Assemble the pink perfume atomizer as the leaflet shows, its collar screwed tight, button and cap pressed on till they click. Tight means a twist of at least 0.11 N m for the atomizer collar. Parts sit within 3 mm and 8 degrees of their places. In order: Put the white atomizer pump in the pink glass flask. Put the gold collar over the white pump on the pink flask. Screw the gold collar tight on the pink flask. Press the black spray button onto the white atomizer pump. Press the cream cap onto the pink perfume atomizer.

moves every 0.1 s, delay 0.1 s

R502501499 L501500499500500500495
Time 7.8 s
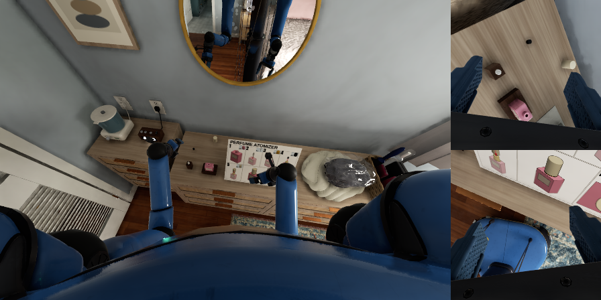C558 R545687323478593529591508541094e556653226 L432677361497581559569459560094e449654249

L503505499500501502500
R502501499 L505512500501503504484
L507523500501506507500
L508532501501509511484
L509537501502511513500
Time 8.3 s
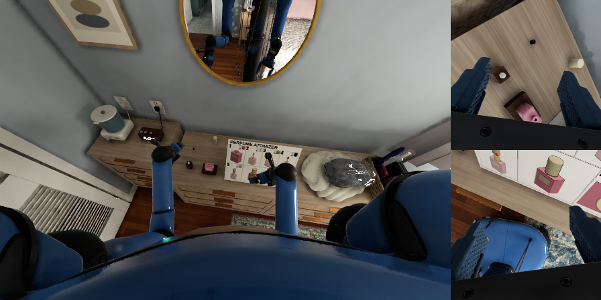C558 R545687323479593529591508541094e556653227 L434686362494580560578466553067e449655246

L510539501502511514489
L510540501501511514500
L510540501501511514490
L509539501501510513500
L509537501501510513496
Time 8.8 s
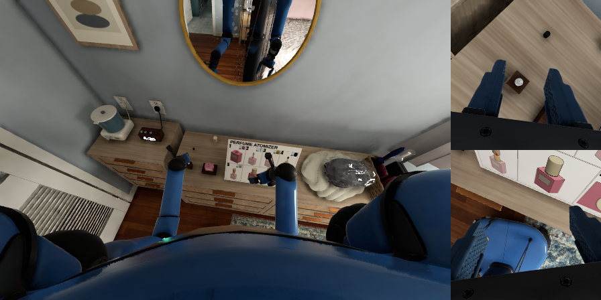C558 R545687323479593529591508541094e556653227 L438708363486576564593488534046e450655244

L508529500500508511500
L507519500500505507500
L505511500500503504500
hold
hold
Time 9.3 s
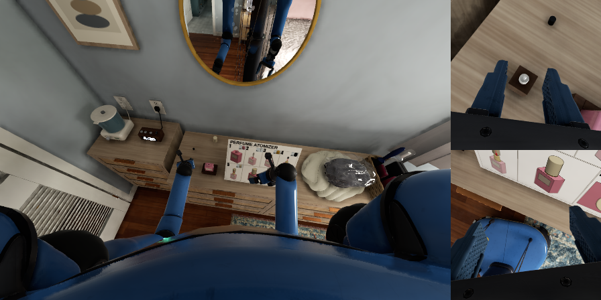C558 R545687323479593529591508541094e556653227 L441718363483573566597500525041e451655245

hold
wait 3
L504501498
hold
hold
hold
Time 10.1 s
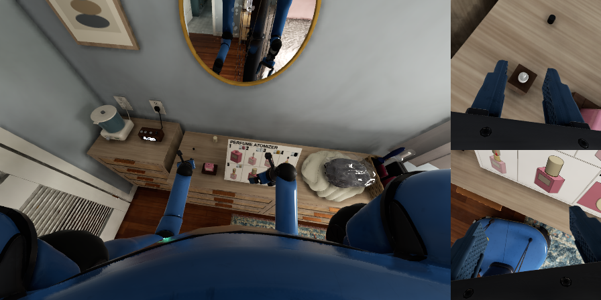C558 R545687323479593529591508541094e556653227 L441718363483574566597500525041e451655245

L501506505500500500497
L500511510500500500506
L500515508
L501517503500500500492
L502514500
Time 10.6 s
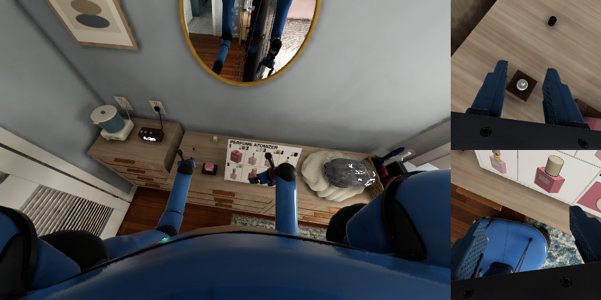C558 R545687323479593529591508541094e556653226 L440723367483574566597500525038e451654251

L502509499500500500492
hold
hold
L502501499
L502501499500500500492
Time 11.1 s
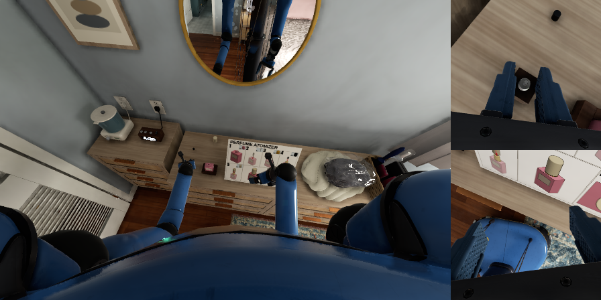C558 R545687323479593529591508541094e556653227 L440726367483574566597500525025e451654252

hold
L503501499500500500493
hold
L502501499500500500495
hold
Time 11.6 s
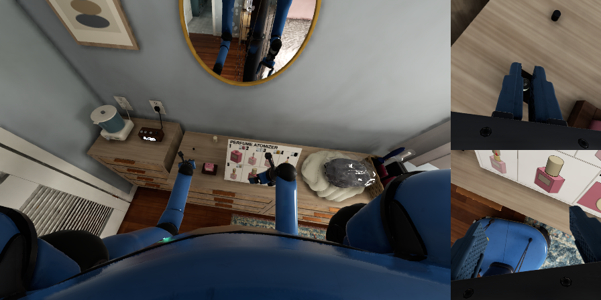C558 R545687323479593529591508541094e556653227 L440726367483573566597499525013e451654252

L502501499500500501495
hold
hold
hold
L502492499
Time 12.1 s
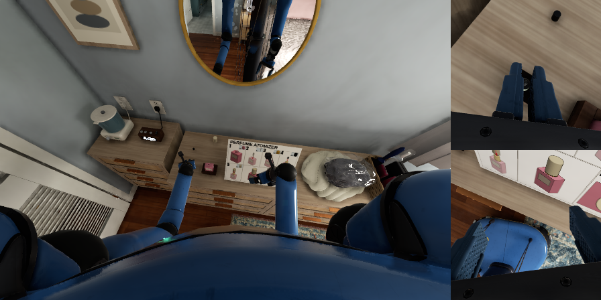C558 R545687323479593529591508541094e556653227 L440726367483573566597500525012e451654252

L502482499
L502470499
L504462498500501500500
L511462492500503500500
L519466486500506500500
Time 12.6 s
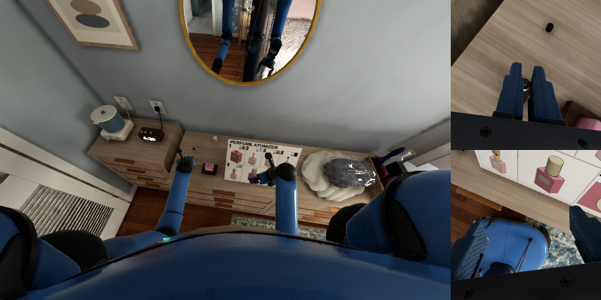C558 R545687323479593529591508541094e556653227 L441712366484573566597500524012e451655245

L526475480500509500500
L529484478500510500500
L523492482500508500500
L516496488500505500500
L509499494500503500500
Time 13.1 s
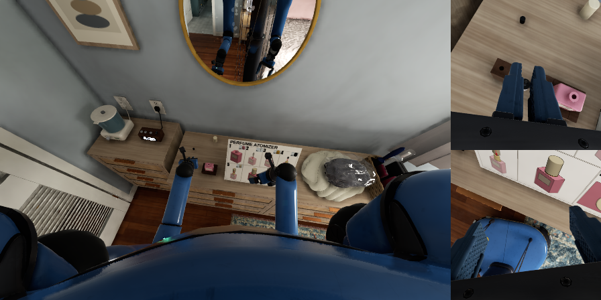C558 R545687323479593529591508541094e556653227 L452701357494573568600500510012e450655235

hold
hold
hold
L511501501
L521501504
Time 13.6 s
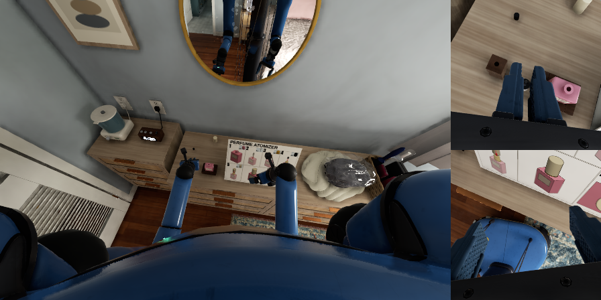C558 R545687323479593529591508541094e556653227 L454701356495573568600499508012e450655235

L532502508
L540503510
L540504510
L534505508
L521509504
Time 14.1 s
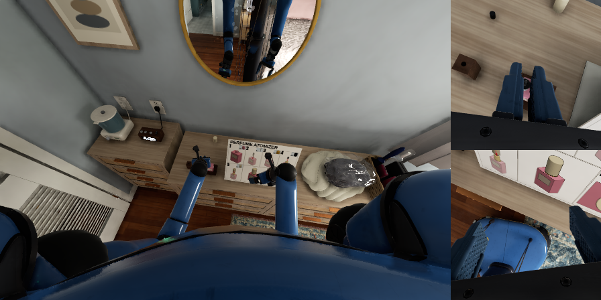C558 R545687323479593529591508541094e556653227 L470702360495573568600500508012e452655243

L508514500
L502516499
L501517499
L501518499
L502519498
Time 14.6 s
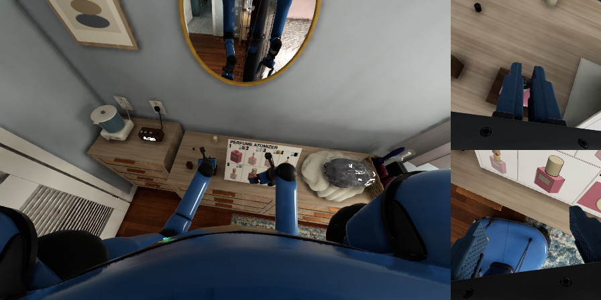C558 R545687323479593529591508541094e556653227 L475710362495573568600500508012e454655247

L502517498
L502515499
L502514499
L502512499500500500525
L502507499
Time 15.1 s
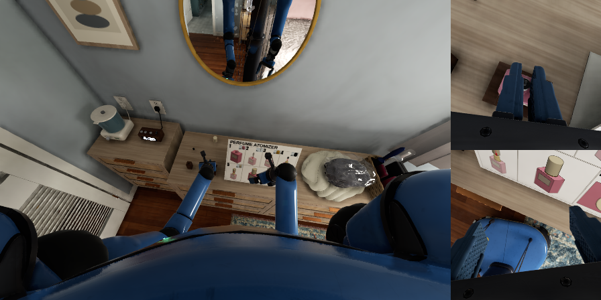C558 R545687323479593529591508541094e556653227 L475718362495573568600500508012e454654248

hold
hold
hold
hold
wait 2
R494498498500497500493 L501491498
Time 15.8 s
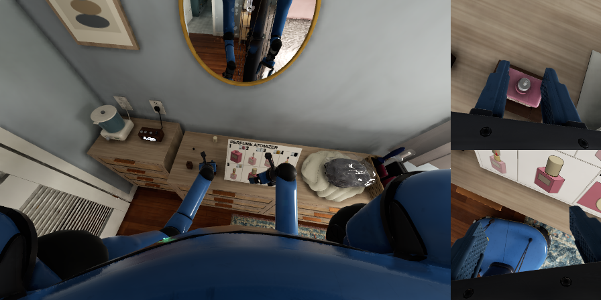C558 R545687323479593529591508541094e556653227 L475719362495573568600499508037e454654248

R484494497500493500478 L499480498500499500500
R473490496500489500500 L489473498500495497500
R465487495500486500464 L477471498500492493500
R463486495500485501500 L468473496500489490500
R465487495500486501484 L463476496501487490500
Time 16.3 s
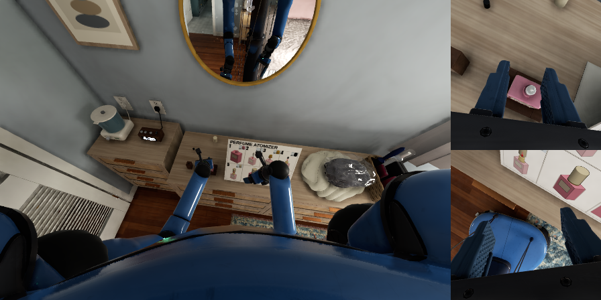C558 R531682322474593525582507557061e560654231 L467706361495574567598492517037e452655242

R473490496500489501500 L461478496501486489500
R484495497500493501500 L461478496501486489500
R494498499 L461478496501486489500
L462478496501486489500
L464479496501486490500
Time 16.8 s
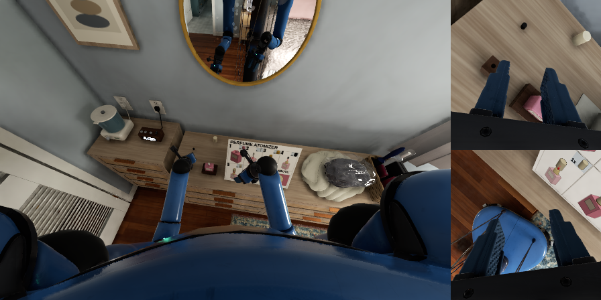C558 R520677320470593521573508568053e561655235 L444694359493574567586470541037e450655238

L467481497501487492500
R502502499500499500500 L475486498501491494500
L484491498500494496500
L494495499500497498500
L500499499
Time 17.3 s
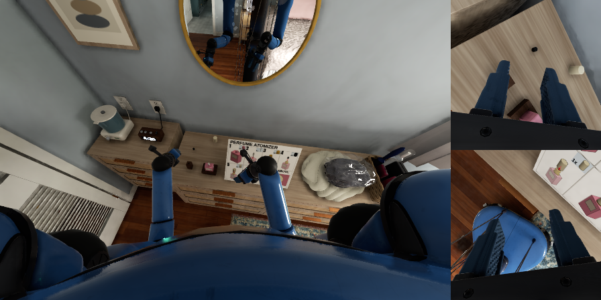C558 R520678320470593521572508569053e561655235 L430685358492574566573459555037e450655239

hold
hold
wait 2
R504502499
hold
hold
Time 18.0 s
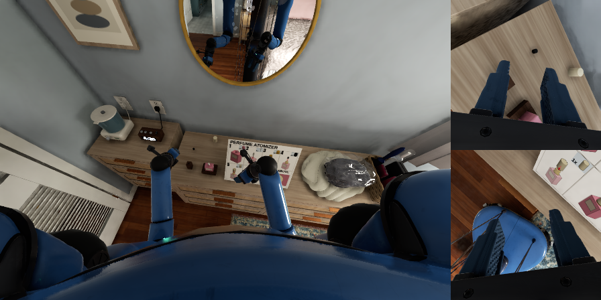C558 R520678320470593521572508568053e561654234 L429685358492574566573459555037e450655239

hold
B499498501
B498492503
B496484507
B495476510
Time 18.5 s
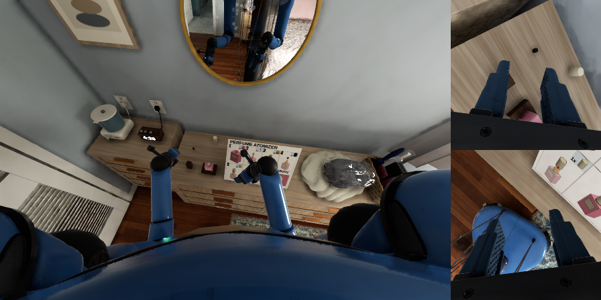C558 R521678320470593521572508568053e562654234 L430686358492574566573459555037e452655239

R507501499 B493470512
B491464514
B490459517
B490454519
B489451520
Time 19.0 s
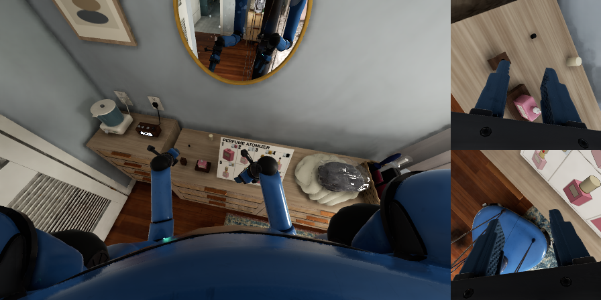C558 R520678320470593521572508568053e558655234 L429685358492574567573459555037e447655240

B489449521
B488448522
B488447522
B488448521
B489450520
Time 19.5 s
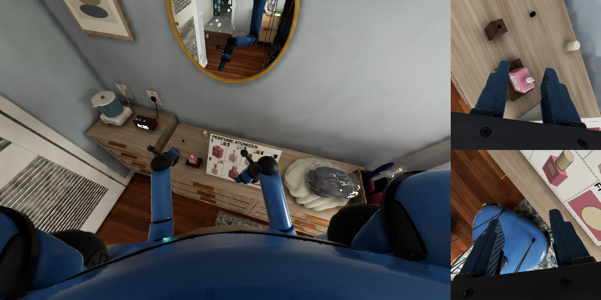C558 R519678321470593521572508568053e558655236 L428685359491574567573459555037e447656240

B488449518
B489454517
B491463516
B494470514
B496477511
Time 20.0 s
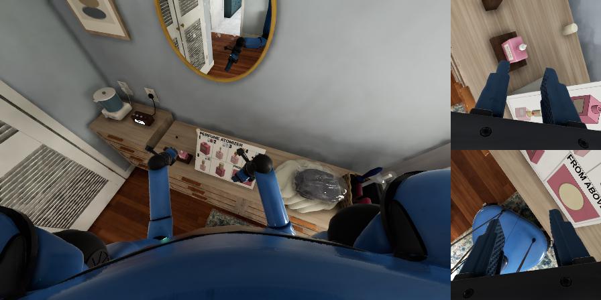C558 R514677323470593521572508569053e553656241 L423684361491574567573459555037e442656244

B496483508
B497490505
B499496502
hold
hold
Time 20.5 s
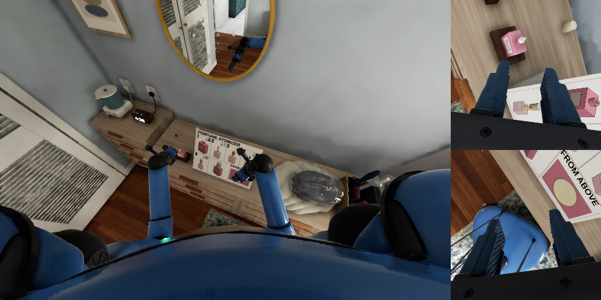C558 R514677324469593521572508569053e552656242 L423684361491574567573459555037e441656245

hold
hold
hold
hold
hold
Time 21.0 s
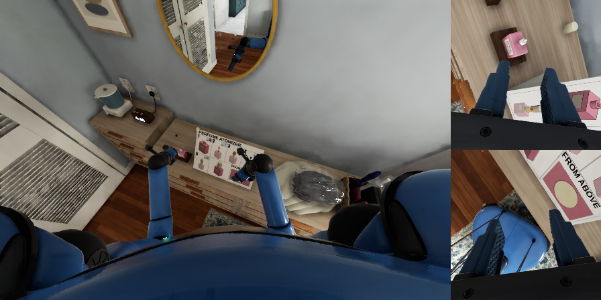C558 R514677323470593521572508569053e554656241 L423685361491574566573459555037e443656245

hold
hold
R499502500 L499502500
R500505500e499504502 L500505500e500504501
R501513500e500510501 L501513500e500510501
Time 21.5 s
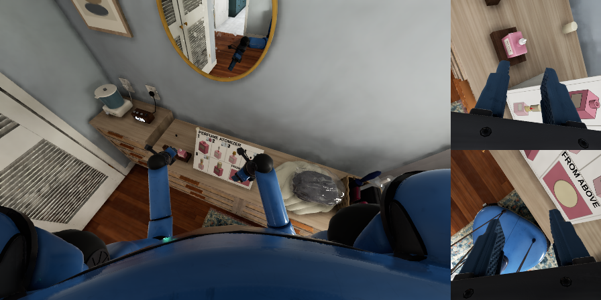C558 R514677323470593521572508569053e554656241 L424684361491574566573459555037e443656245

R501521500e500516500 L501520500e500516500
R500526500e500519499 L500525500e500519500
R499530500e501520498 L499531500e500520499
R499529500e501520498 L499530500e500520499
R500526500e500520499 L500526500e500520500
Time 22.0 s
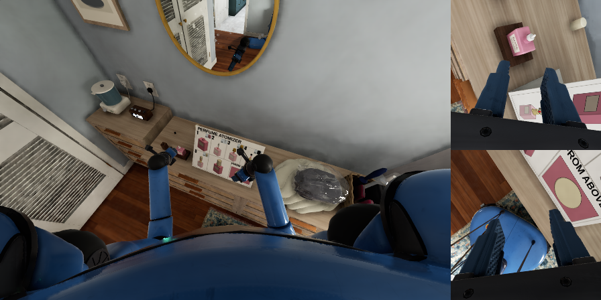C558 R514678323470593521572508569053e554654241 L423685361491574566573459555037e443655244

R501525500e500520500 L501524500e500520500
R501525499e500520500 L501525500e500520500
R500525499e500520500 L500525500e500520500
R500525500e500520500 L500525500e500520500
R500525500e500520500 L500525500e500520500
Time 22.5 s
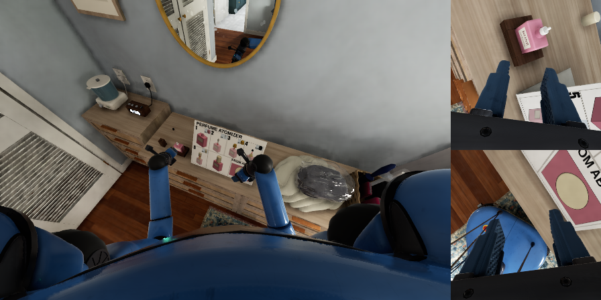C558 R514678323470593521572508569053e554655240 L423685361491574566573459555037e443656245

R500525500e500520501 L500525500e500520500
R500525500e500520501 L500525499e500520500
R500524500e500520501 L500524499e500520500
R500524500e500520501 L500524500e500520500
R500525500e500520500 L500525500e500520500
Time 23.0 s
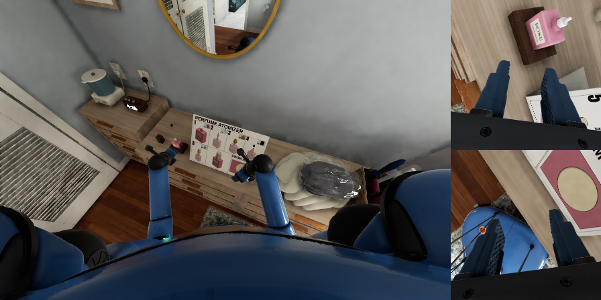C558 R514678323470593521572508569053e554654240 L423685361491574566573459555037e443655244

R500523500e500520501 L500523500e500520501
R500517500e499518503 L500517500e500518501
Re499510502 L500510500
hold
hold
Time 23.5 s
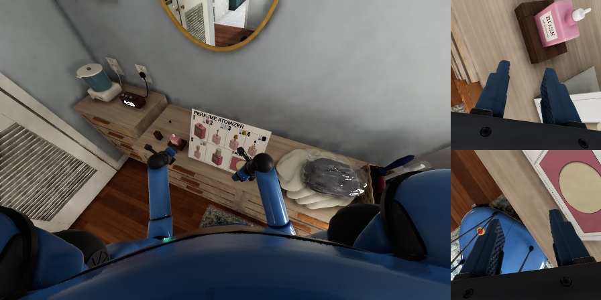C558 R514676323470593521572508569053e553656241 L423683361491574566573459555037e443656245

hold
hold
R500497503503499501500
R501485506506497503500
R502473511510495505500
R503464515514494506500
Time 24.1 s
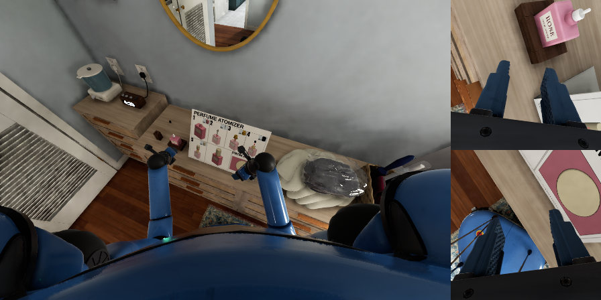C558 R515672325467591524571506570053e553656242 L423684361491574566573459555037e443656245

R504459520515493506500
R506458524515493507500
R508461529514493507500
R511465534512494506500
R513470538510495506500
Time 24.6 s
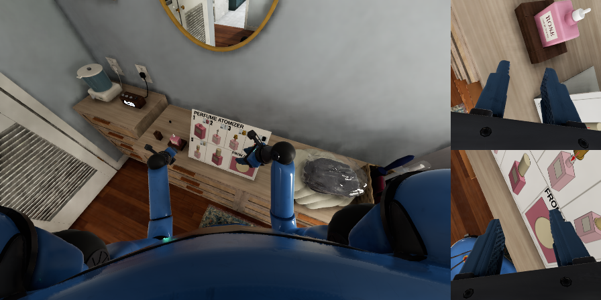C558 R518645339451575544560493580053e551656257 L423684361491574566573459555037e443656245

R514475541509496506500
R516480544507496505500
R517485545505497505500
R518491546503497504500
R519496547502497504500
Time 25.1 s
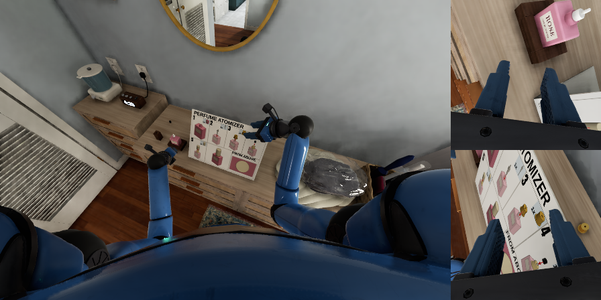C558 R527630362440564549555488583053e556650281 L423684361491574566573459555037e443656245

R519501548501498504500
R518507547501499504500
R517517545500499503500
R516526542499499503500
R513537536499500502500
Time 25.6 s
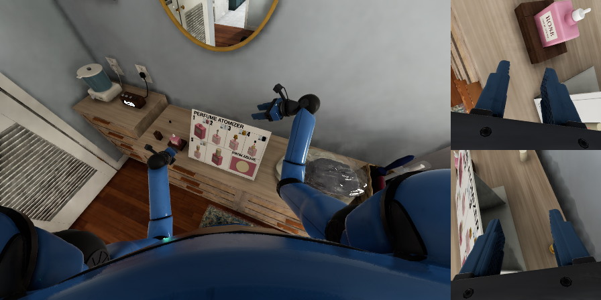C558 R537632389434559546551491585053e562641297 L423684361491574566573459555037e443656245

R510546529499501501500
R506553521498502500500
R503557513497502499500
R501559508497502499500
R499560505497502499500
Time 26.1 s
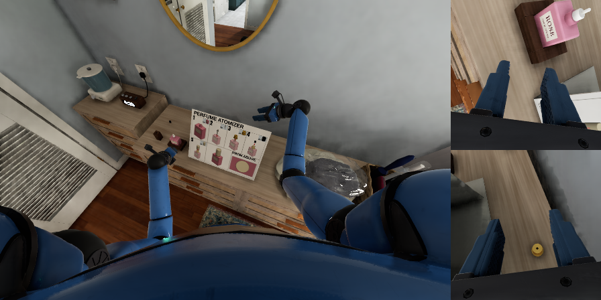C558 R541655402433559544552496585053e563639300 L423684361491574566573459555037e443656245

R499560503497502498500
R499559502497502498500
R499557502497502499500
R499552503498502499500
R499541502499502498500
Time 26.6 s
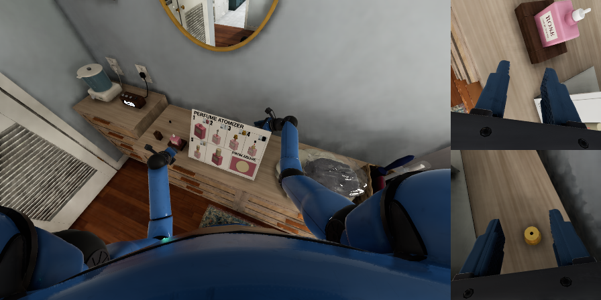C558 R541684404435563543555500584053e563638302 L423684361491574566573459555037e443656245

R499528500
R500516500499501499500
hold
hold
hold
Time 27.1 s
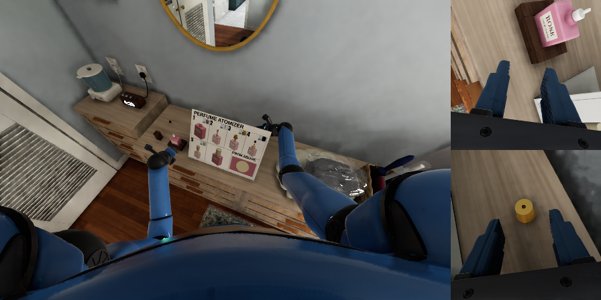C558 R541693405437564543557500582053e563637303 L423684361491574566573459555037e443656245

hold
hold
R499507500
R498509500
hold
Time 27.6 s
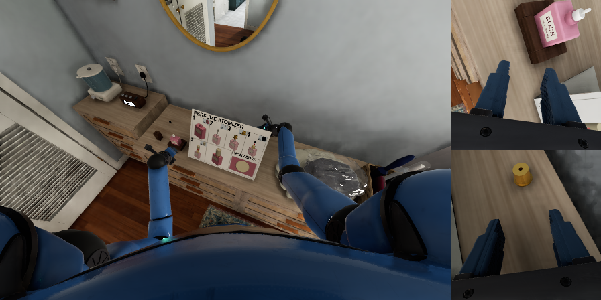C558 R541694405437564543556500583053e562636304 L423684361491574566573459555037e443656245

hold
R496496503501498502500 L493503494500498500500
R490485507502497504500 L485500488500495500500
R485473511502495505500 L476497481499493500500
R481464514503494506500 L468495475499491500500
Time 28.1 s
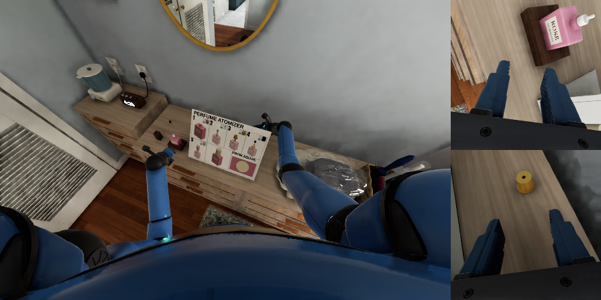C558 R538690406434562543555500584053e562635305 L420682359489574566571459558037e443656243

R479459515504494507500 L463493473500489500500
R478459515504494508500 L463494472500489500500
R479460515504494508500 L465494473500490500500
R482464513504494507500 L469495475500490501500
R486474510503496505500 L476497482500492501500
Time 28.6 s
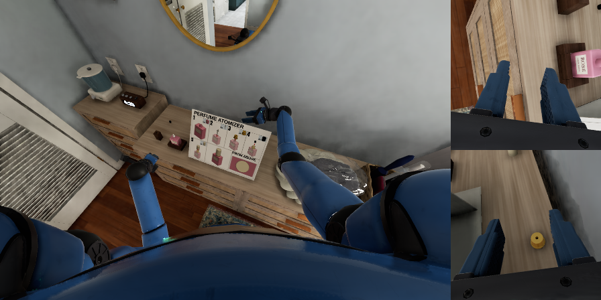C558 R526663415421548538543501590053e561626316 L399676343476574562557459571037e446656236

R491485507502497503500 L485500489500495500500
R496496503 L493503494
R499502501
hold
hold
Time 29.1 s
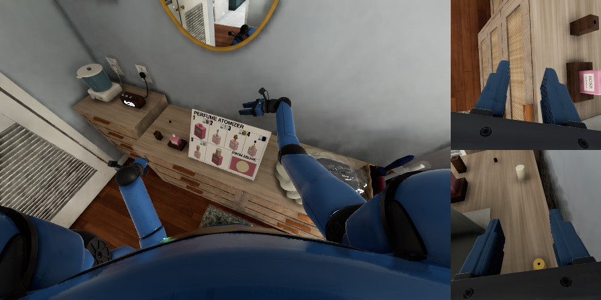C558 R523655418418544536540500592053e561623318 L394674338472574561553459574037e446656235

hold
hold
L499506500
L499508501
L499509501
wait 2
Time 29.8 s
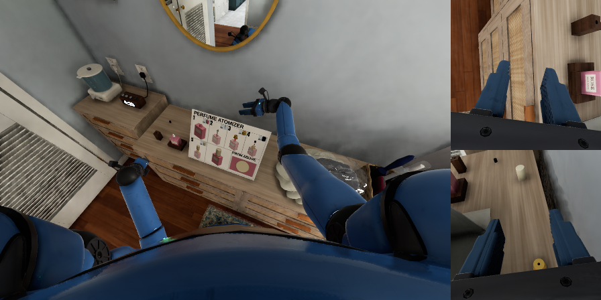C558 R523655418418544536540500592053e561623318 L393675339472574561553459574037e446656236

hold
R500508500 L500508500
R500513500e500508499 L500513500e500508499
R500519500e500517499 L500520500e500516500
R500525500e500521499 L500525500e500520500
R500529500e500520500 L500529500e501520499
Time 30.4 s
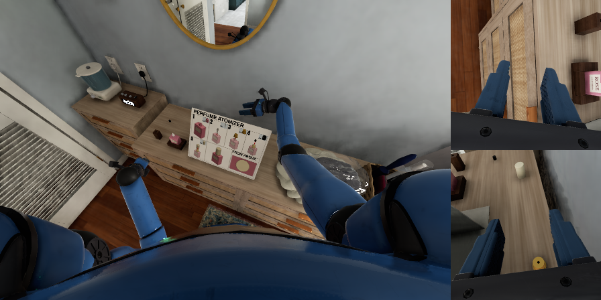C558 R523656418418544536540500592053e560624318 L393675339472574561553459574037e446657236

R500531500e500520500 L500531500e501520498
R500527500e500520500 L500527499e501520499
R500524500e500520500 L500524499e500520500
R500524500e500520500 L500524500e500520500
R500525500e500521499 L500525500e500520500
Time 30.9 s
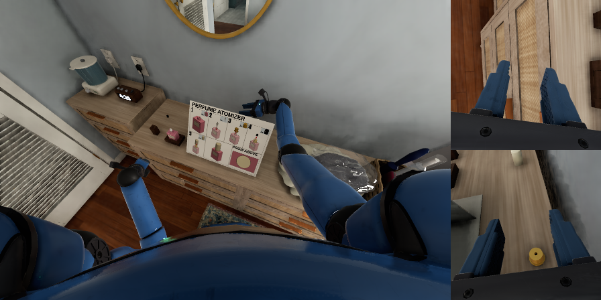C558 R523657418418544536540500592053e561623318 L393676338472574561553459574037e446656235

R500526500e500521500 L500526500e500520500
R500526500e500521500 L500526500e500520500
R500526500e500521500 L500526500e500520500
R500525500e500521499 L500525500e500520500
R500525499e500521499 L500525500e500520500
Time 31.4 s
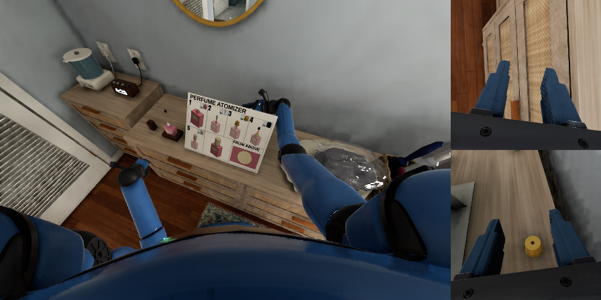C558 R523657418418544536540500592053e560624318 L393677339472574561553459574037e446657235

R500524499e500520499 L500524500e500520500
R501522500e500520500 L500522500e500520500
R501518500e500520499 L500517500e499519501
R500512500e500512499 L500512500e499512501
hold
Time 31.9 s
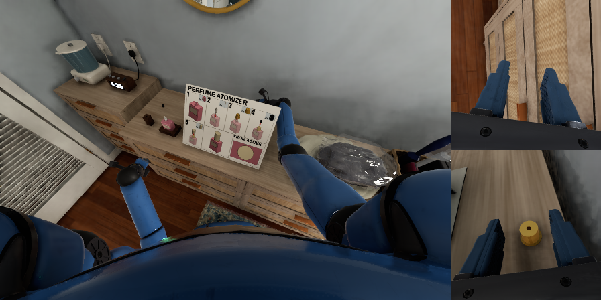C558 R523656418418544536540500592053e561623318 L393675339472574561553459574037e446656235

hold
hold
hold
R499506501500500501497
R494508503500500501507
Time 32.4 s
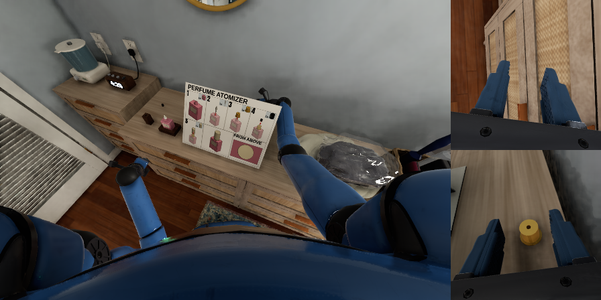C558 R523655418418544536540500592053e561623318 L393675339472574561553459574037e446656236

R488511505500500500505
R489516505
R494519503500501500492
R498518501
R500514500
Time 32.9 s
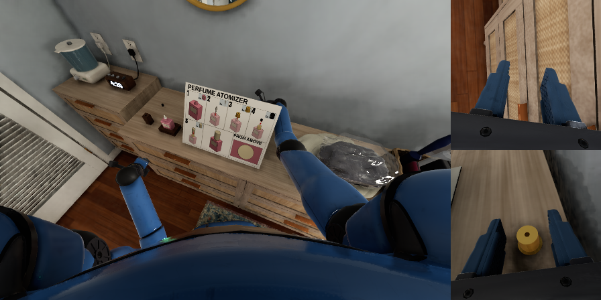C558 R519660420418544536540500591050e559620321 L393675339472574561553459574037e446656236

R500509500500500500495
hold
hold
R500505499500500500492
hold
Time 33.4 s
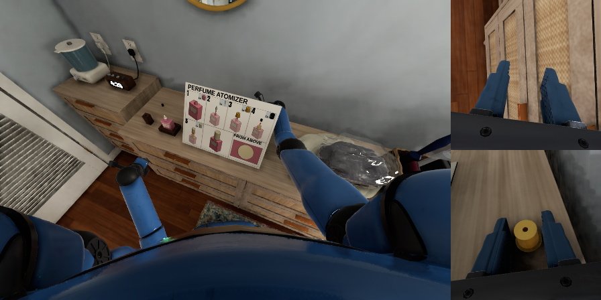C558 R518662420418543536541500591030e559619321 L393675339472574561553459574037e446656236

R500506500500500500492
hold
R500505500500500500492
hold
hold
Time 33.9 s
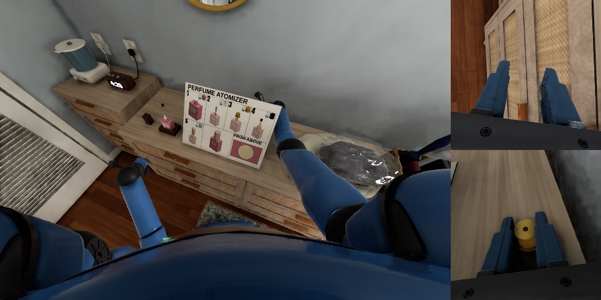C558 R518662420418543536541500591023e559619321 L393675339472574561553459574037e446656236

hold
R505496498
R508486495500499500500
R504474493496496501500
R498465492492494502500
R503460490494494501500
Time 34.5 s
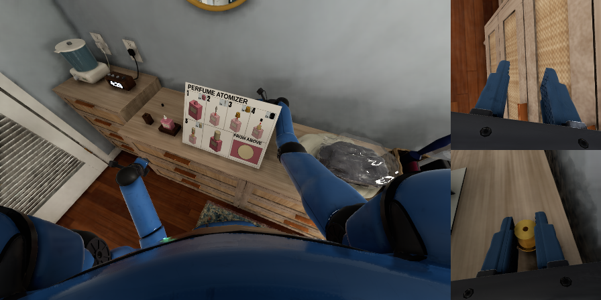C558 R520652418416544532537505593023e560620321 L393675339472574561553459574037e446656236

R512460486499496500500
R520463485504499500500
R523469486506500500500
R518479490505500500500
R511488494503500500500
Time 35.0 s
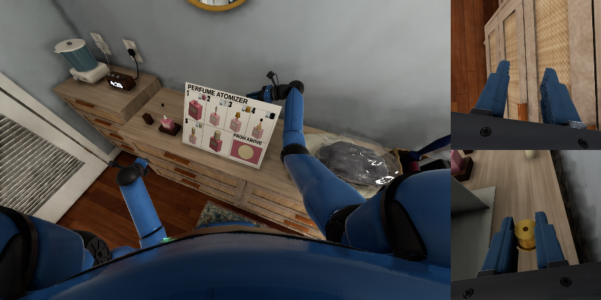C558 R529629411415544530534502594023e564624317 L393675339472574561553459574037e446656236

R505497497
hold
R500505500
hold
hold
R500502500e500497500 L500502500e500497499
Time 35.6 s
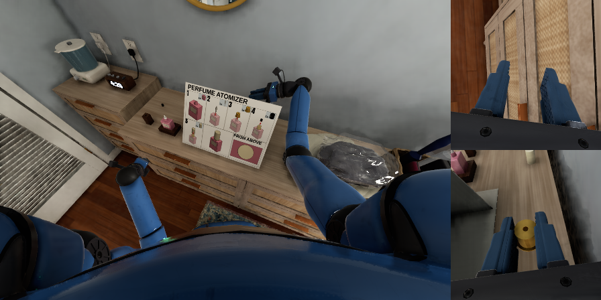C558 R531626410415543531534500594023e565624316 L393675339472574561553459574037e446656236

R500497500e500492500 L500496500e500491499
R500491500e500486500 L500491500e500485499
R500486499e500481500 L500486499e500481500
R500481499e500479500 L500482499e500479500
R500479500e500478501 L500479500e499479501
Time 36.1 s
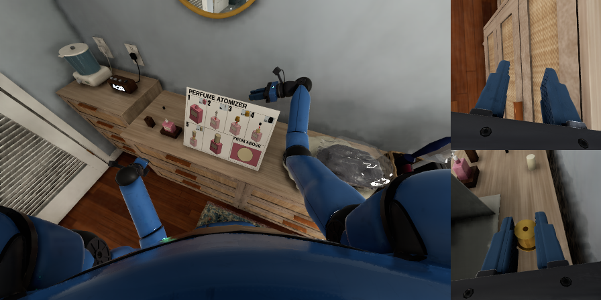C558 R531625410415543531534500594023e565624316 L393674338472574561553459574037e446656236

R500482500e500479501 L500482500e500480501
R500485500e500480500 L500485500e500480500
R500486500e500480500 L500486500e500480500
R500485500e500480500 L500485500e500480500
R500484500e500480500 L500485500e500480500
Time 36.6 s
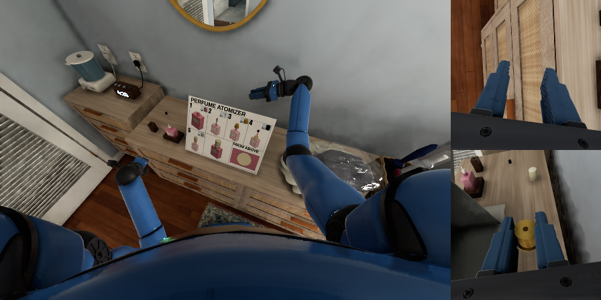C558 R531624410415543531534500594023e565623317 L393673339472574561553459574037e446656236

R500486500e500481500 L500486500e500480499
R500486499e500481499 L500486500e500480499
R500486499e500481499 L500487499e501480499
R500485500e500480500 L500485499e500480499
R500486500e500480500 L500486500e500480500
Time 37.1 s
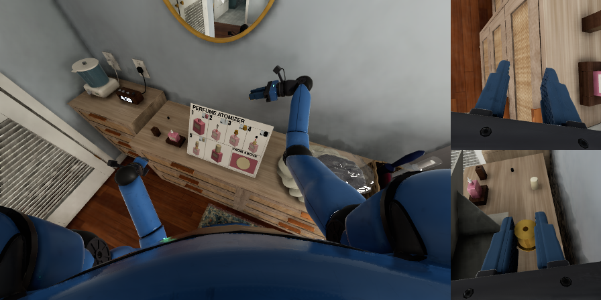C558 R531624410415543531534500594023e565624317 L393673338472574561553459574037e446656236

R500485500e500480500 L500485500e500480500
R500486500e500480500 L500486500e500480500
R500486500e500480500 L500486500e500480499
R500489500e500481499 L500489500e501480499
R500494499e500484498 L500494500e501482498
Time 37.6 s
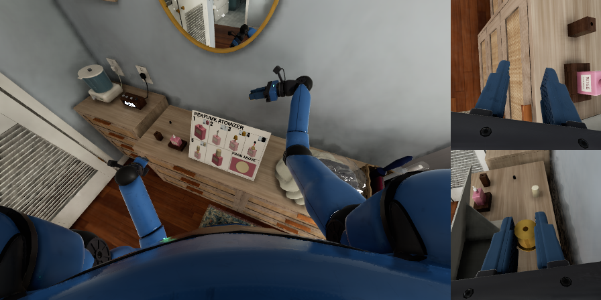C558 R531625410415543531534500594023e565624317 L393674339472574561553459574037e446656236

R500499499 L500499500
hold
hold
hold
hold
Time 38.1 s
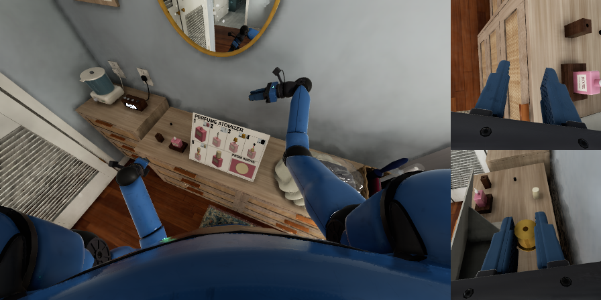C558 R531626410415543531534500594023e565624316 L393675339472574561553459574037e446656236

hold
R500505500 B500502498
B501509494
B502517488
B503525482
B505532477
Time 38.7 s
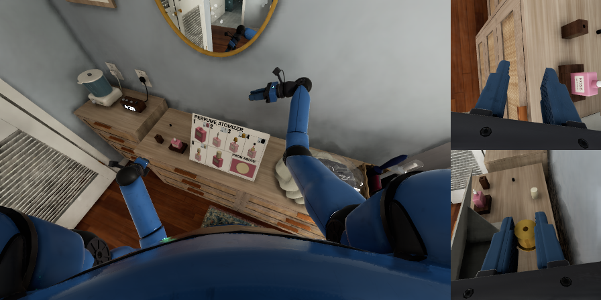C558 R530626410415543531534500594023e564624316 L393674339472574561553459574037e445656236

B506540472
B507546467
L499506500 B508551463
B509555459
B509559456
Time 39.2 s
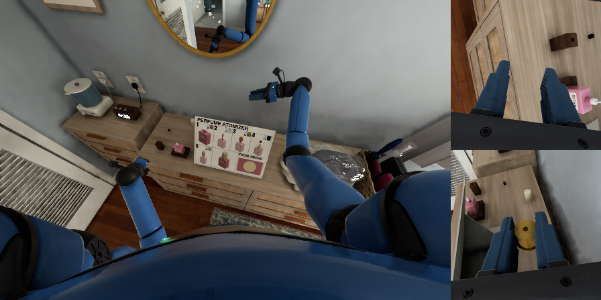C558 R531626410415543531534500594023e566624316 L393675339472574561553459574037e446656235

B510564454
B511565453
B511566451
B510565451
B510565452
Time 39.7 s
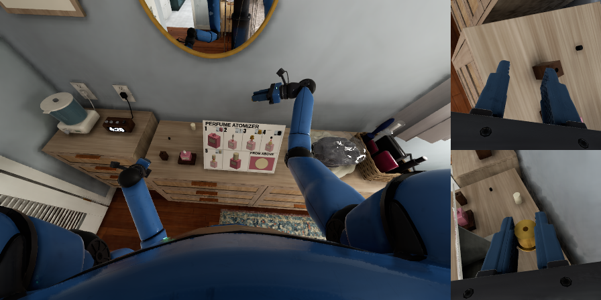C558 R536626407415543531534500594023e571624313 L398675336472574561553459574037e452655231

B511565453
B511564455
B510560458
B507554462
B507548464
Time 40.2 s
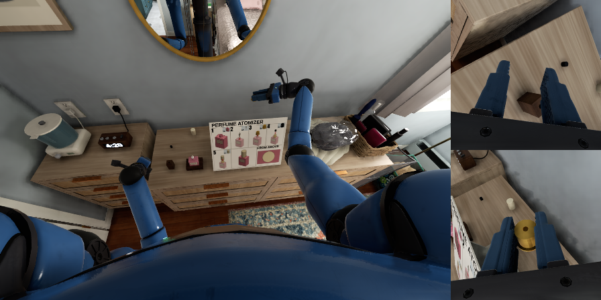C557 R536624413415543531534499594023e576623324 L399674342472574562552458574037e456655241

B508543468
B507537473
B505531478
B502523483
B501515489
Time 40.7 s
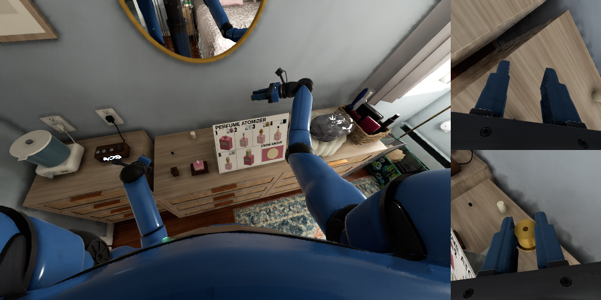C558 R536626413415544531534500594023e574621321 L399675342472574561553459574037e452655240

B500507495
hold
hold
hold
hold
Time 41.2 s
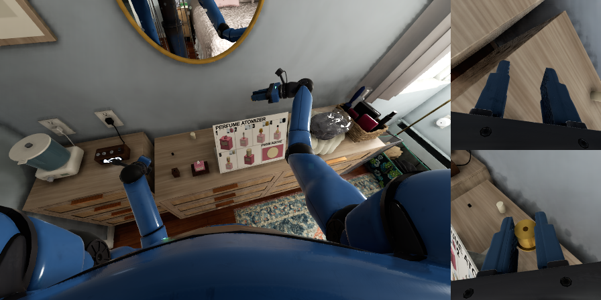C558 R536626412415543531534500594023e572621321 L398675342472574561553459574037e451655239

hold
hold
hold
hold
hold
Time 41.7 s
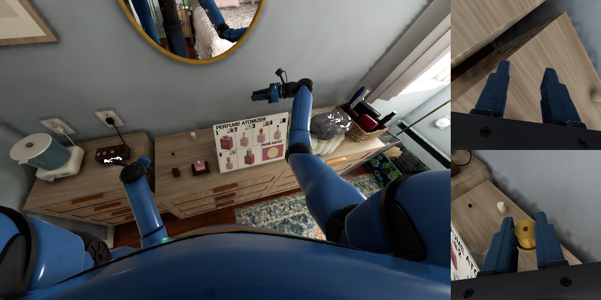C557 R536626413415543531534500594023e572621321 L398675342472574561553459574037e451655239

R495502493500501500500 L493500496500498500500
R488501483500502501500 L482499491500495500500
R480502474499503502500 L473499487499492501500
R474503467499503502500 L468498485499491501500
R470506464499504501500 L474499487500493501500
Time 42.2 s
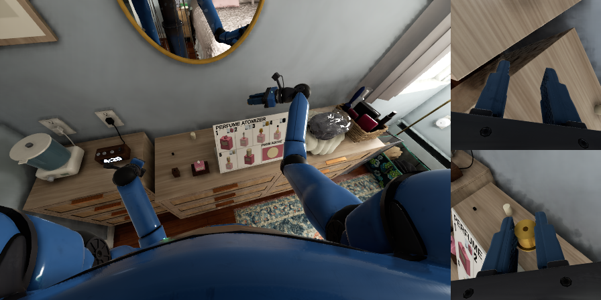C557 R527626401416542535539501592023e567634310 L387674336465574557545459580037e451655241

R469508464499504502500 L483500492500495501500
R468511464500504502500 L492500497
R467513465500504501500
R467517467499504501500
R466520469499504501500
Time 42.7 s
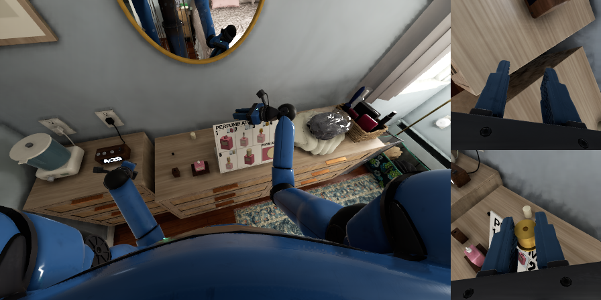C557 R510631382419541541546502589023e559646293 L382674333462574556542460581037e451655241

R466523471500504501500
R466525473500504500500
R466528475500504500500
R466530478500504500500
R467533480500504499500
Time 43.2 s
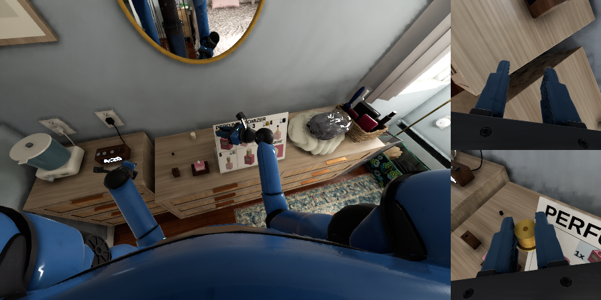C557 R489645365423541548554503584023e553654267 L382674334462574556542460581037e451655241

R467535483500504499500
R468537485500504499500
R469539487500503499500
R471539490500503499500
R474536493500503498500
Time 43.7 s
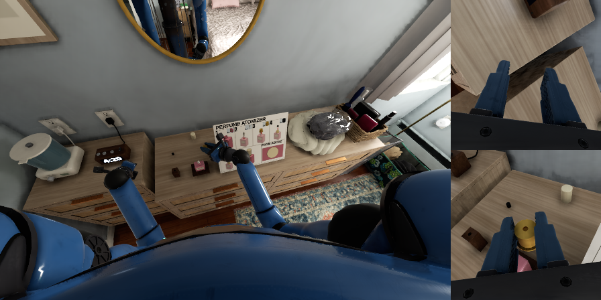C557 R470665356427543554560501580023e554655258 L382674334462574556542460581037e451655241

R481529495500502498500
R488519498
R495510500500501500500
R500505501
hold
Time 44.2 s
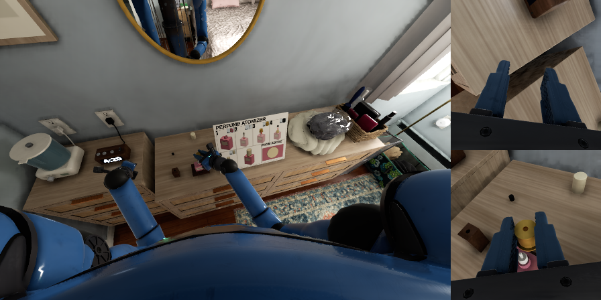C557 R463673354430543556562500578023e553655257 L382674334462574556542460581037e451655241

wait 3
R502501503 L502500502
R502500504 L502499503
R503500504 L502498504
hold
R502501502
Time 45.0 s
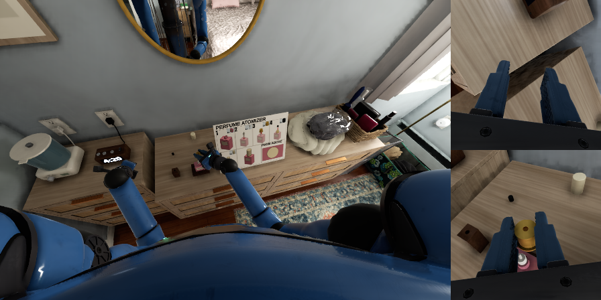C557 R464672355430543556562500578023e553655258 L382673334462574556542460581037e451655242

hold
hold
R500508495
R498514489
R499519490 L502501501
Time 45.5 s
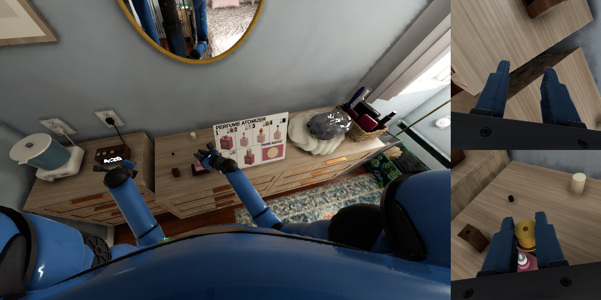C557 R463674353430544556562500578023e554655256 L382673334462574556542460581037e451655242

R500522495
R501521499
R502517501
R502512502
R502509502
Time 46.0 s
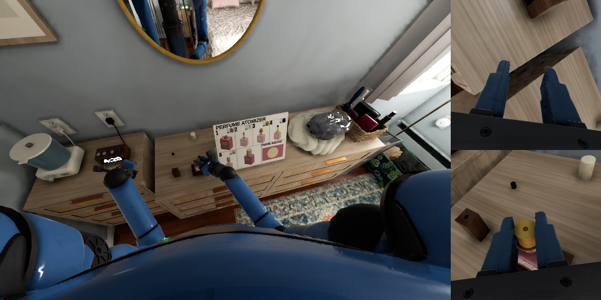C557 R463683350430543556562500578023e555655255 L382673334462574556542460581037e451655241

R502507502
R502508501
R502509502
hold
hold
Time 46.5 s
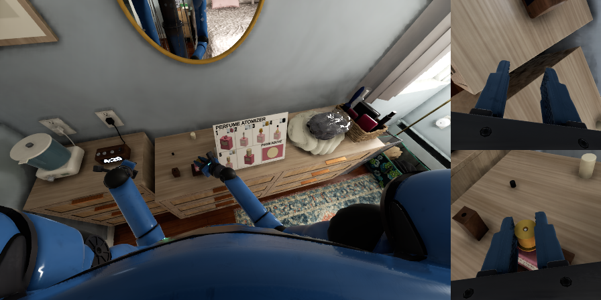C557 R462684351429542557563499578023e554655256 L382672334462574556542460581037e450655242

R502501501
R502492502
R502479507
R502475509
R502481511
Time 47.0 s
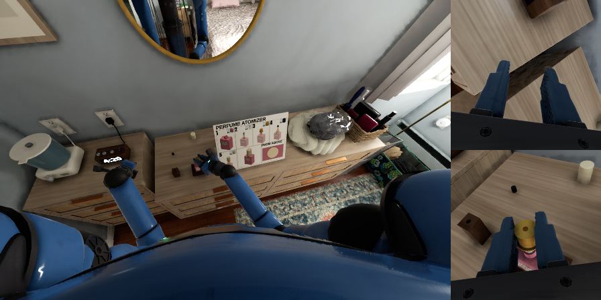C557 R462676352430544556562500578023e554655256 L382672334462574556542460581037e451655241

R502489512
R501496509
hold
hold
hold
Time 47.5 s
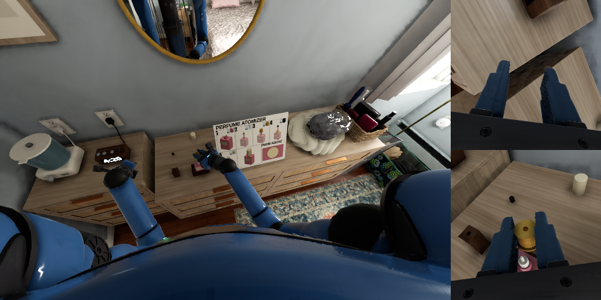C557 R462672355430543556562500578023e553655258 L382673334462574556542460581037e451655241

hold
hold
R502508495
R502514490
R502519491
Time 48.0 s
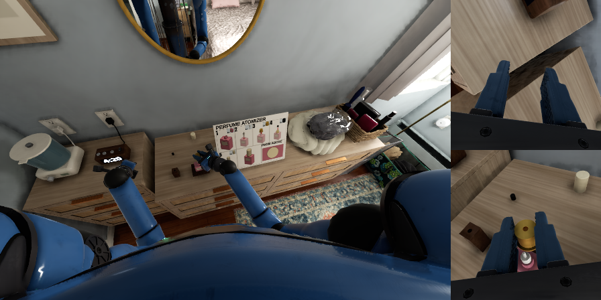C557 R462675352430544556563500578023e554655256 L382673334462574556542460581037e451655241

R502522495
R502520499
R503516501
R502512502
R502510502
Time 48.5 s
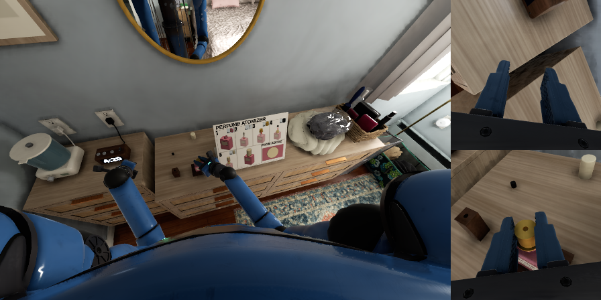C557 R463683350430543556562500578023e555655255 L382673334462574556542460581037e451655241

R502507502
R502507502
hold
hold
hold
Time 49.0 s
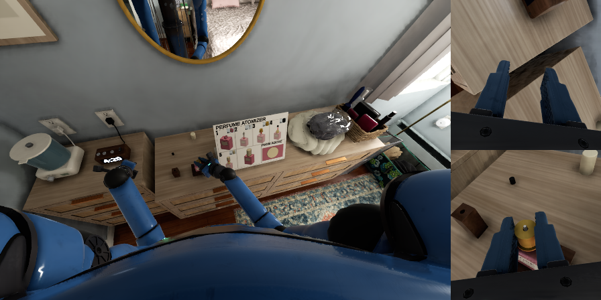C557 R462685350430543556562500578023e555655255 L382673334462574556542460581037e451655241

R502503502
R502504502499500500516
R502504502
hold
hold
hold
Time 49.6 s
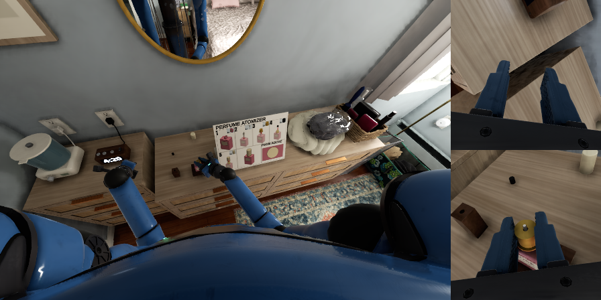C557 R462686350430544556563500578037e554655255 L382672334462574556542460581037e451655242

hold
hold
hold
R502501501495498494500
R502501501491496488500
R502502503490496486500
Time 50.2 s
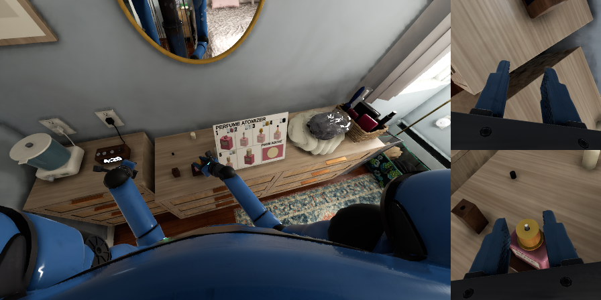C557 R462685350432553551560500580039e553655258 L382672334462574556542460581037e451655242

R501503503489496485500
R500503502489496485500
R500503502489496485500
R500503502490495484500
R499503501490495484500
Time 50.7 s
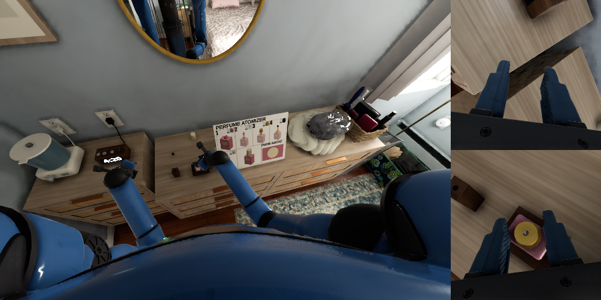C557 R462686350449579533553500585039e543652270 L382672334462574556542460581037e451655242

R499503501490496485500
R500503502491496485500
R501503501491496484500
R501503500491496484500
R503504500492495484500
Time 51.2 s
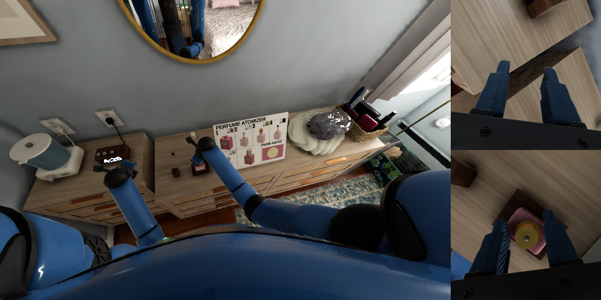C557 R462687350474595514547500588039e531646283 L382672334462574556542460581037e451655241

R505504499492495484500
R506503498492496484500
R506502498493493485500
R505502500496477490500
R502501501499459496500
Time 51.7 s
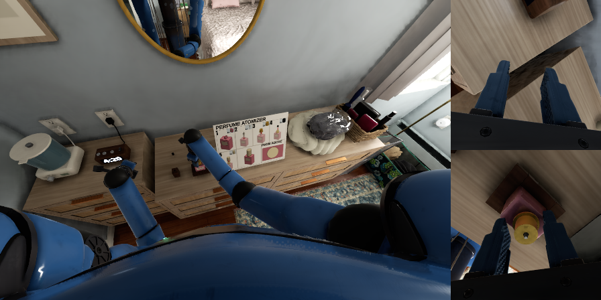C557 R464688349500600500527500596039e521638292 L382673334462574556542460581037e451655241

R501501501500452500500
R501502501500451501500
R502502501500451500500
R501501501500451500500
R500502501500451500500
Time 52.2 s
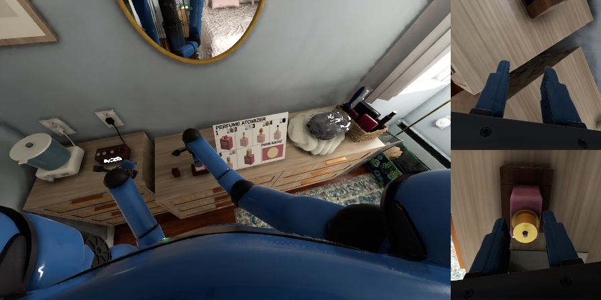C557 R464688349500600500438500578039e521638292 L382672334462574556542460581037e451655242

R501502501500451500500
R501501501499451500500
R501501501499451500500
R501501501500450500500
R501502501500454500500
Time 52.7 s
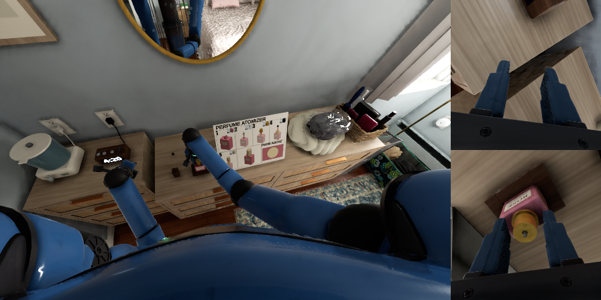C557 R464688349500600500400500494039e521638292 L382672334462574556542460581037e451655241

R501502501500472500500
hold
R501502501500499500500
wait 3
R502502501500500500492
hold
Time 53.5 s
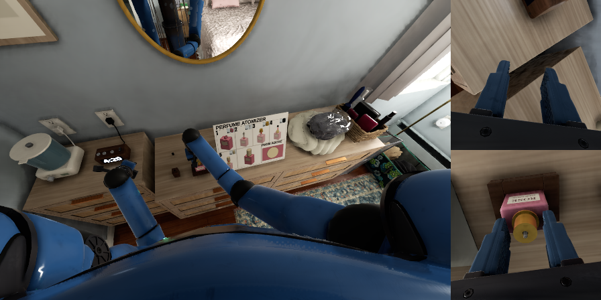C557 R464688349500600500405500470039e521638292 L382672334462574556542460581037e451655241

hold
hold
R501502501499500500492
hold
R501502502500500500492
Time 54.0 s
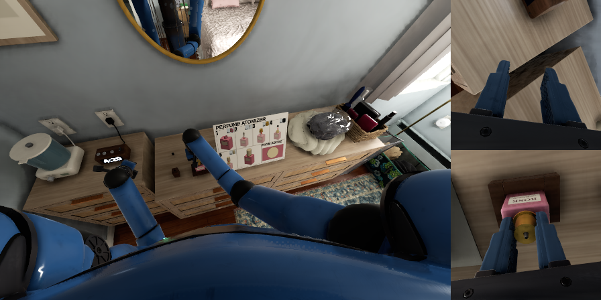C557 R464688349500600500405500470024e521638292 L382672334462574556542460581037e451655242

hold
hold
hold
hold
R501503501500504500500
R501503501500523500500
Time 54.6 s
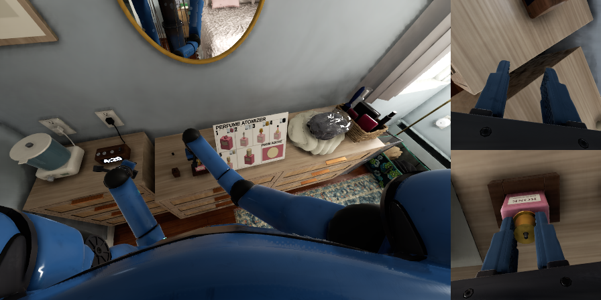C557 R464689349500600500404500472023e521638292 L382672334462574556542460581037e451655242

R501503501500544500500
R501503501500553500500
R501503501500553500500
R501503501500553500500
R501503501500554500500
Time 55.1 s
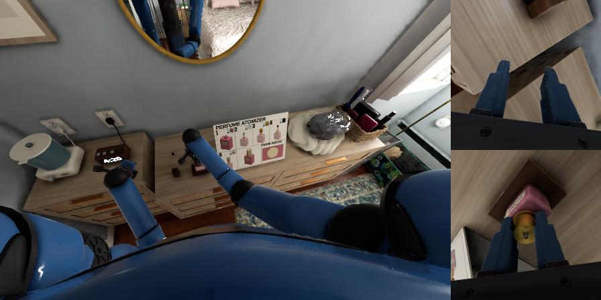C557 R464689349500600500421500562023e521638292 L382672334462574556542460581037e451655242

R501503501500554500500
R501503501500554500500
R501503501500554500500
R501503501500554500500
R501503501500554500500
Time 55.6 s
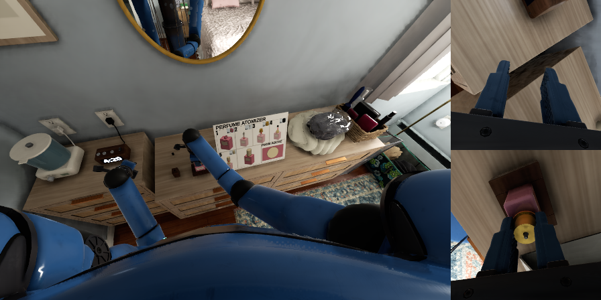C557 R464689349500600500514500599023e521638292 L382672334462574556542460581037e451655242

R501503501500550500514
R501503501500531500512
R501503501500511500500
hold
R501502502500496500500
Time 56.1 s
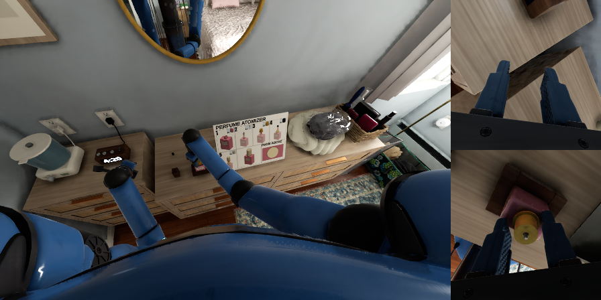C557 R464689349500600500559500581035e521638292 L382673334462574556542460581037e451655241

R501502501500476500500
R501501501500457500500
R501501501500449500500
R501501501500447500500
R501501501500446500500
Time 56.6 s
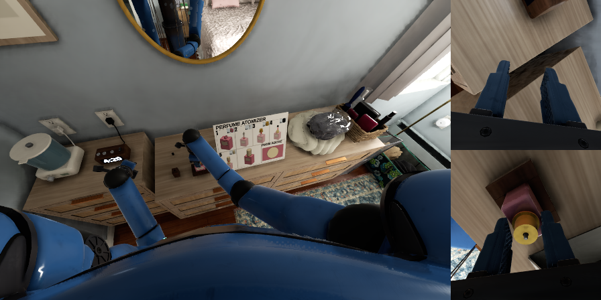C557 R464689349500600500487500599035e521638292 L382672334462574556542460581037e451655242

R501501501499447500500
R501502501499447500500
R501502502500447501500
R501502501500447500500
R501501501500447500500
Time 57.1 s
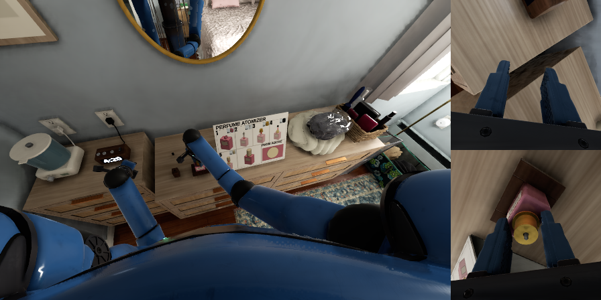C557 R464689349500600500408500540035e521638292 L382672334462574556542460581037e451655241

R501501501499447500500
R501501501499447500500
R501501501500447500500
R501502501500447500500
R501502501500447500500
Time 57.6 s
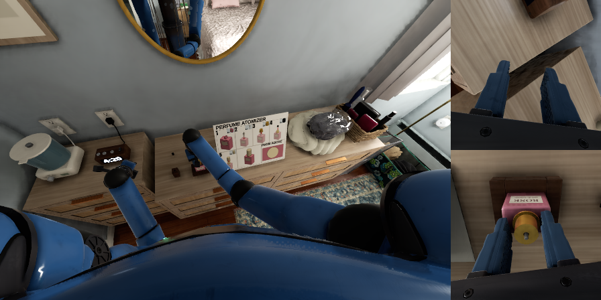C557 R464689349500600500419500442035e521638292 L382672334462574556542460581037e451655241

R501501501500447500500
R501501501500447500500
R501501501500447500500
R501502501500447500500
R501502501500447500500
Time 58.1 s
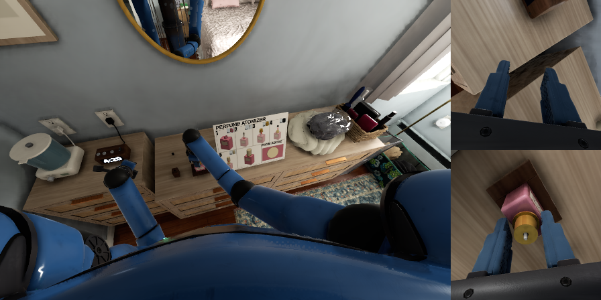C557 R464689349500600500498500400035e521638292 L382672334462574556542460581037e451655241

R501501502500447500500
R501501502500447500500
R501501501500447500500
R501501501500446500500
R501502501500447500500
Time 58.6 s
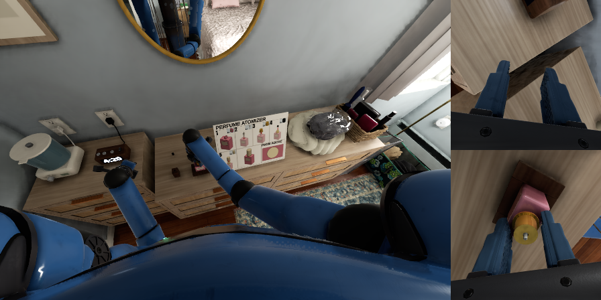C557 R464689349500600501590500456035e521638292 L382672334462574556542460581037e451655241

R501502501500447500500
R501501501500447500500
R501501501500451500500
R501501501500470500500
R501501501500490500500
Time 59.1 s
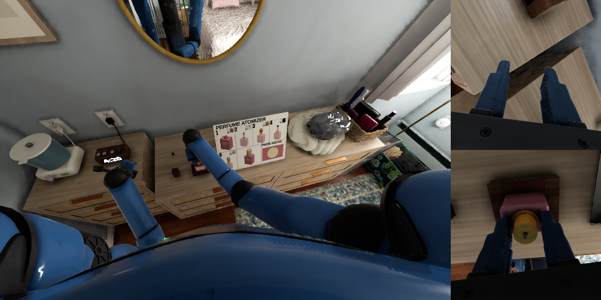C557 R464689349500600501592500540035e521638292 L382672334462574556542460581037e451655241

hold
R501502501499500500492
hold
hold
hold
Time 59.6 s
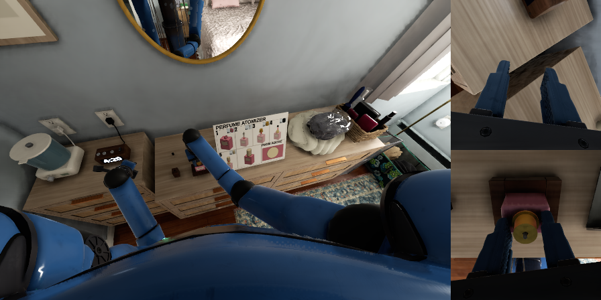C557 R464689349500600500591500541035e521638292 L382673334462574556542460581037e451655241

hold
R501501501500500500492
hold
R501502501500500500492
hold
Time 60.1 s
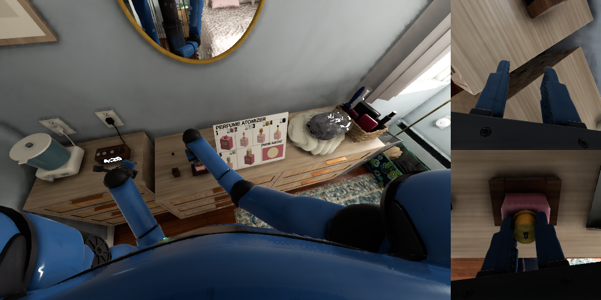C557 R464689349500600500591500541023e521638292 L382673334462574556542460581037e451655241

hold
hold
hold
R501501500
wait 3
R500501501500523500500
R500502501500546500500
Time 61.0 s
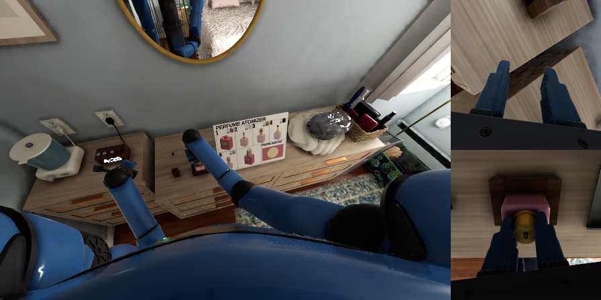C557 R464689348500600500593500537023e521638292 L382672334462574556542460581037e451655241

R501502501500552501500
R501502501500553501500
R501502501500553500500
R501502501500553500500
R501502501500553500500
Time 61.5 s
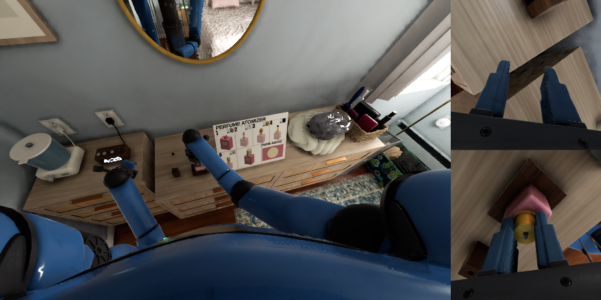C557 R464689348500600500580500440023e521638292 L382673334462574556542460581037e451655242

R501502501500553500500
R501502501500554500500
R501502501500553500500
R501502501499553500500
R501502501499553500500
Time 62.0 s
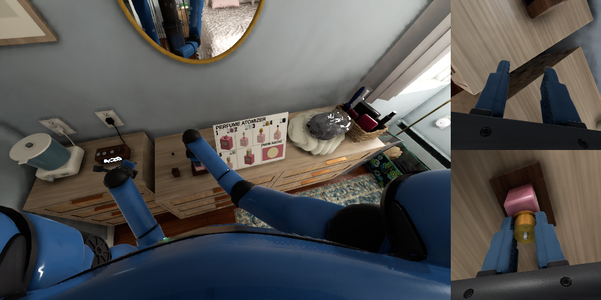C557 R464689348500600501501501400023e521638292 L382672334462574556542460581037e451655241

R501502501500553500500
R501502501500553500500
R501502501500553500500
R501502501499553500500
R501502501499553500500
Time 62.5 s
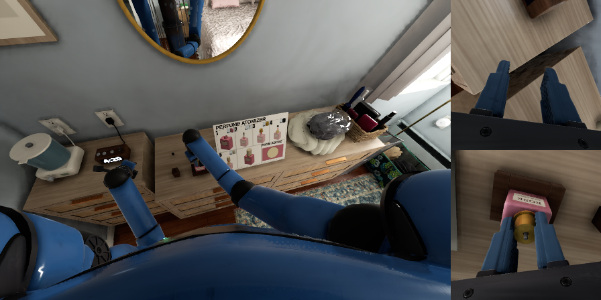C557 R464689349500600500410500457023e521638292 L382672334462574556542460581037e451655242

R501502500500554500500
R501502500500553500500
R501502501499553500500
R501502501499553500500
R501502500499553500500
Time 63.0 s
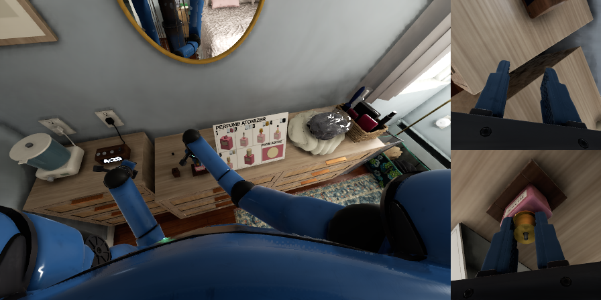C557 R464689349500600500411500546023e521638292 L382672334462574556542460581037e451655242

R501502500499553500500
R501502500499553500500
R501502500500553500500
R501502501500553500500
R501502501499553500500
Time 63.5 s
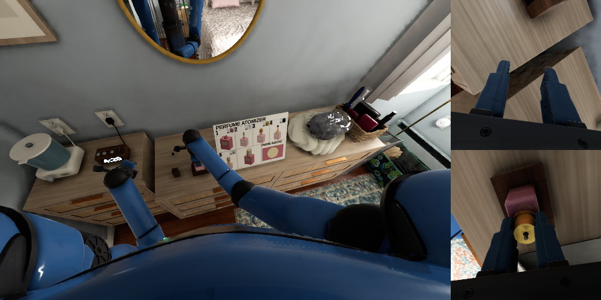C557 R464689349500600501494499600023e521638291 L382673334462574556542460581037e451655241

R501502501499550500514
R501502501500531500512
hold
hold
hold
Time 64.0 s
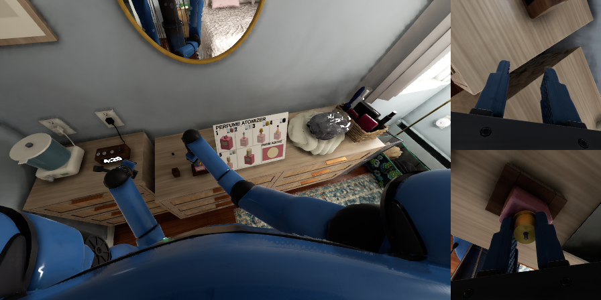C557 R464689349500600500558500581037e521638292 L382672334462574556542460581037e451655242

hold
R501501501500497500500
R501501501500478500500
R501501501499457500500
R501502501499448500500
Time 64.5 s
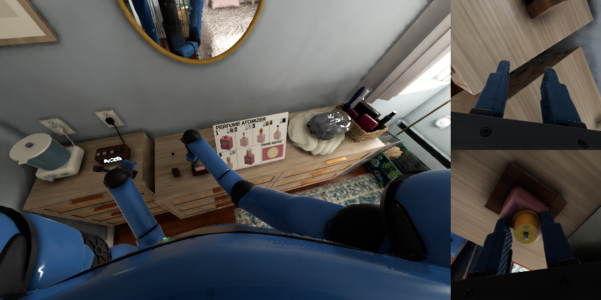C557 R464689348500600500537499593035e521638292 L382672334462574556542460581037e451655242

R501502501500447501500
R501502501500447501500
R501501501500447500500
R501501501500447500500
R500501501500447500500
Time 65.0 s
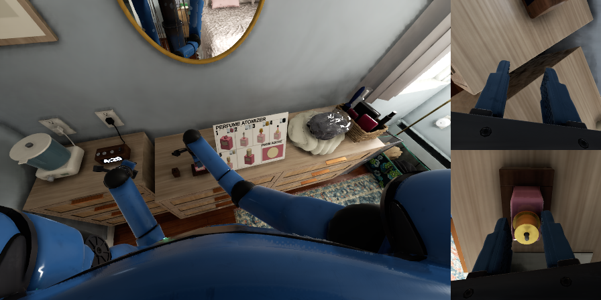C557 R464689348500600500440500580035e521638292 L382672334462574556542460581037e451655242

R501501502500447500500
R501501502500447500500
R501502501500447500500
R501502501500446500500
R501502501500447499500
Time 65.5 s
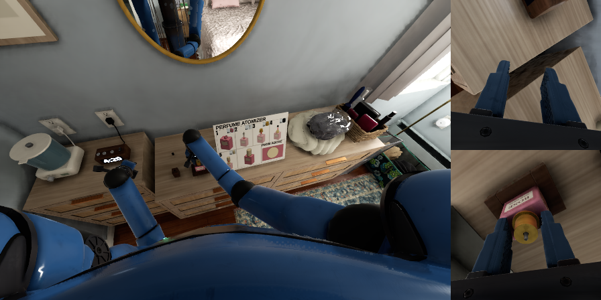C557 R464689349500600500401500489035e521638292 L382672334462574556542460581037e451655241

R501501501500447499500
R501501501499447500500
R501501501499447500500
R501502501500447500500
R501502501500447500500
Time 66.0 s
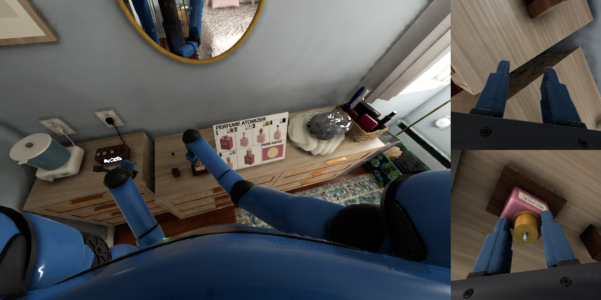C557 R464689349500600500458500409035e521638292 L382672334462574556542460581037e451655241

R501502501500447500500
R501501501500447500500
R501501501500447500500
R501501501500447500500
R501502501500447500500
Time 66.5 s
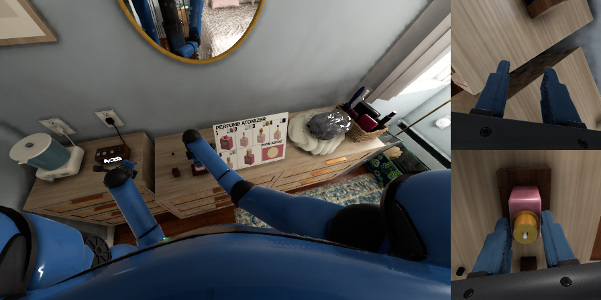C557 R464689349500600500556500417035e521638292 L382672334462574556542460581037e451655242

R501502501500447500500
R501501501500447500500
R501501501500447500500
R501502501500446500500
R501502501499450500500
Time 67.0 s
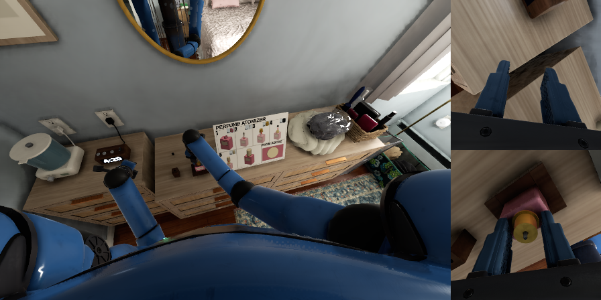C557 R464689348500600501600500505035e521638291 L382672334462574556542460581037e451655242

R501501501499470500500
R501501502500490500500
hold
R501502501500501500492
hold
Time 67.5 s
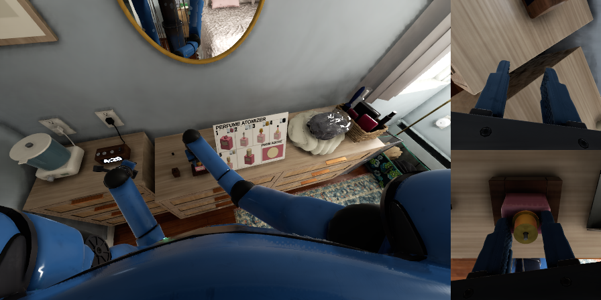C557 R464689349500600500591500542035e521638292 L382673334462574556542460581037e451655241

hold
R501501501
hold
R501501501500500500492
hold
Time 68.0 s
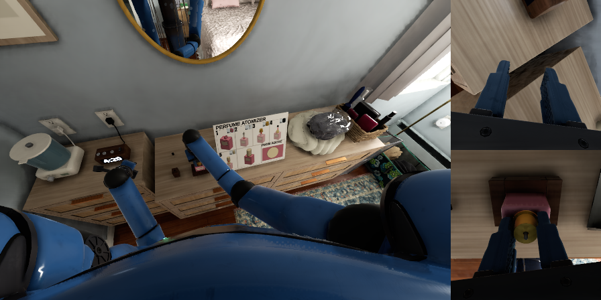C557 R464689349500600500591500541024e521638292 L382672334462574556542460581037e451655241

R501502501500500500492
hold
hold
R501502501500522500500
R501502501500545500500
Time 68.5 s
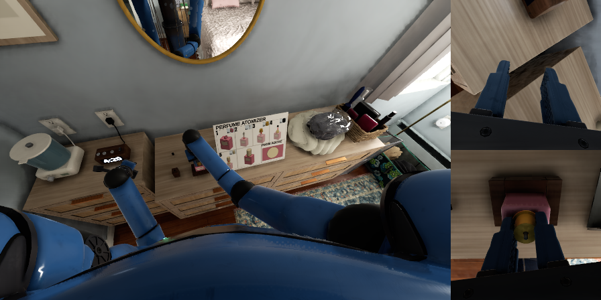C557 R464689349500600501596500528023e521638292 L382672334462574556542460581037e451655242

R501502501500553500500
R501502501500553500500
R501502501500553500500
R501502501500553500500
R501502501500553500500
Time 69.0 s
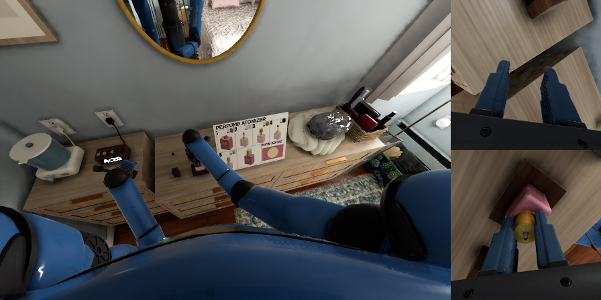C557 R464689348500600500580500440023e521638292 L382673334462574556542460581037e451655242

R501502501500553500500
R501502501500553500500
R501502501500553500500
R502502501500553500500
R502502501500553500500
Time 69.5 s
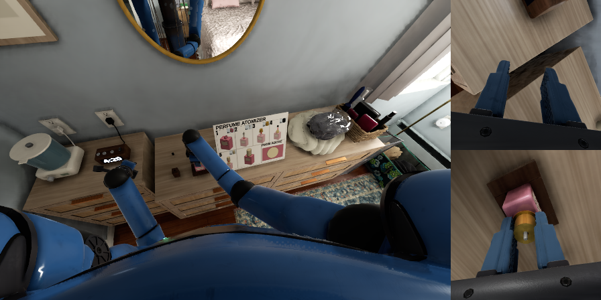C557 R464689348500600500481500402023e521638292 L382672334462574556542460581037e451655241

R501502501499553500500
R501502501499554500500
R501502501500553500500
R501502501500553500500
R501502501500553500500
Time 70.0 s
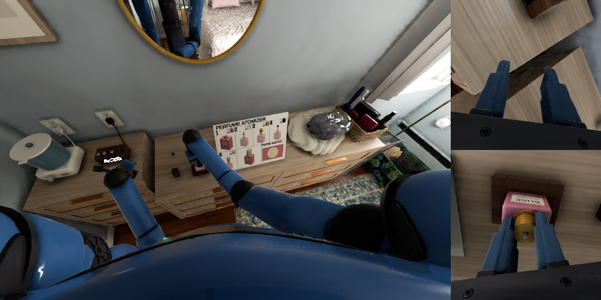C557 R464689349500600500406500466023e521638292 L382672334462574556542460581037e451655241

R501502501499553500500
R501502501499553500500
R501502500500553500500
R501502500500553500500
R501502500500553500500
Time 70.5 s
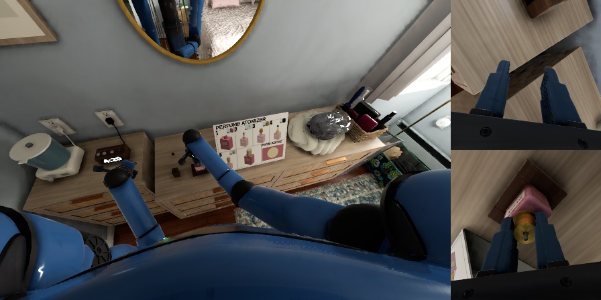C557 R464689349500600500416500555023e521638292 L382673334462574556542460581037e451655241

R501502501499553500500
R501502501499553500500
R501502501500554500500
R501502501500551500500
R501502501500531500500
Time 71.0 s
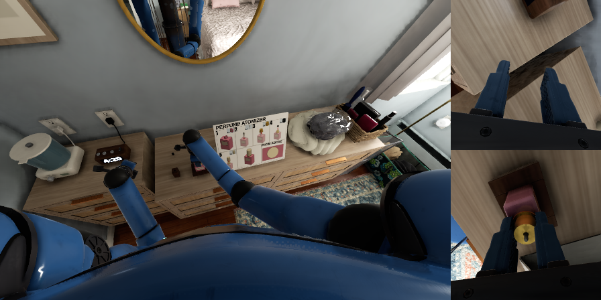C557 R464690349500600500510500599023e521638292 L382673334462574556542460581037e451655241

R501502501500511500500
hold
hold
R501502500500501500525
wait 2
R501502501499500500500
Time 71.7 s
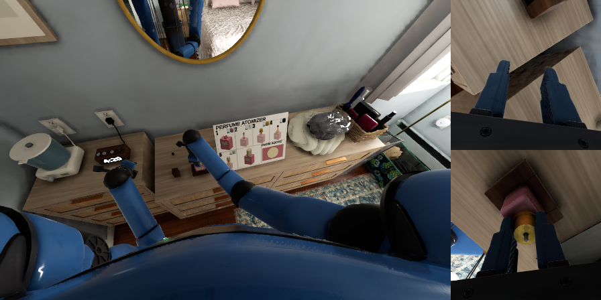C557 R464690348500600501520500598035e521638291 L382673334462574556542460581037e451655241

hold
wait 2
R501501501
hold
hold
R501491501 L501501502508483487500
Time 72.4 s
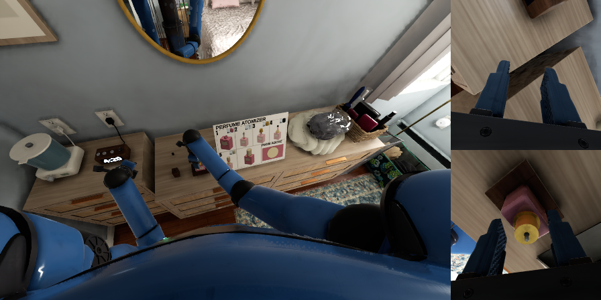C557 R464690349500600500520500598049e521638292 L382672334462574556542460581037e451655242

R503480501501501500500 L501502502517466474500
R513474500503504501500 L502502502520461471500
R525473498504507503500 L502501501520460471500
R537478497506510505500 L502500501520460470500
R546486497508513506500 L502501501520460470500
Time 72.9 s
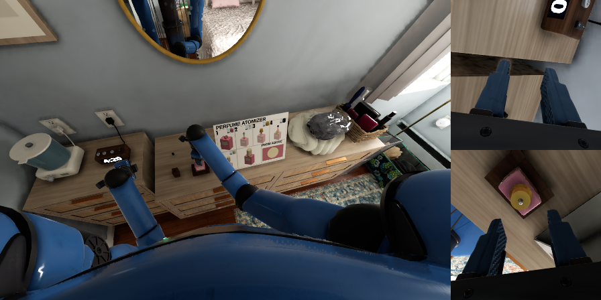C557 R472677348497600506528495596049e525641289 L382673334462574556464433564037e451655241

R550490497509514506500 L502501502519460470500
R550491498509514507500 L502501502520460470500
R550492501509514508500 L501501502520460471500
R550492503509514508500 L501502501520460470500
R550492506509514508500 L502502502520460470500
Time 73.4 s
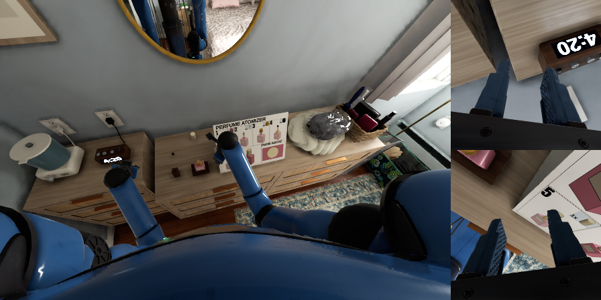C557 R501669346486595528556484582049e547653271 L382673334462574555407468479037e450655242

R551493508509514508500 L502501502520460470500
R552494512510513508500 L502501502520460470500
R550494514510512509500 L501501501520461471500
R548495515509511509500 L501501501520461471500
R544496516508510508500 L502502502518463472500
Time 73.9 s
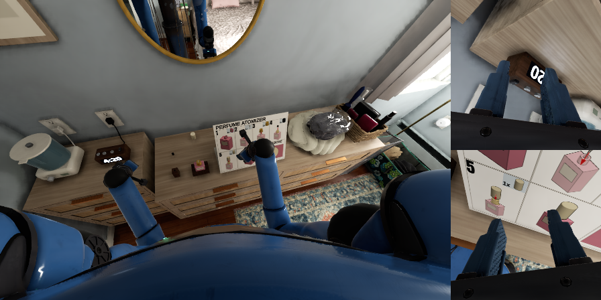C557 R528664352479585549576483562049e556655257 L382672334463574556451535420037e450655242

R533498513506508506500 L505505506511476479500
R521500508504505504500 L508507511503491487500
R511501505 L512511515499497487500
L515514519498498484504
L517515521498498482500
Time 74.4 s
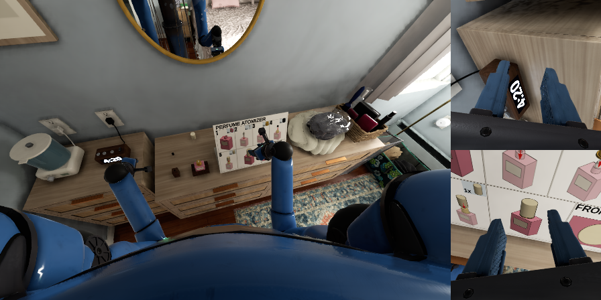C557 R538663355478580556582484555049e557655254 L387677340475581553486552415037e446655248

L517514521498497482500
L518514521497497482500
L518514521497497482500
L517514520497497482500
L517514520496497482500
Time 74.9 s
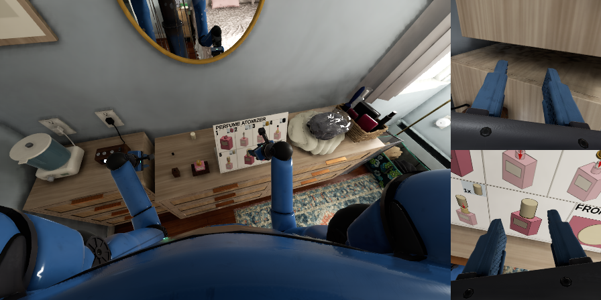C557 R538663355478580556582484555049e557655254 L396684351502588548509548413041e439653259

L518514521496497482500
L518513521496496482503
L517513520495496482500
L517513520495497483500
L517512520495497483500
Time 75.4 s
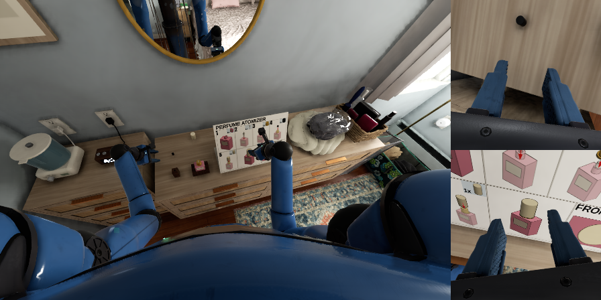C557 R538663355478580556582484555049e557655254 L405691362529586542530533410041e433649271

L517512520494497483503
L517512520494497483496
L517512520494497483497
L516512519494497484500
L514510518494497485500
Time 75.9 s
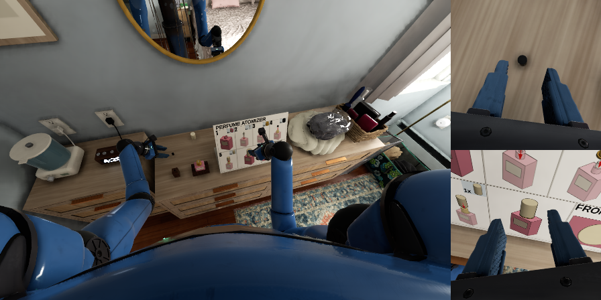C557 R538663355478580556582484555049e557655254 L414697372554577534542510410040e425641286

L511508513495498489500
L507506508497499494500
L504503504498500497500
hold
hold
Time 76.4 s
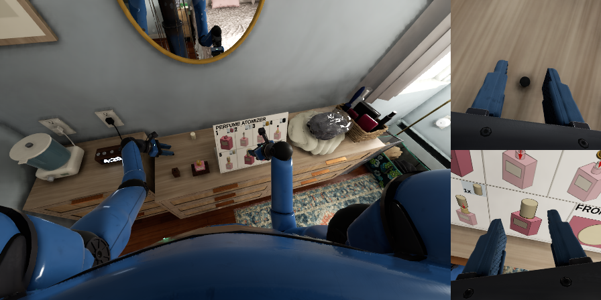C557 R538663355478580556582484555049e557655254 L418699376563571531544500410041e422636293

hold
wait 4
L500502500
hold
hold
hold
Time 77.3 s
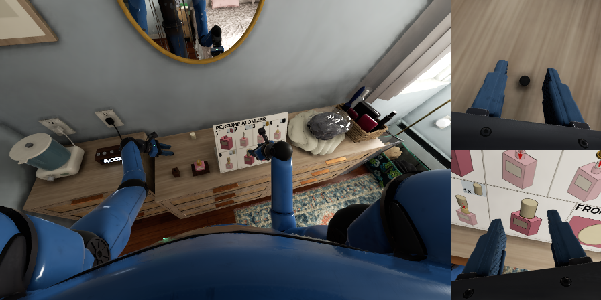C557 R538663355478580556582484555049e557655254 L417699376563571531544500410041e422636293

L504507502500500500497
L507513502500500500495
L507515502500500500505
L504514502500500500490
L502511502
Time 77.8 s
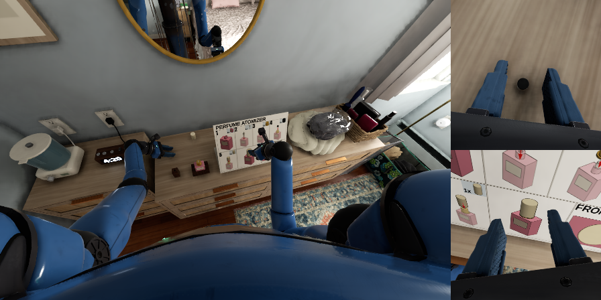C557 R538663355478580556582484555049e557655254 L420704376563571531544500410037e422635294

L501509501500499501489
hold
hold
hold
L501502501500500500475
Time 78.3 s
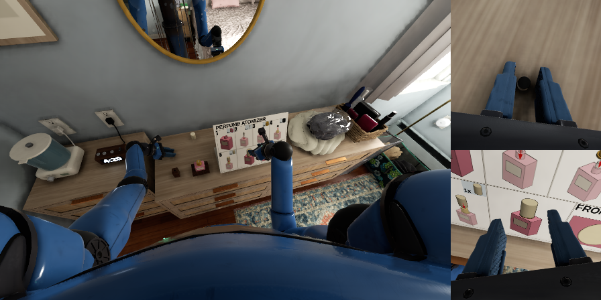C557 R538663355478580556582484555049e557655254 L420707376562571532545500411025e421634295

hold
hold
hold
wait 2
R509502502 L501492502
R519502503 L502483501500501501500
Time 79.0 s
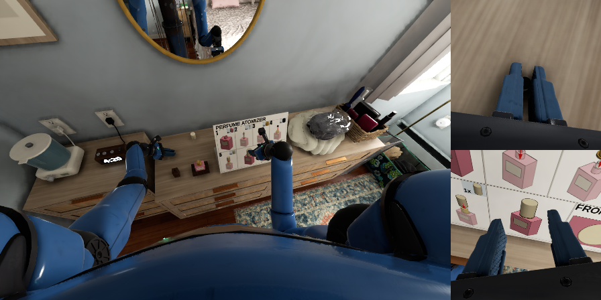C557 R540663355478580556582484555049e557655254 L420705376562571532545500411013e422635294

R527502504 L507481499503505504500
R531502504 L512485498507508507500
R527502504 L514490497509510509500
R518502503 L514494497509511510500
R509502502 L514496498508511510500
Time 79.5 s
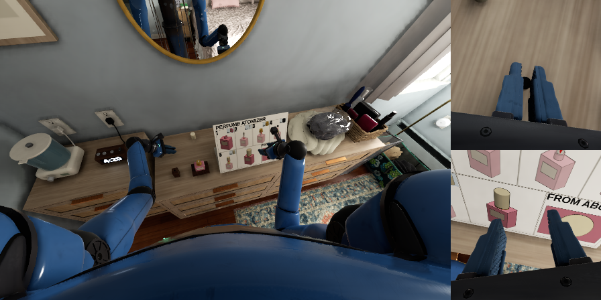C557 R553663356478580556582484555049e557655256 L425697375557576532530518406013e429642286

L514496498508511510500
L514496498508512511500
L514497497508512511500
L515496497508512510500
L515496497507512510500
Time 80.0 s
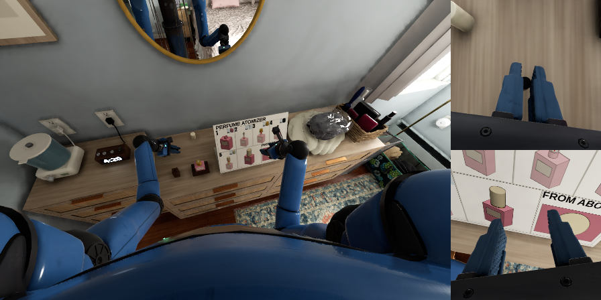C557 R553663356478580556582484555049e557655256 L433694373548581533503536407013e436646280

L513497498506511510500
L512497499506510508500
L509499499504508506500
L506500500504508506500
L503500500511522510500
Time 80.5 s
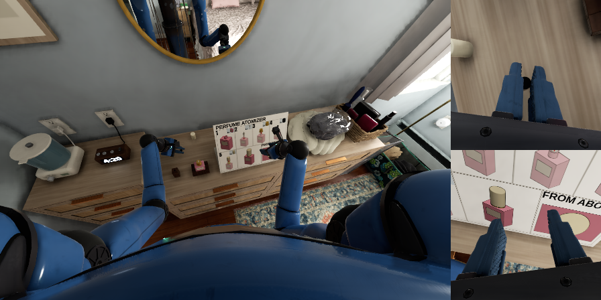C557 R553663356478580556582484555049e557655256 L438692371542584534482544412013e439648277

L502501501518538515500
L501502501521544518500
L501502501522545518500
L501502501521545518500
L500502501521545519500
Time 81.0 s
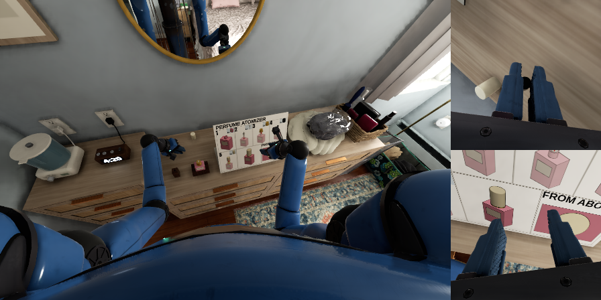C557 R553663356478580556582484555049e557655256 L438692371541585534416550478013e440648277

L501502502522545519500
L501502502522545518500
L501501501522546518500
L500501501522545518500
L500502501522545519500
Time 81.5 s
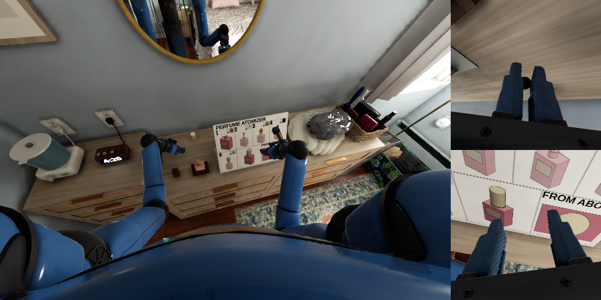C557 R553663356478580556582484555049e557655256 L438692371541585534427508568013e440648277

L501502501522545519500
L501502501521546519500
L501502502521545518500
L501501502522545518500
L502501501520542518500
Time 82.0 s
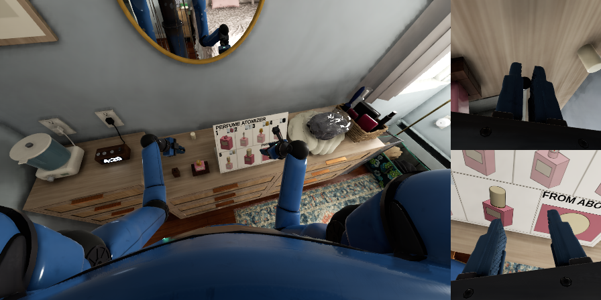C557 R553663356478580556582484555049e557655256 L438692371541585534510459591013e440648277

L507498499512526514500
L514493496505508511500
L522488493502500513500
L529485492501499516500
L530484492500498518500
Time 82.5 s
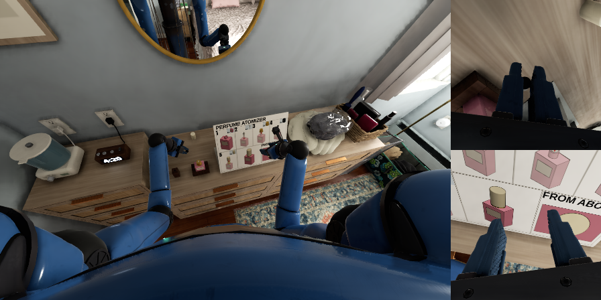C557 R553663356478580556582484555049e557655256 L447686368524590536542457580013e446651271

L529485491500498518500
L527487492501498518500
L524488493501498518500
L522489493500498518500
L521491494500497518500
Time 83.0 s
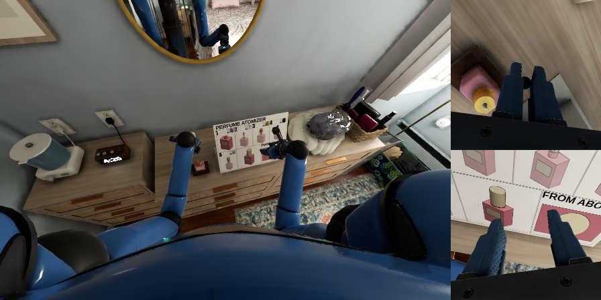C557 R553663356478580556582484555049e557655256 L460678363493592538551470581013e453652268

L520493495500497518500
L518494495500497518500
L515496495500497518500
L513498496500497518500
L511500497500497517500
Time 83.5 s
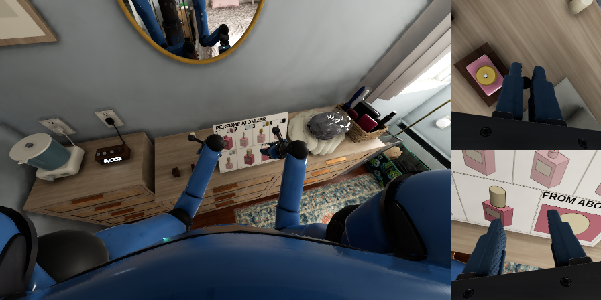C557 R553663356478580556582484555049e557655256 L470674358456582537553490584013e463650271

L509501498500497516500
L507502499500497512500
L505501500500498508500
hold
hold
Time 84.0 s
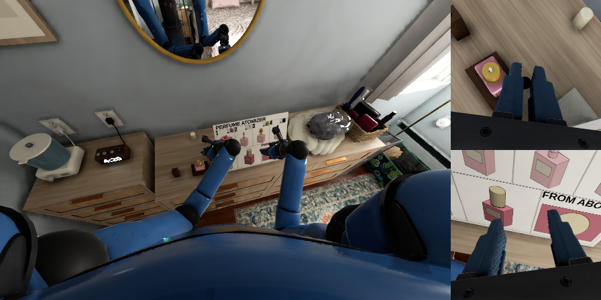C557 R553663356478580556582484555049e557655256 L472673357440571536550500586013e468648273

hold
hold
L502503502
L502504503
hold
hold
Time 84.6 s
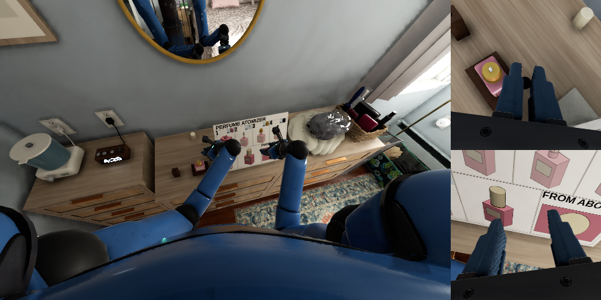C557 R553663356478580556582484555049e557655256 L472674357440572536550500586013e468648273

hold
L495503497
L488504491
L481505486
L478506485
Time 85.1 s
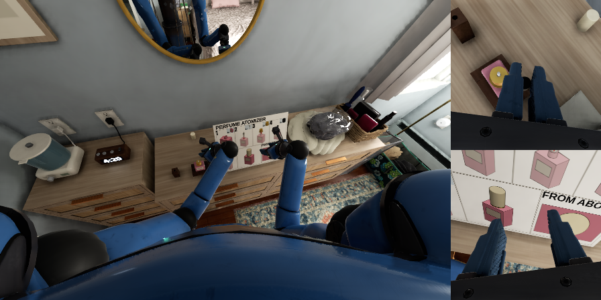C557 R553663356478580556582484555049e557655256 L467675353440572536551499586013e464650268

L484510489
L494513496
L499513500
L501511501
L502508502
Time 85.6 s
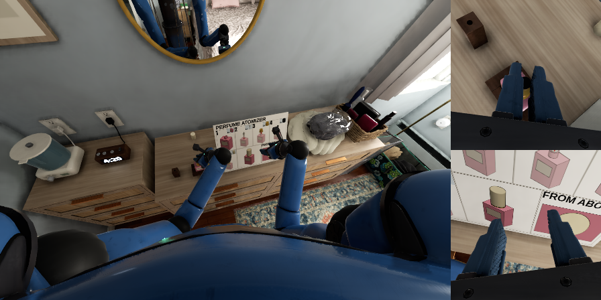C557 R553663356478580556582484555049e557655256 L462679350440572536550499586013e461652264

L501506502
hold
L501503501
hold
hold
L501506502
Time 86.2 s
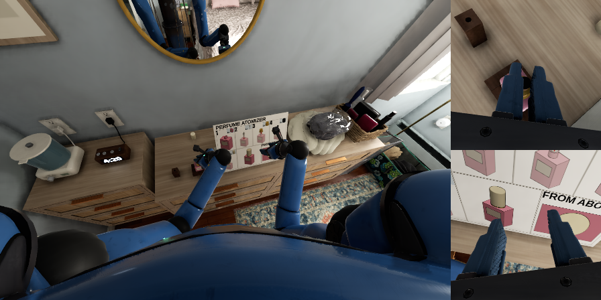C557 R553663356478580556582484555049e557655256 L462681350440572536550499586013e461652263

L501508502
hold
hold
L501505502
L501503502
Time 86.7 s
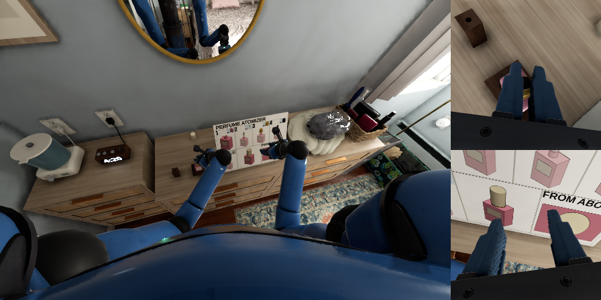C557 R553663356478580556582484555049e557655257 L462681350439571536550499586013e461652264

L501501502
L501499502
hold
hold
hold
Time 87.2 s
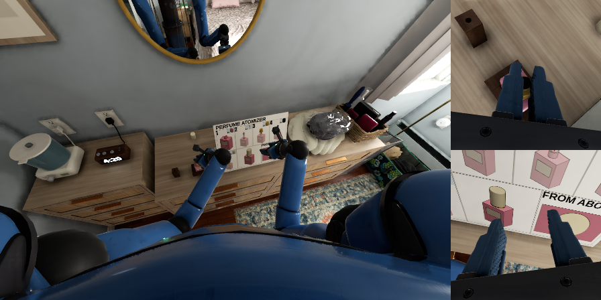C557 R553663356478580556582484555049e557655256 L462680350440572535550500586013e461652264

L502503501
L502504501500500500525
L501504502
hold
hold
hold
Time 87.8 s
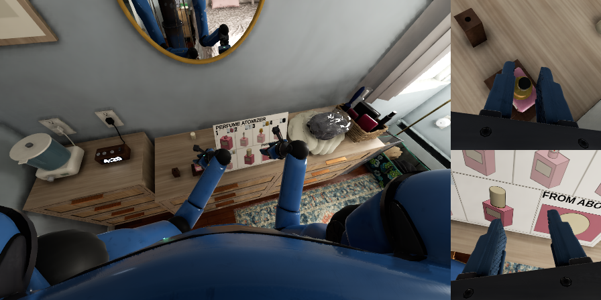C557 R553663356478580556582484555049e557655256 L462681350440572535550499586038e461652264

hold
hold
L502502501
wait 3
L500492502
L499484505499502500504
L493490518499507499500
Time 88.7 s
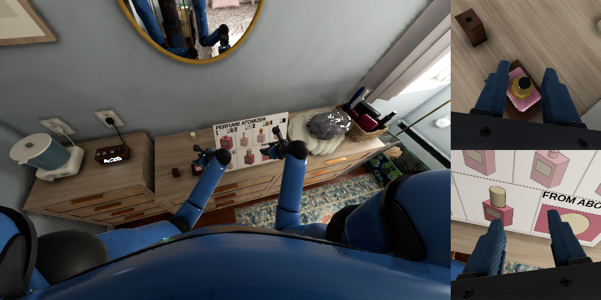C557 R553663356478580556582484555049e557655256 L462678350440572536551500586038e461652264

L486501531499513498508
L484510539499516497500
L484514542499517498508
L486515543500518499500
L489515544501519499503
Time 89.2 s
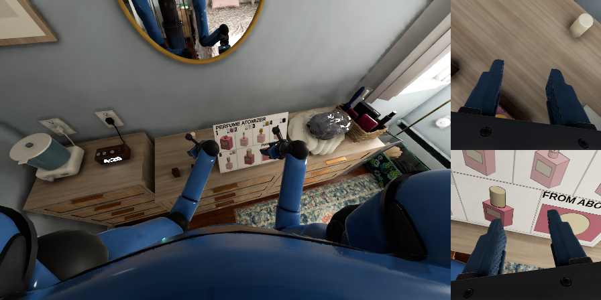C557 R553663356478580556582484555049e557655256 L455679366452575546569499572050e459651268

L493515544502519500500
L495515545503518501503
L496515546503518501500
L497514546504518502500
L497514544504517502500
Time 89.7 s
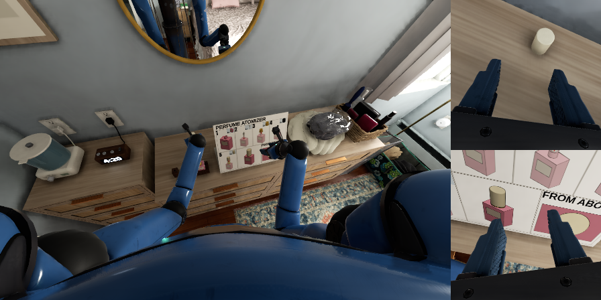C557 R553663356478580556582484555049e557655256 L450686390471573562590498544056e456648278

L498513540504515502503
L499510530504512502500
L500507519503508502500
L500504511
hold
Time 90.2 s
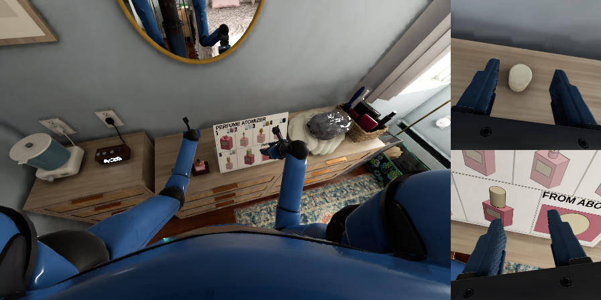C557 R553663356478580556582484555049e557655256 L449691408485567572598500521059e454643288

hold
hold
L499508505500500500503
L497514509500500500496
L497520509
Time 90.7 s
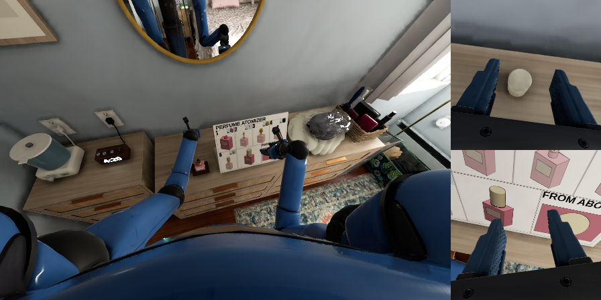C557 R553663356478580556582484555049e557655256 L448693410485567573598500520059e453643290

L498523506500500500495
L499521504
L501518502500500500489
L502514502
L502511502
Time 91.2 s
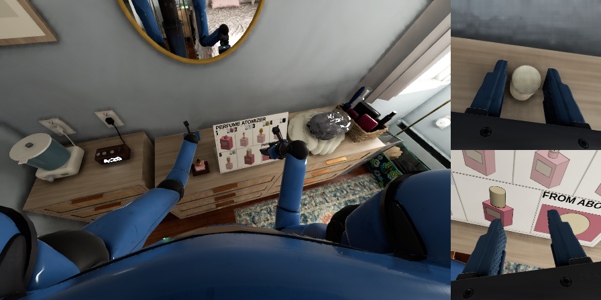C557 R553663356478580556582484555049e557655256 L447703411485567573598500520043e453639295

L501507502
hold
hold
L501504502499500500460
L501504503499500500460
L501503503500500500460
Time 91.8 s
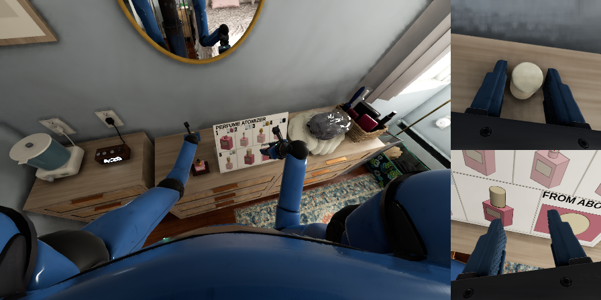C557 R553663356478580556582484555049e557655256 L447704411485567573598500520043e453639296

L502503502500500500461
hold
hold
hold
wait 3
L501494502
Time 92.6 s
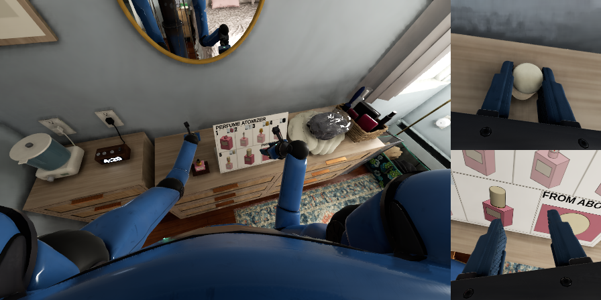C557 R553663356478580556582484555049e557655256 L447704411486567573598500520030e453639295

L501484499
L504478489
L507476477
L509477467
L510480462
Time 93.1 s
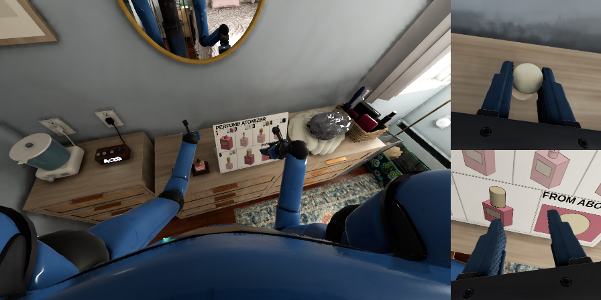C557 R553663356478580556582484555049e557655256 L448692403486567573598500520030e453645286

L511481461
L511481461
L510481460
L510481460
L511481460
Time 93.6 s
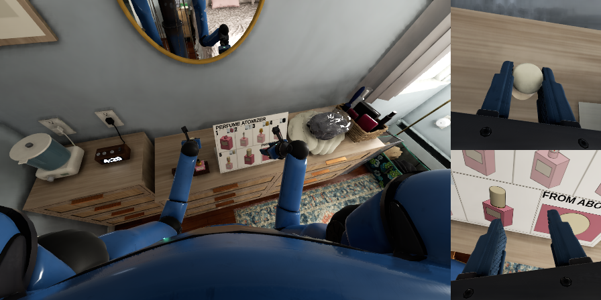C557 R553663356478580556582484555049e557655256 L454679378486567573598500520030e452654260

L511481461
L510482463
L509485467
L507490477
L505494486
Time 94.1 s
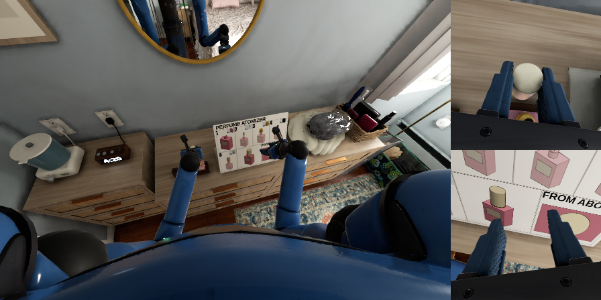C557 R553663356478580556582484555049e557655257 L458669358486567573598500520030e449655245

L503498494
hold
L501502502
hold
L502503501
L506506496
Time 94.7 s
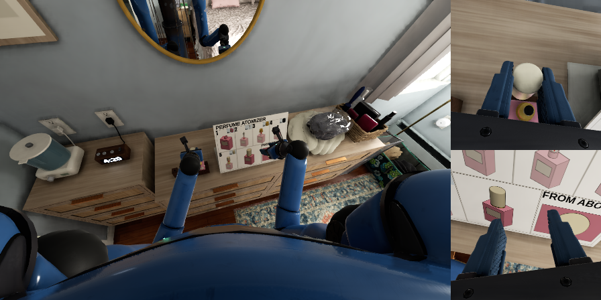C557 R553663356478580556582484555049e557655256 L459668356485567573598500520030e449655243

L511510491
L513515489
L511520491
L507520496
L503518499
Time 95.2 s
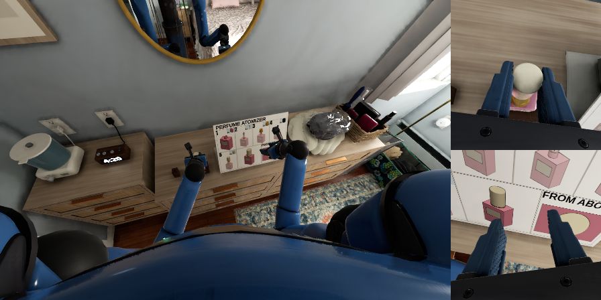C557 R553663356478580556582484555049e557655256 L464675351485567573598500520030e447655239

L501513501
L501509501
L501507501
L501507501
L501508501
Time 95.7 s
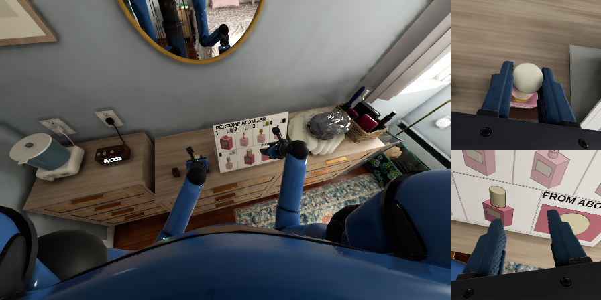C557 R553663356478580556582484555049e557655256 L464679351485567573598500520030e447655238

hold
hold
L501500501
L501492502
L500481506
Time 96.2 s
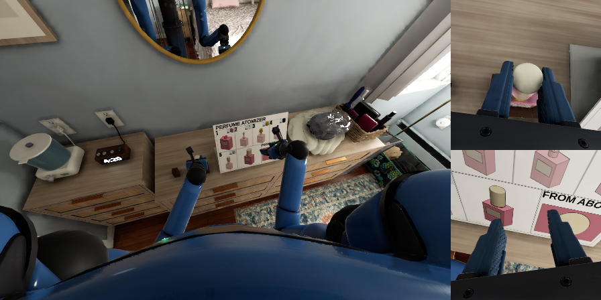C557 R553663356478580556582484555049e557655256 L464678351485567573598500520030e447655237

L499476508
L499481509
L499489509
L499496506
hold
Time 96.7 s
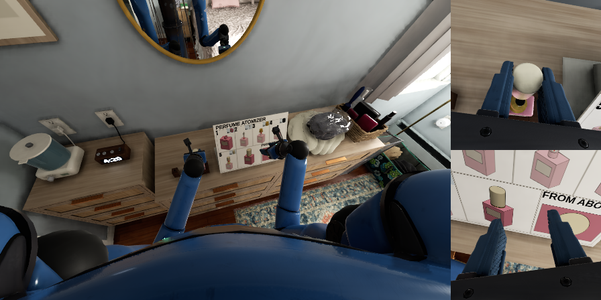C557 R553663356478580556582484555049e557655256 L463668354485567573598500520030e449655243

L501502502
hold
L502503500
L503507496
L505513492
L505519493
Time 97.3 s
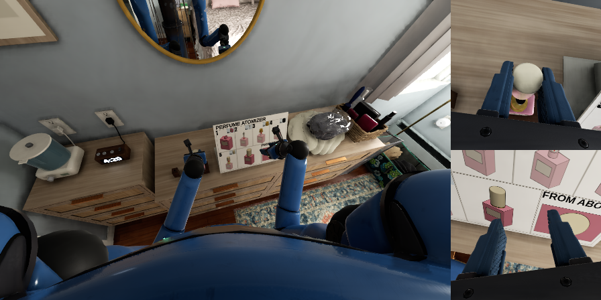C557 R553663356478580556582484555049e557655256 L463670352485567573598500520030e448655241

L503521495
L502519498
L502515501
L501511502
L501508501
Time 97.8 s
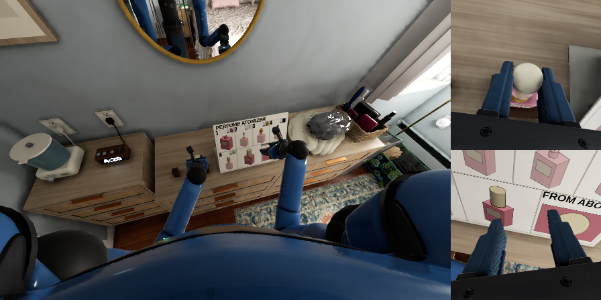C557 R553663356478580556582484555049e557655256 L464679351485567573598500520030e447655238

L501506501
L501507501
L501508501
hold
hold
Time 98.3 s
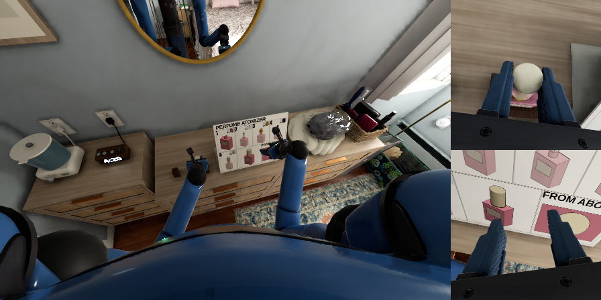C557 R553663356478580556582484555049e557655256 L464681351485567573598500520030e447655237

hold
hold
hold
L502501501
hold
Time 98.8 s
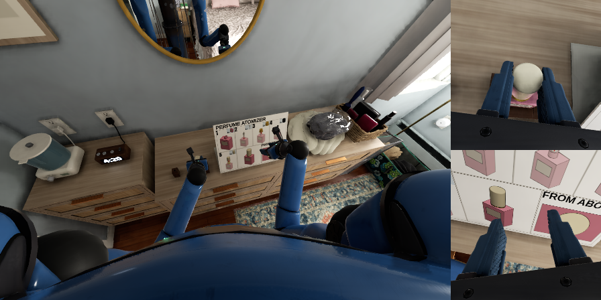C557 R553663356478580556582484555049e557655256 L464680351485567573598500520030e447655237

hold
hold
L501507501
L501513501
L501513501
L501510501
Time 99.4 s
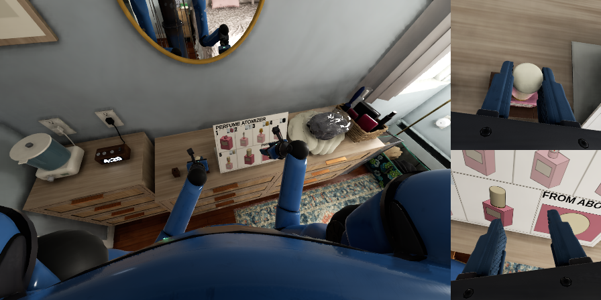C557 R553663356478580556582484555049e557655256 L464683351485567573598500520030e446655237

L501509501
L501511500
hold
hold
L501507501
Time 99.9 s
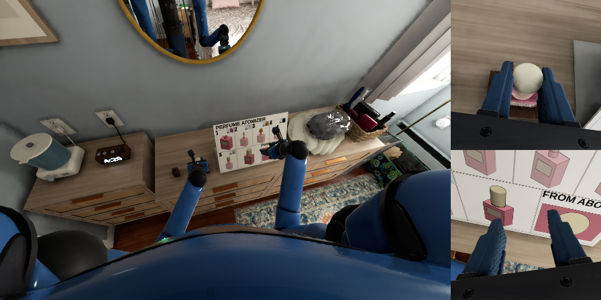C557 R553663357478580556582484555049e557655257 L464684351485566574598500520030e446655237

L501504501
L501501501
L501498501
L501497501
hold
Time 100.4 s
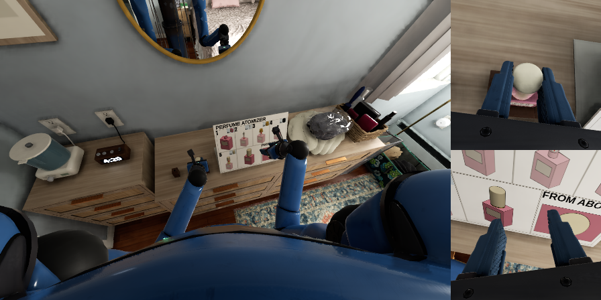C557 R553663356478580556582484555049e557655256 L464683351485567573598500520030e446655236

hold
hold
L502498501
L502496501
L501497501
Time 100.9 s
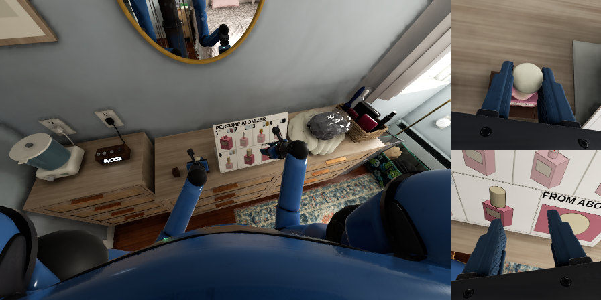C557 R553663356478580556582484555049e557655256 L464682351485567573598500520030e447655237

hold
hold
hold
L502504501
L502507501
L501508501
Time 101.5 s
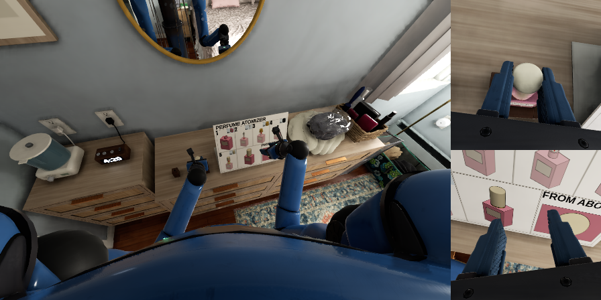C557 R553663356478580556582484555049e557655256 L464682351485567573598500520030e447655237

L501508501500500500525
hold
hold
hold
hold
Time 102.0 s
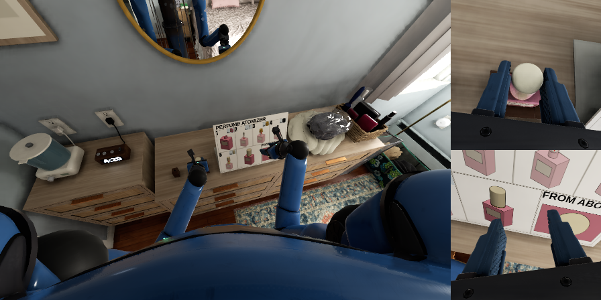C557 R553663356478580556582484555049e557655256 L464684351485567573598500520050e446655237

hold
hold
hold
L502494497500500500508
L503484492500500500518
L506476483
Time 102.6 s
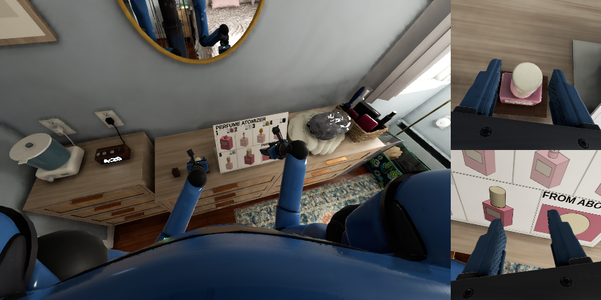C557 R553663356478580556582484555049e557655256 L464680349486567573598500520059e446655235

L509471475500500500519
L511472471
L512476471
L509483477
L506491486
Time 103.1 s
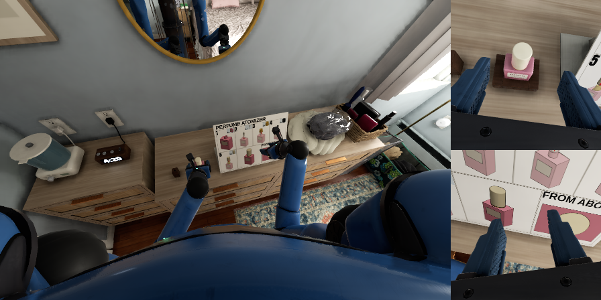C557 R553663356478580556582484555049e557655257 L469666335486566573598499520078e441654230

L504497494
L502500500499500501505
hold
L501502502500500500500
hold
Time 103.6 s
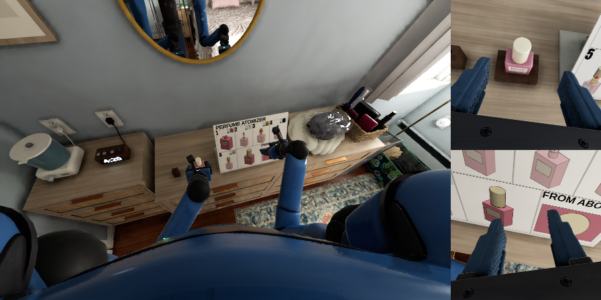C557 R553663356478580556582484555049e557655256 L469664332485567573598500520083e440654230

L502502501500500500497
L502502501
hold
L501502501500500500507
hold
hold
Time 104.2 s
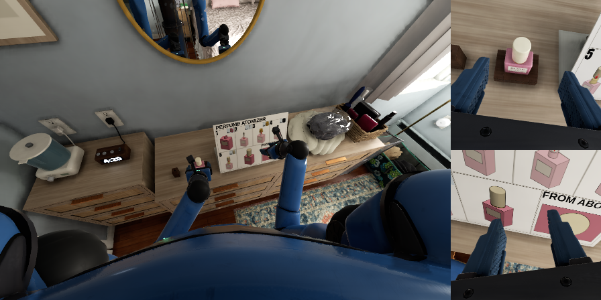C557 R553663356478580556582484555049e557655256 L469664331485567573598500520080e439653229

hold
hold
hold
hold
hold
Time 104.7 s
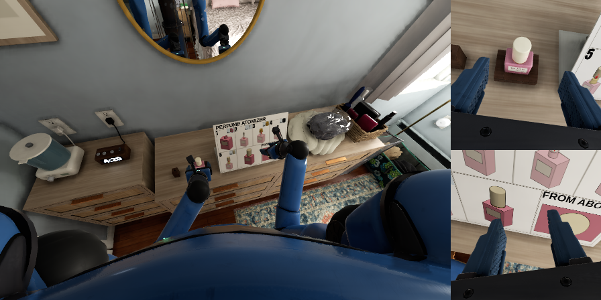C557 R553663356478580556582484555049e557655256 L469664332485567573598500520080e439653229

hold
hold
hold
hold
hold
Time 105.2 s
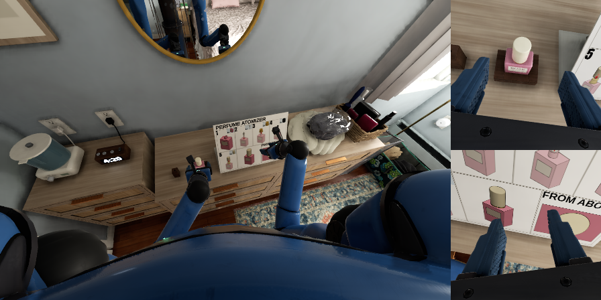C557 R553663356478580556582484555049e557655256 L469664332485567573598500520080e439653229

done
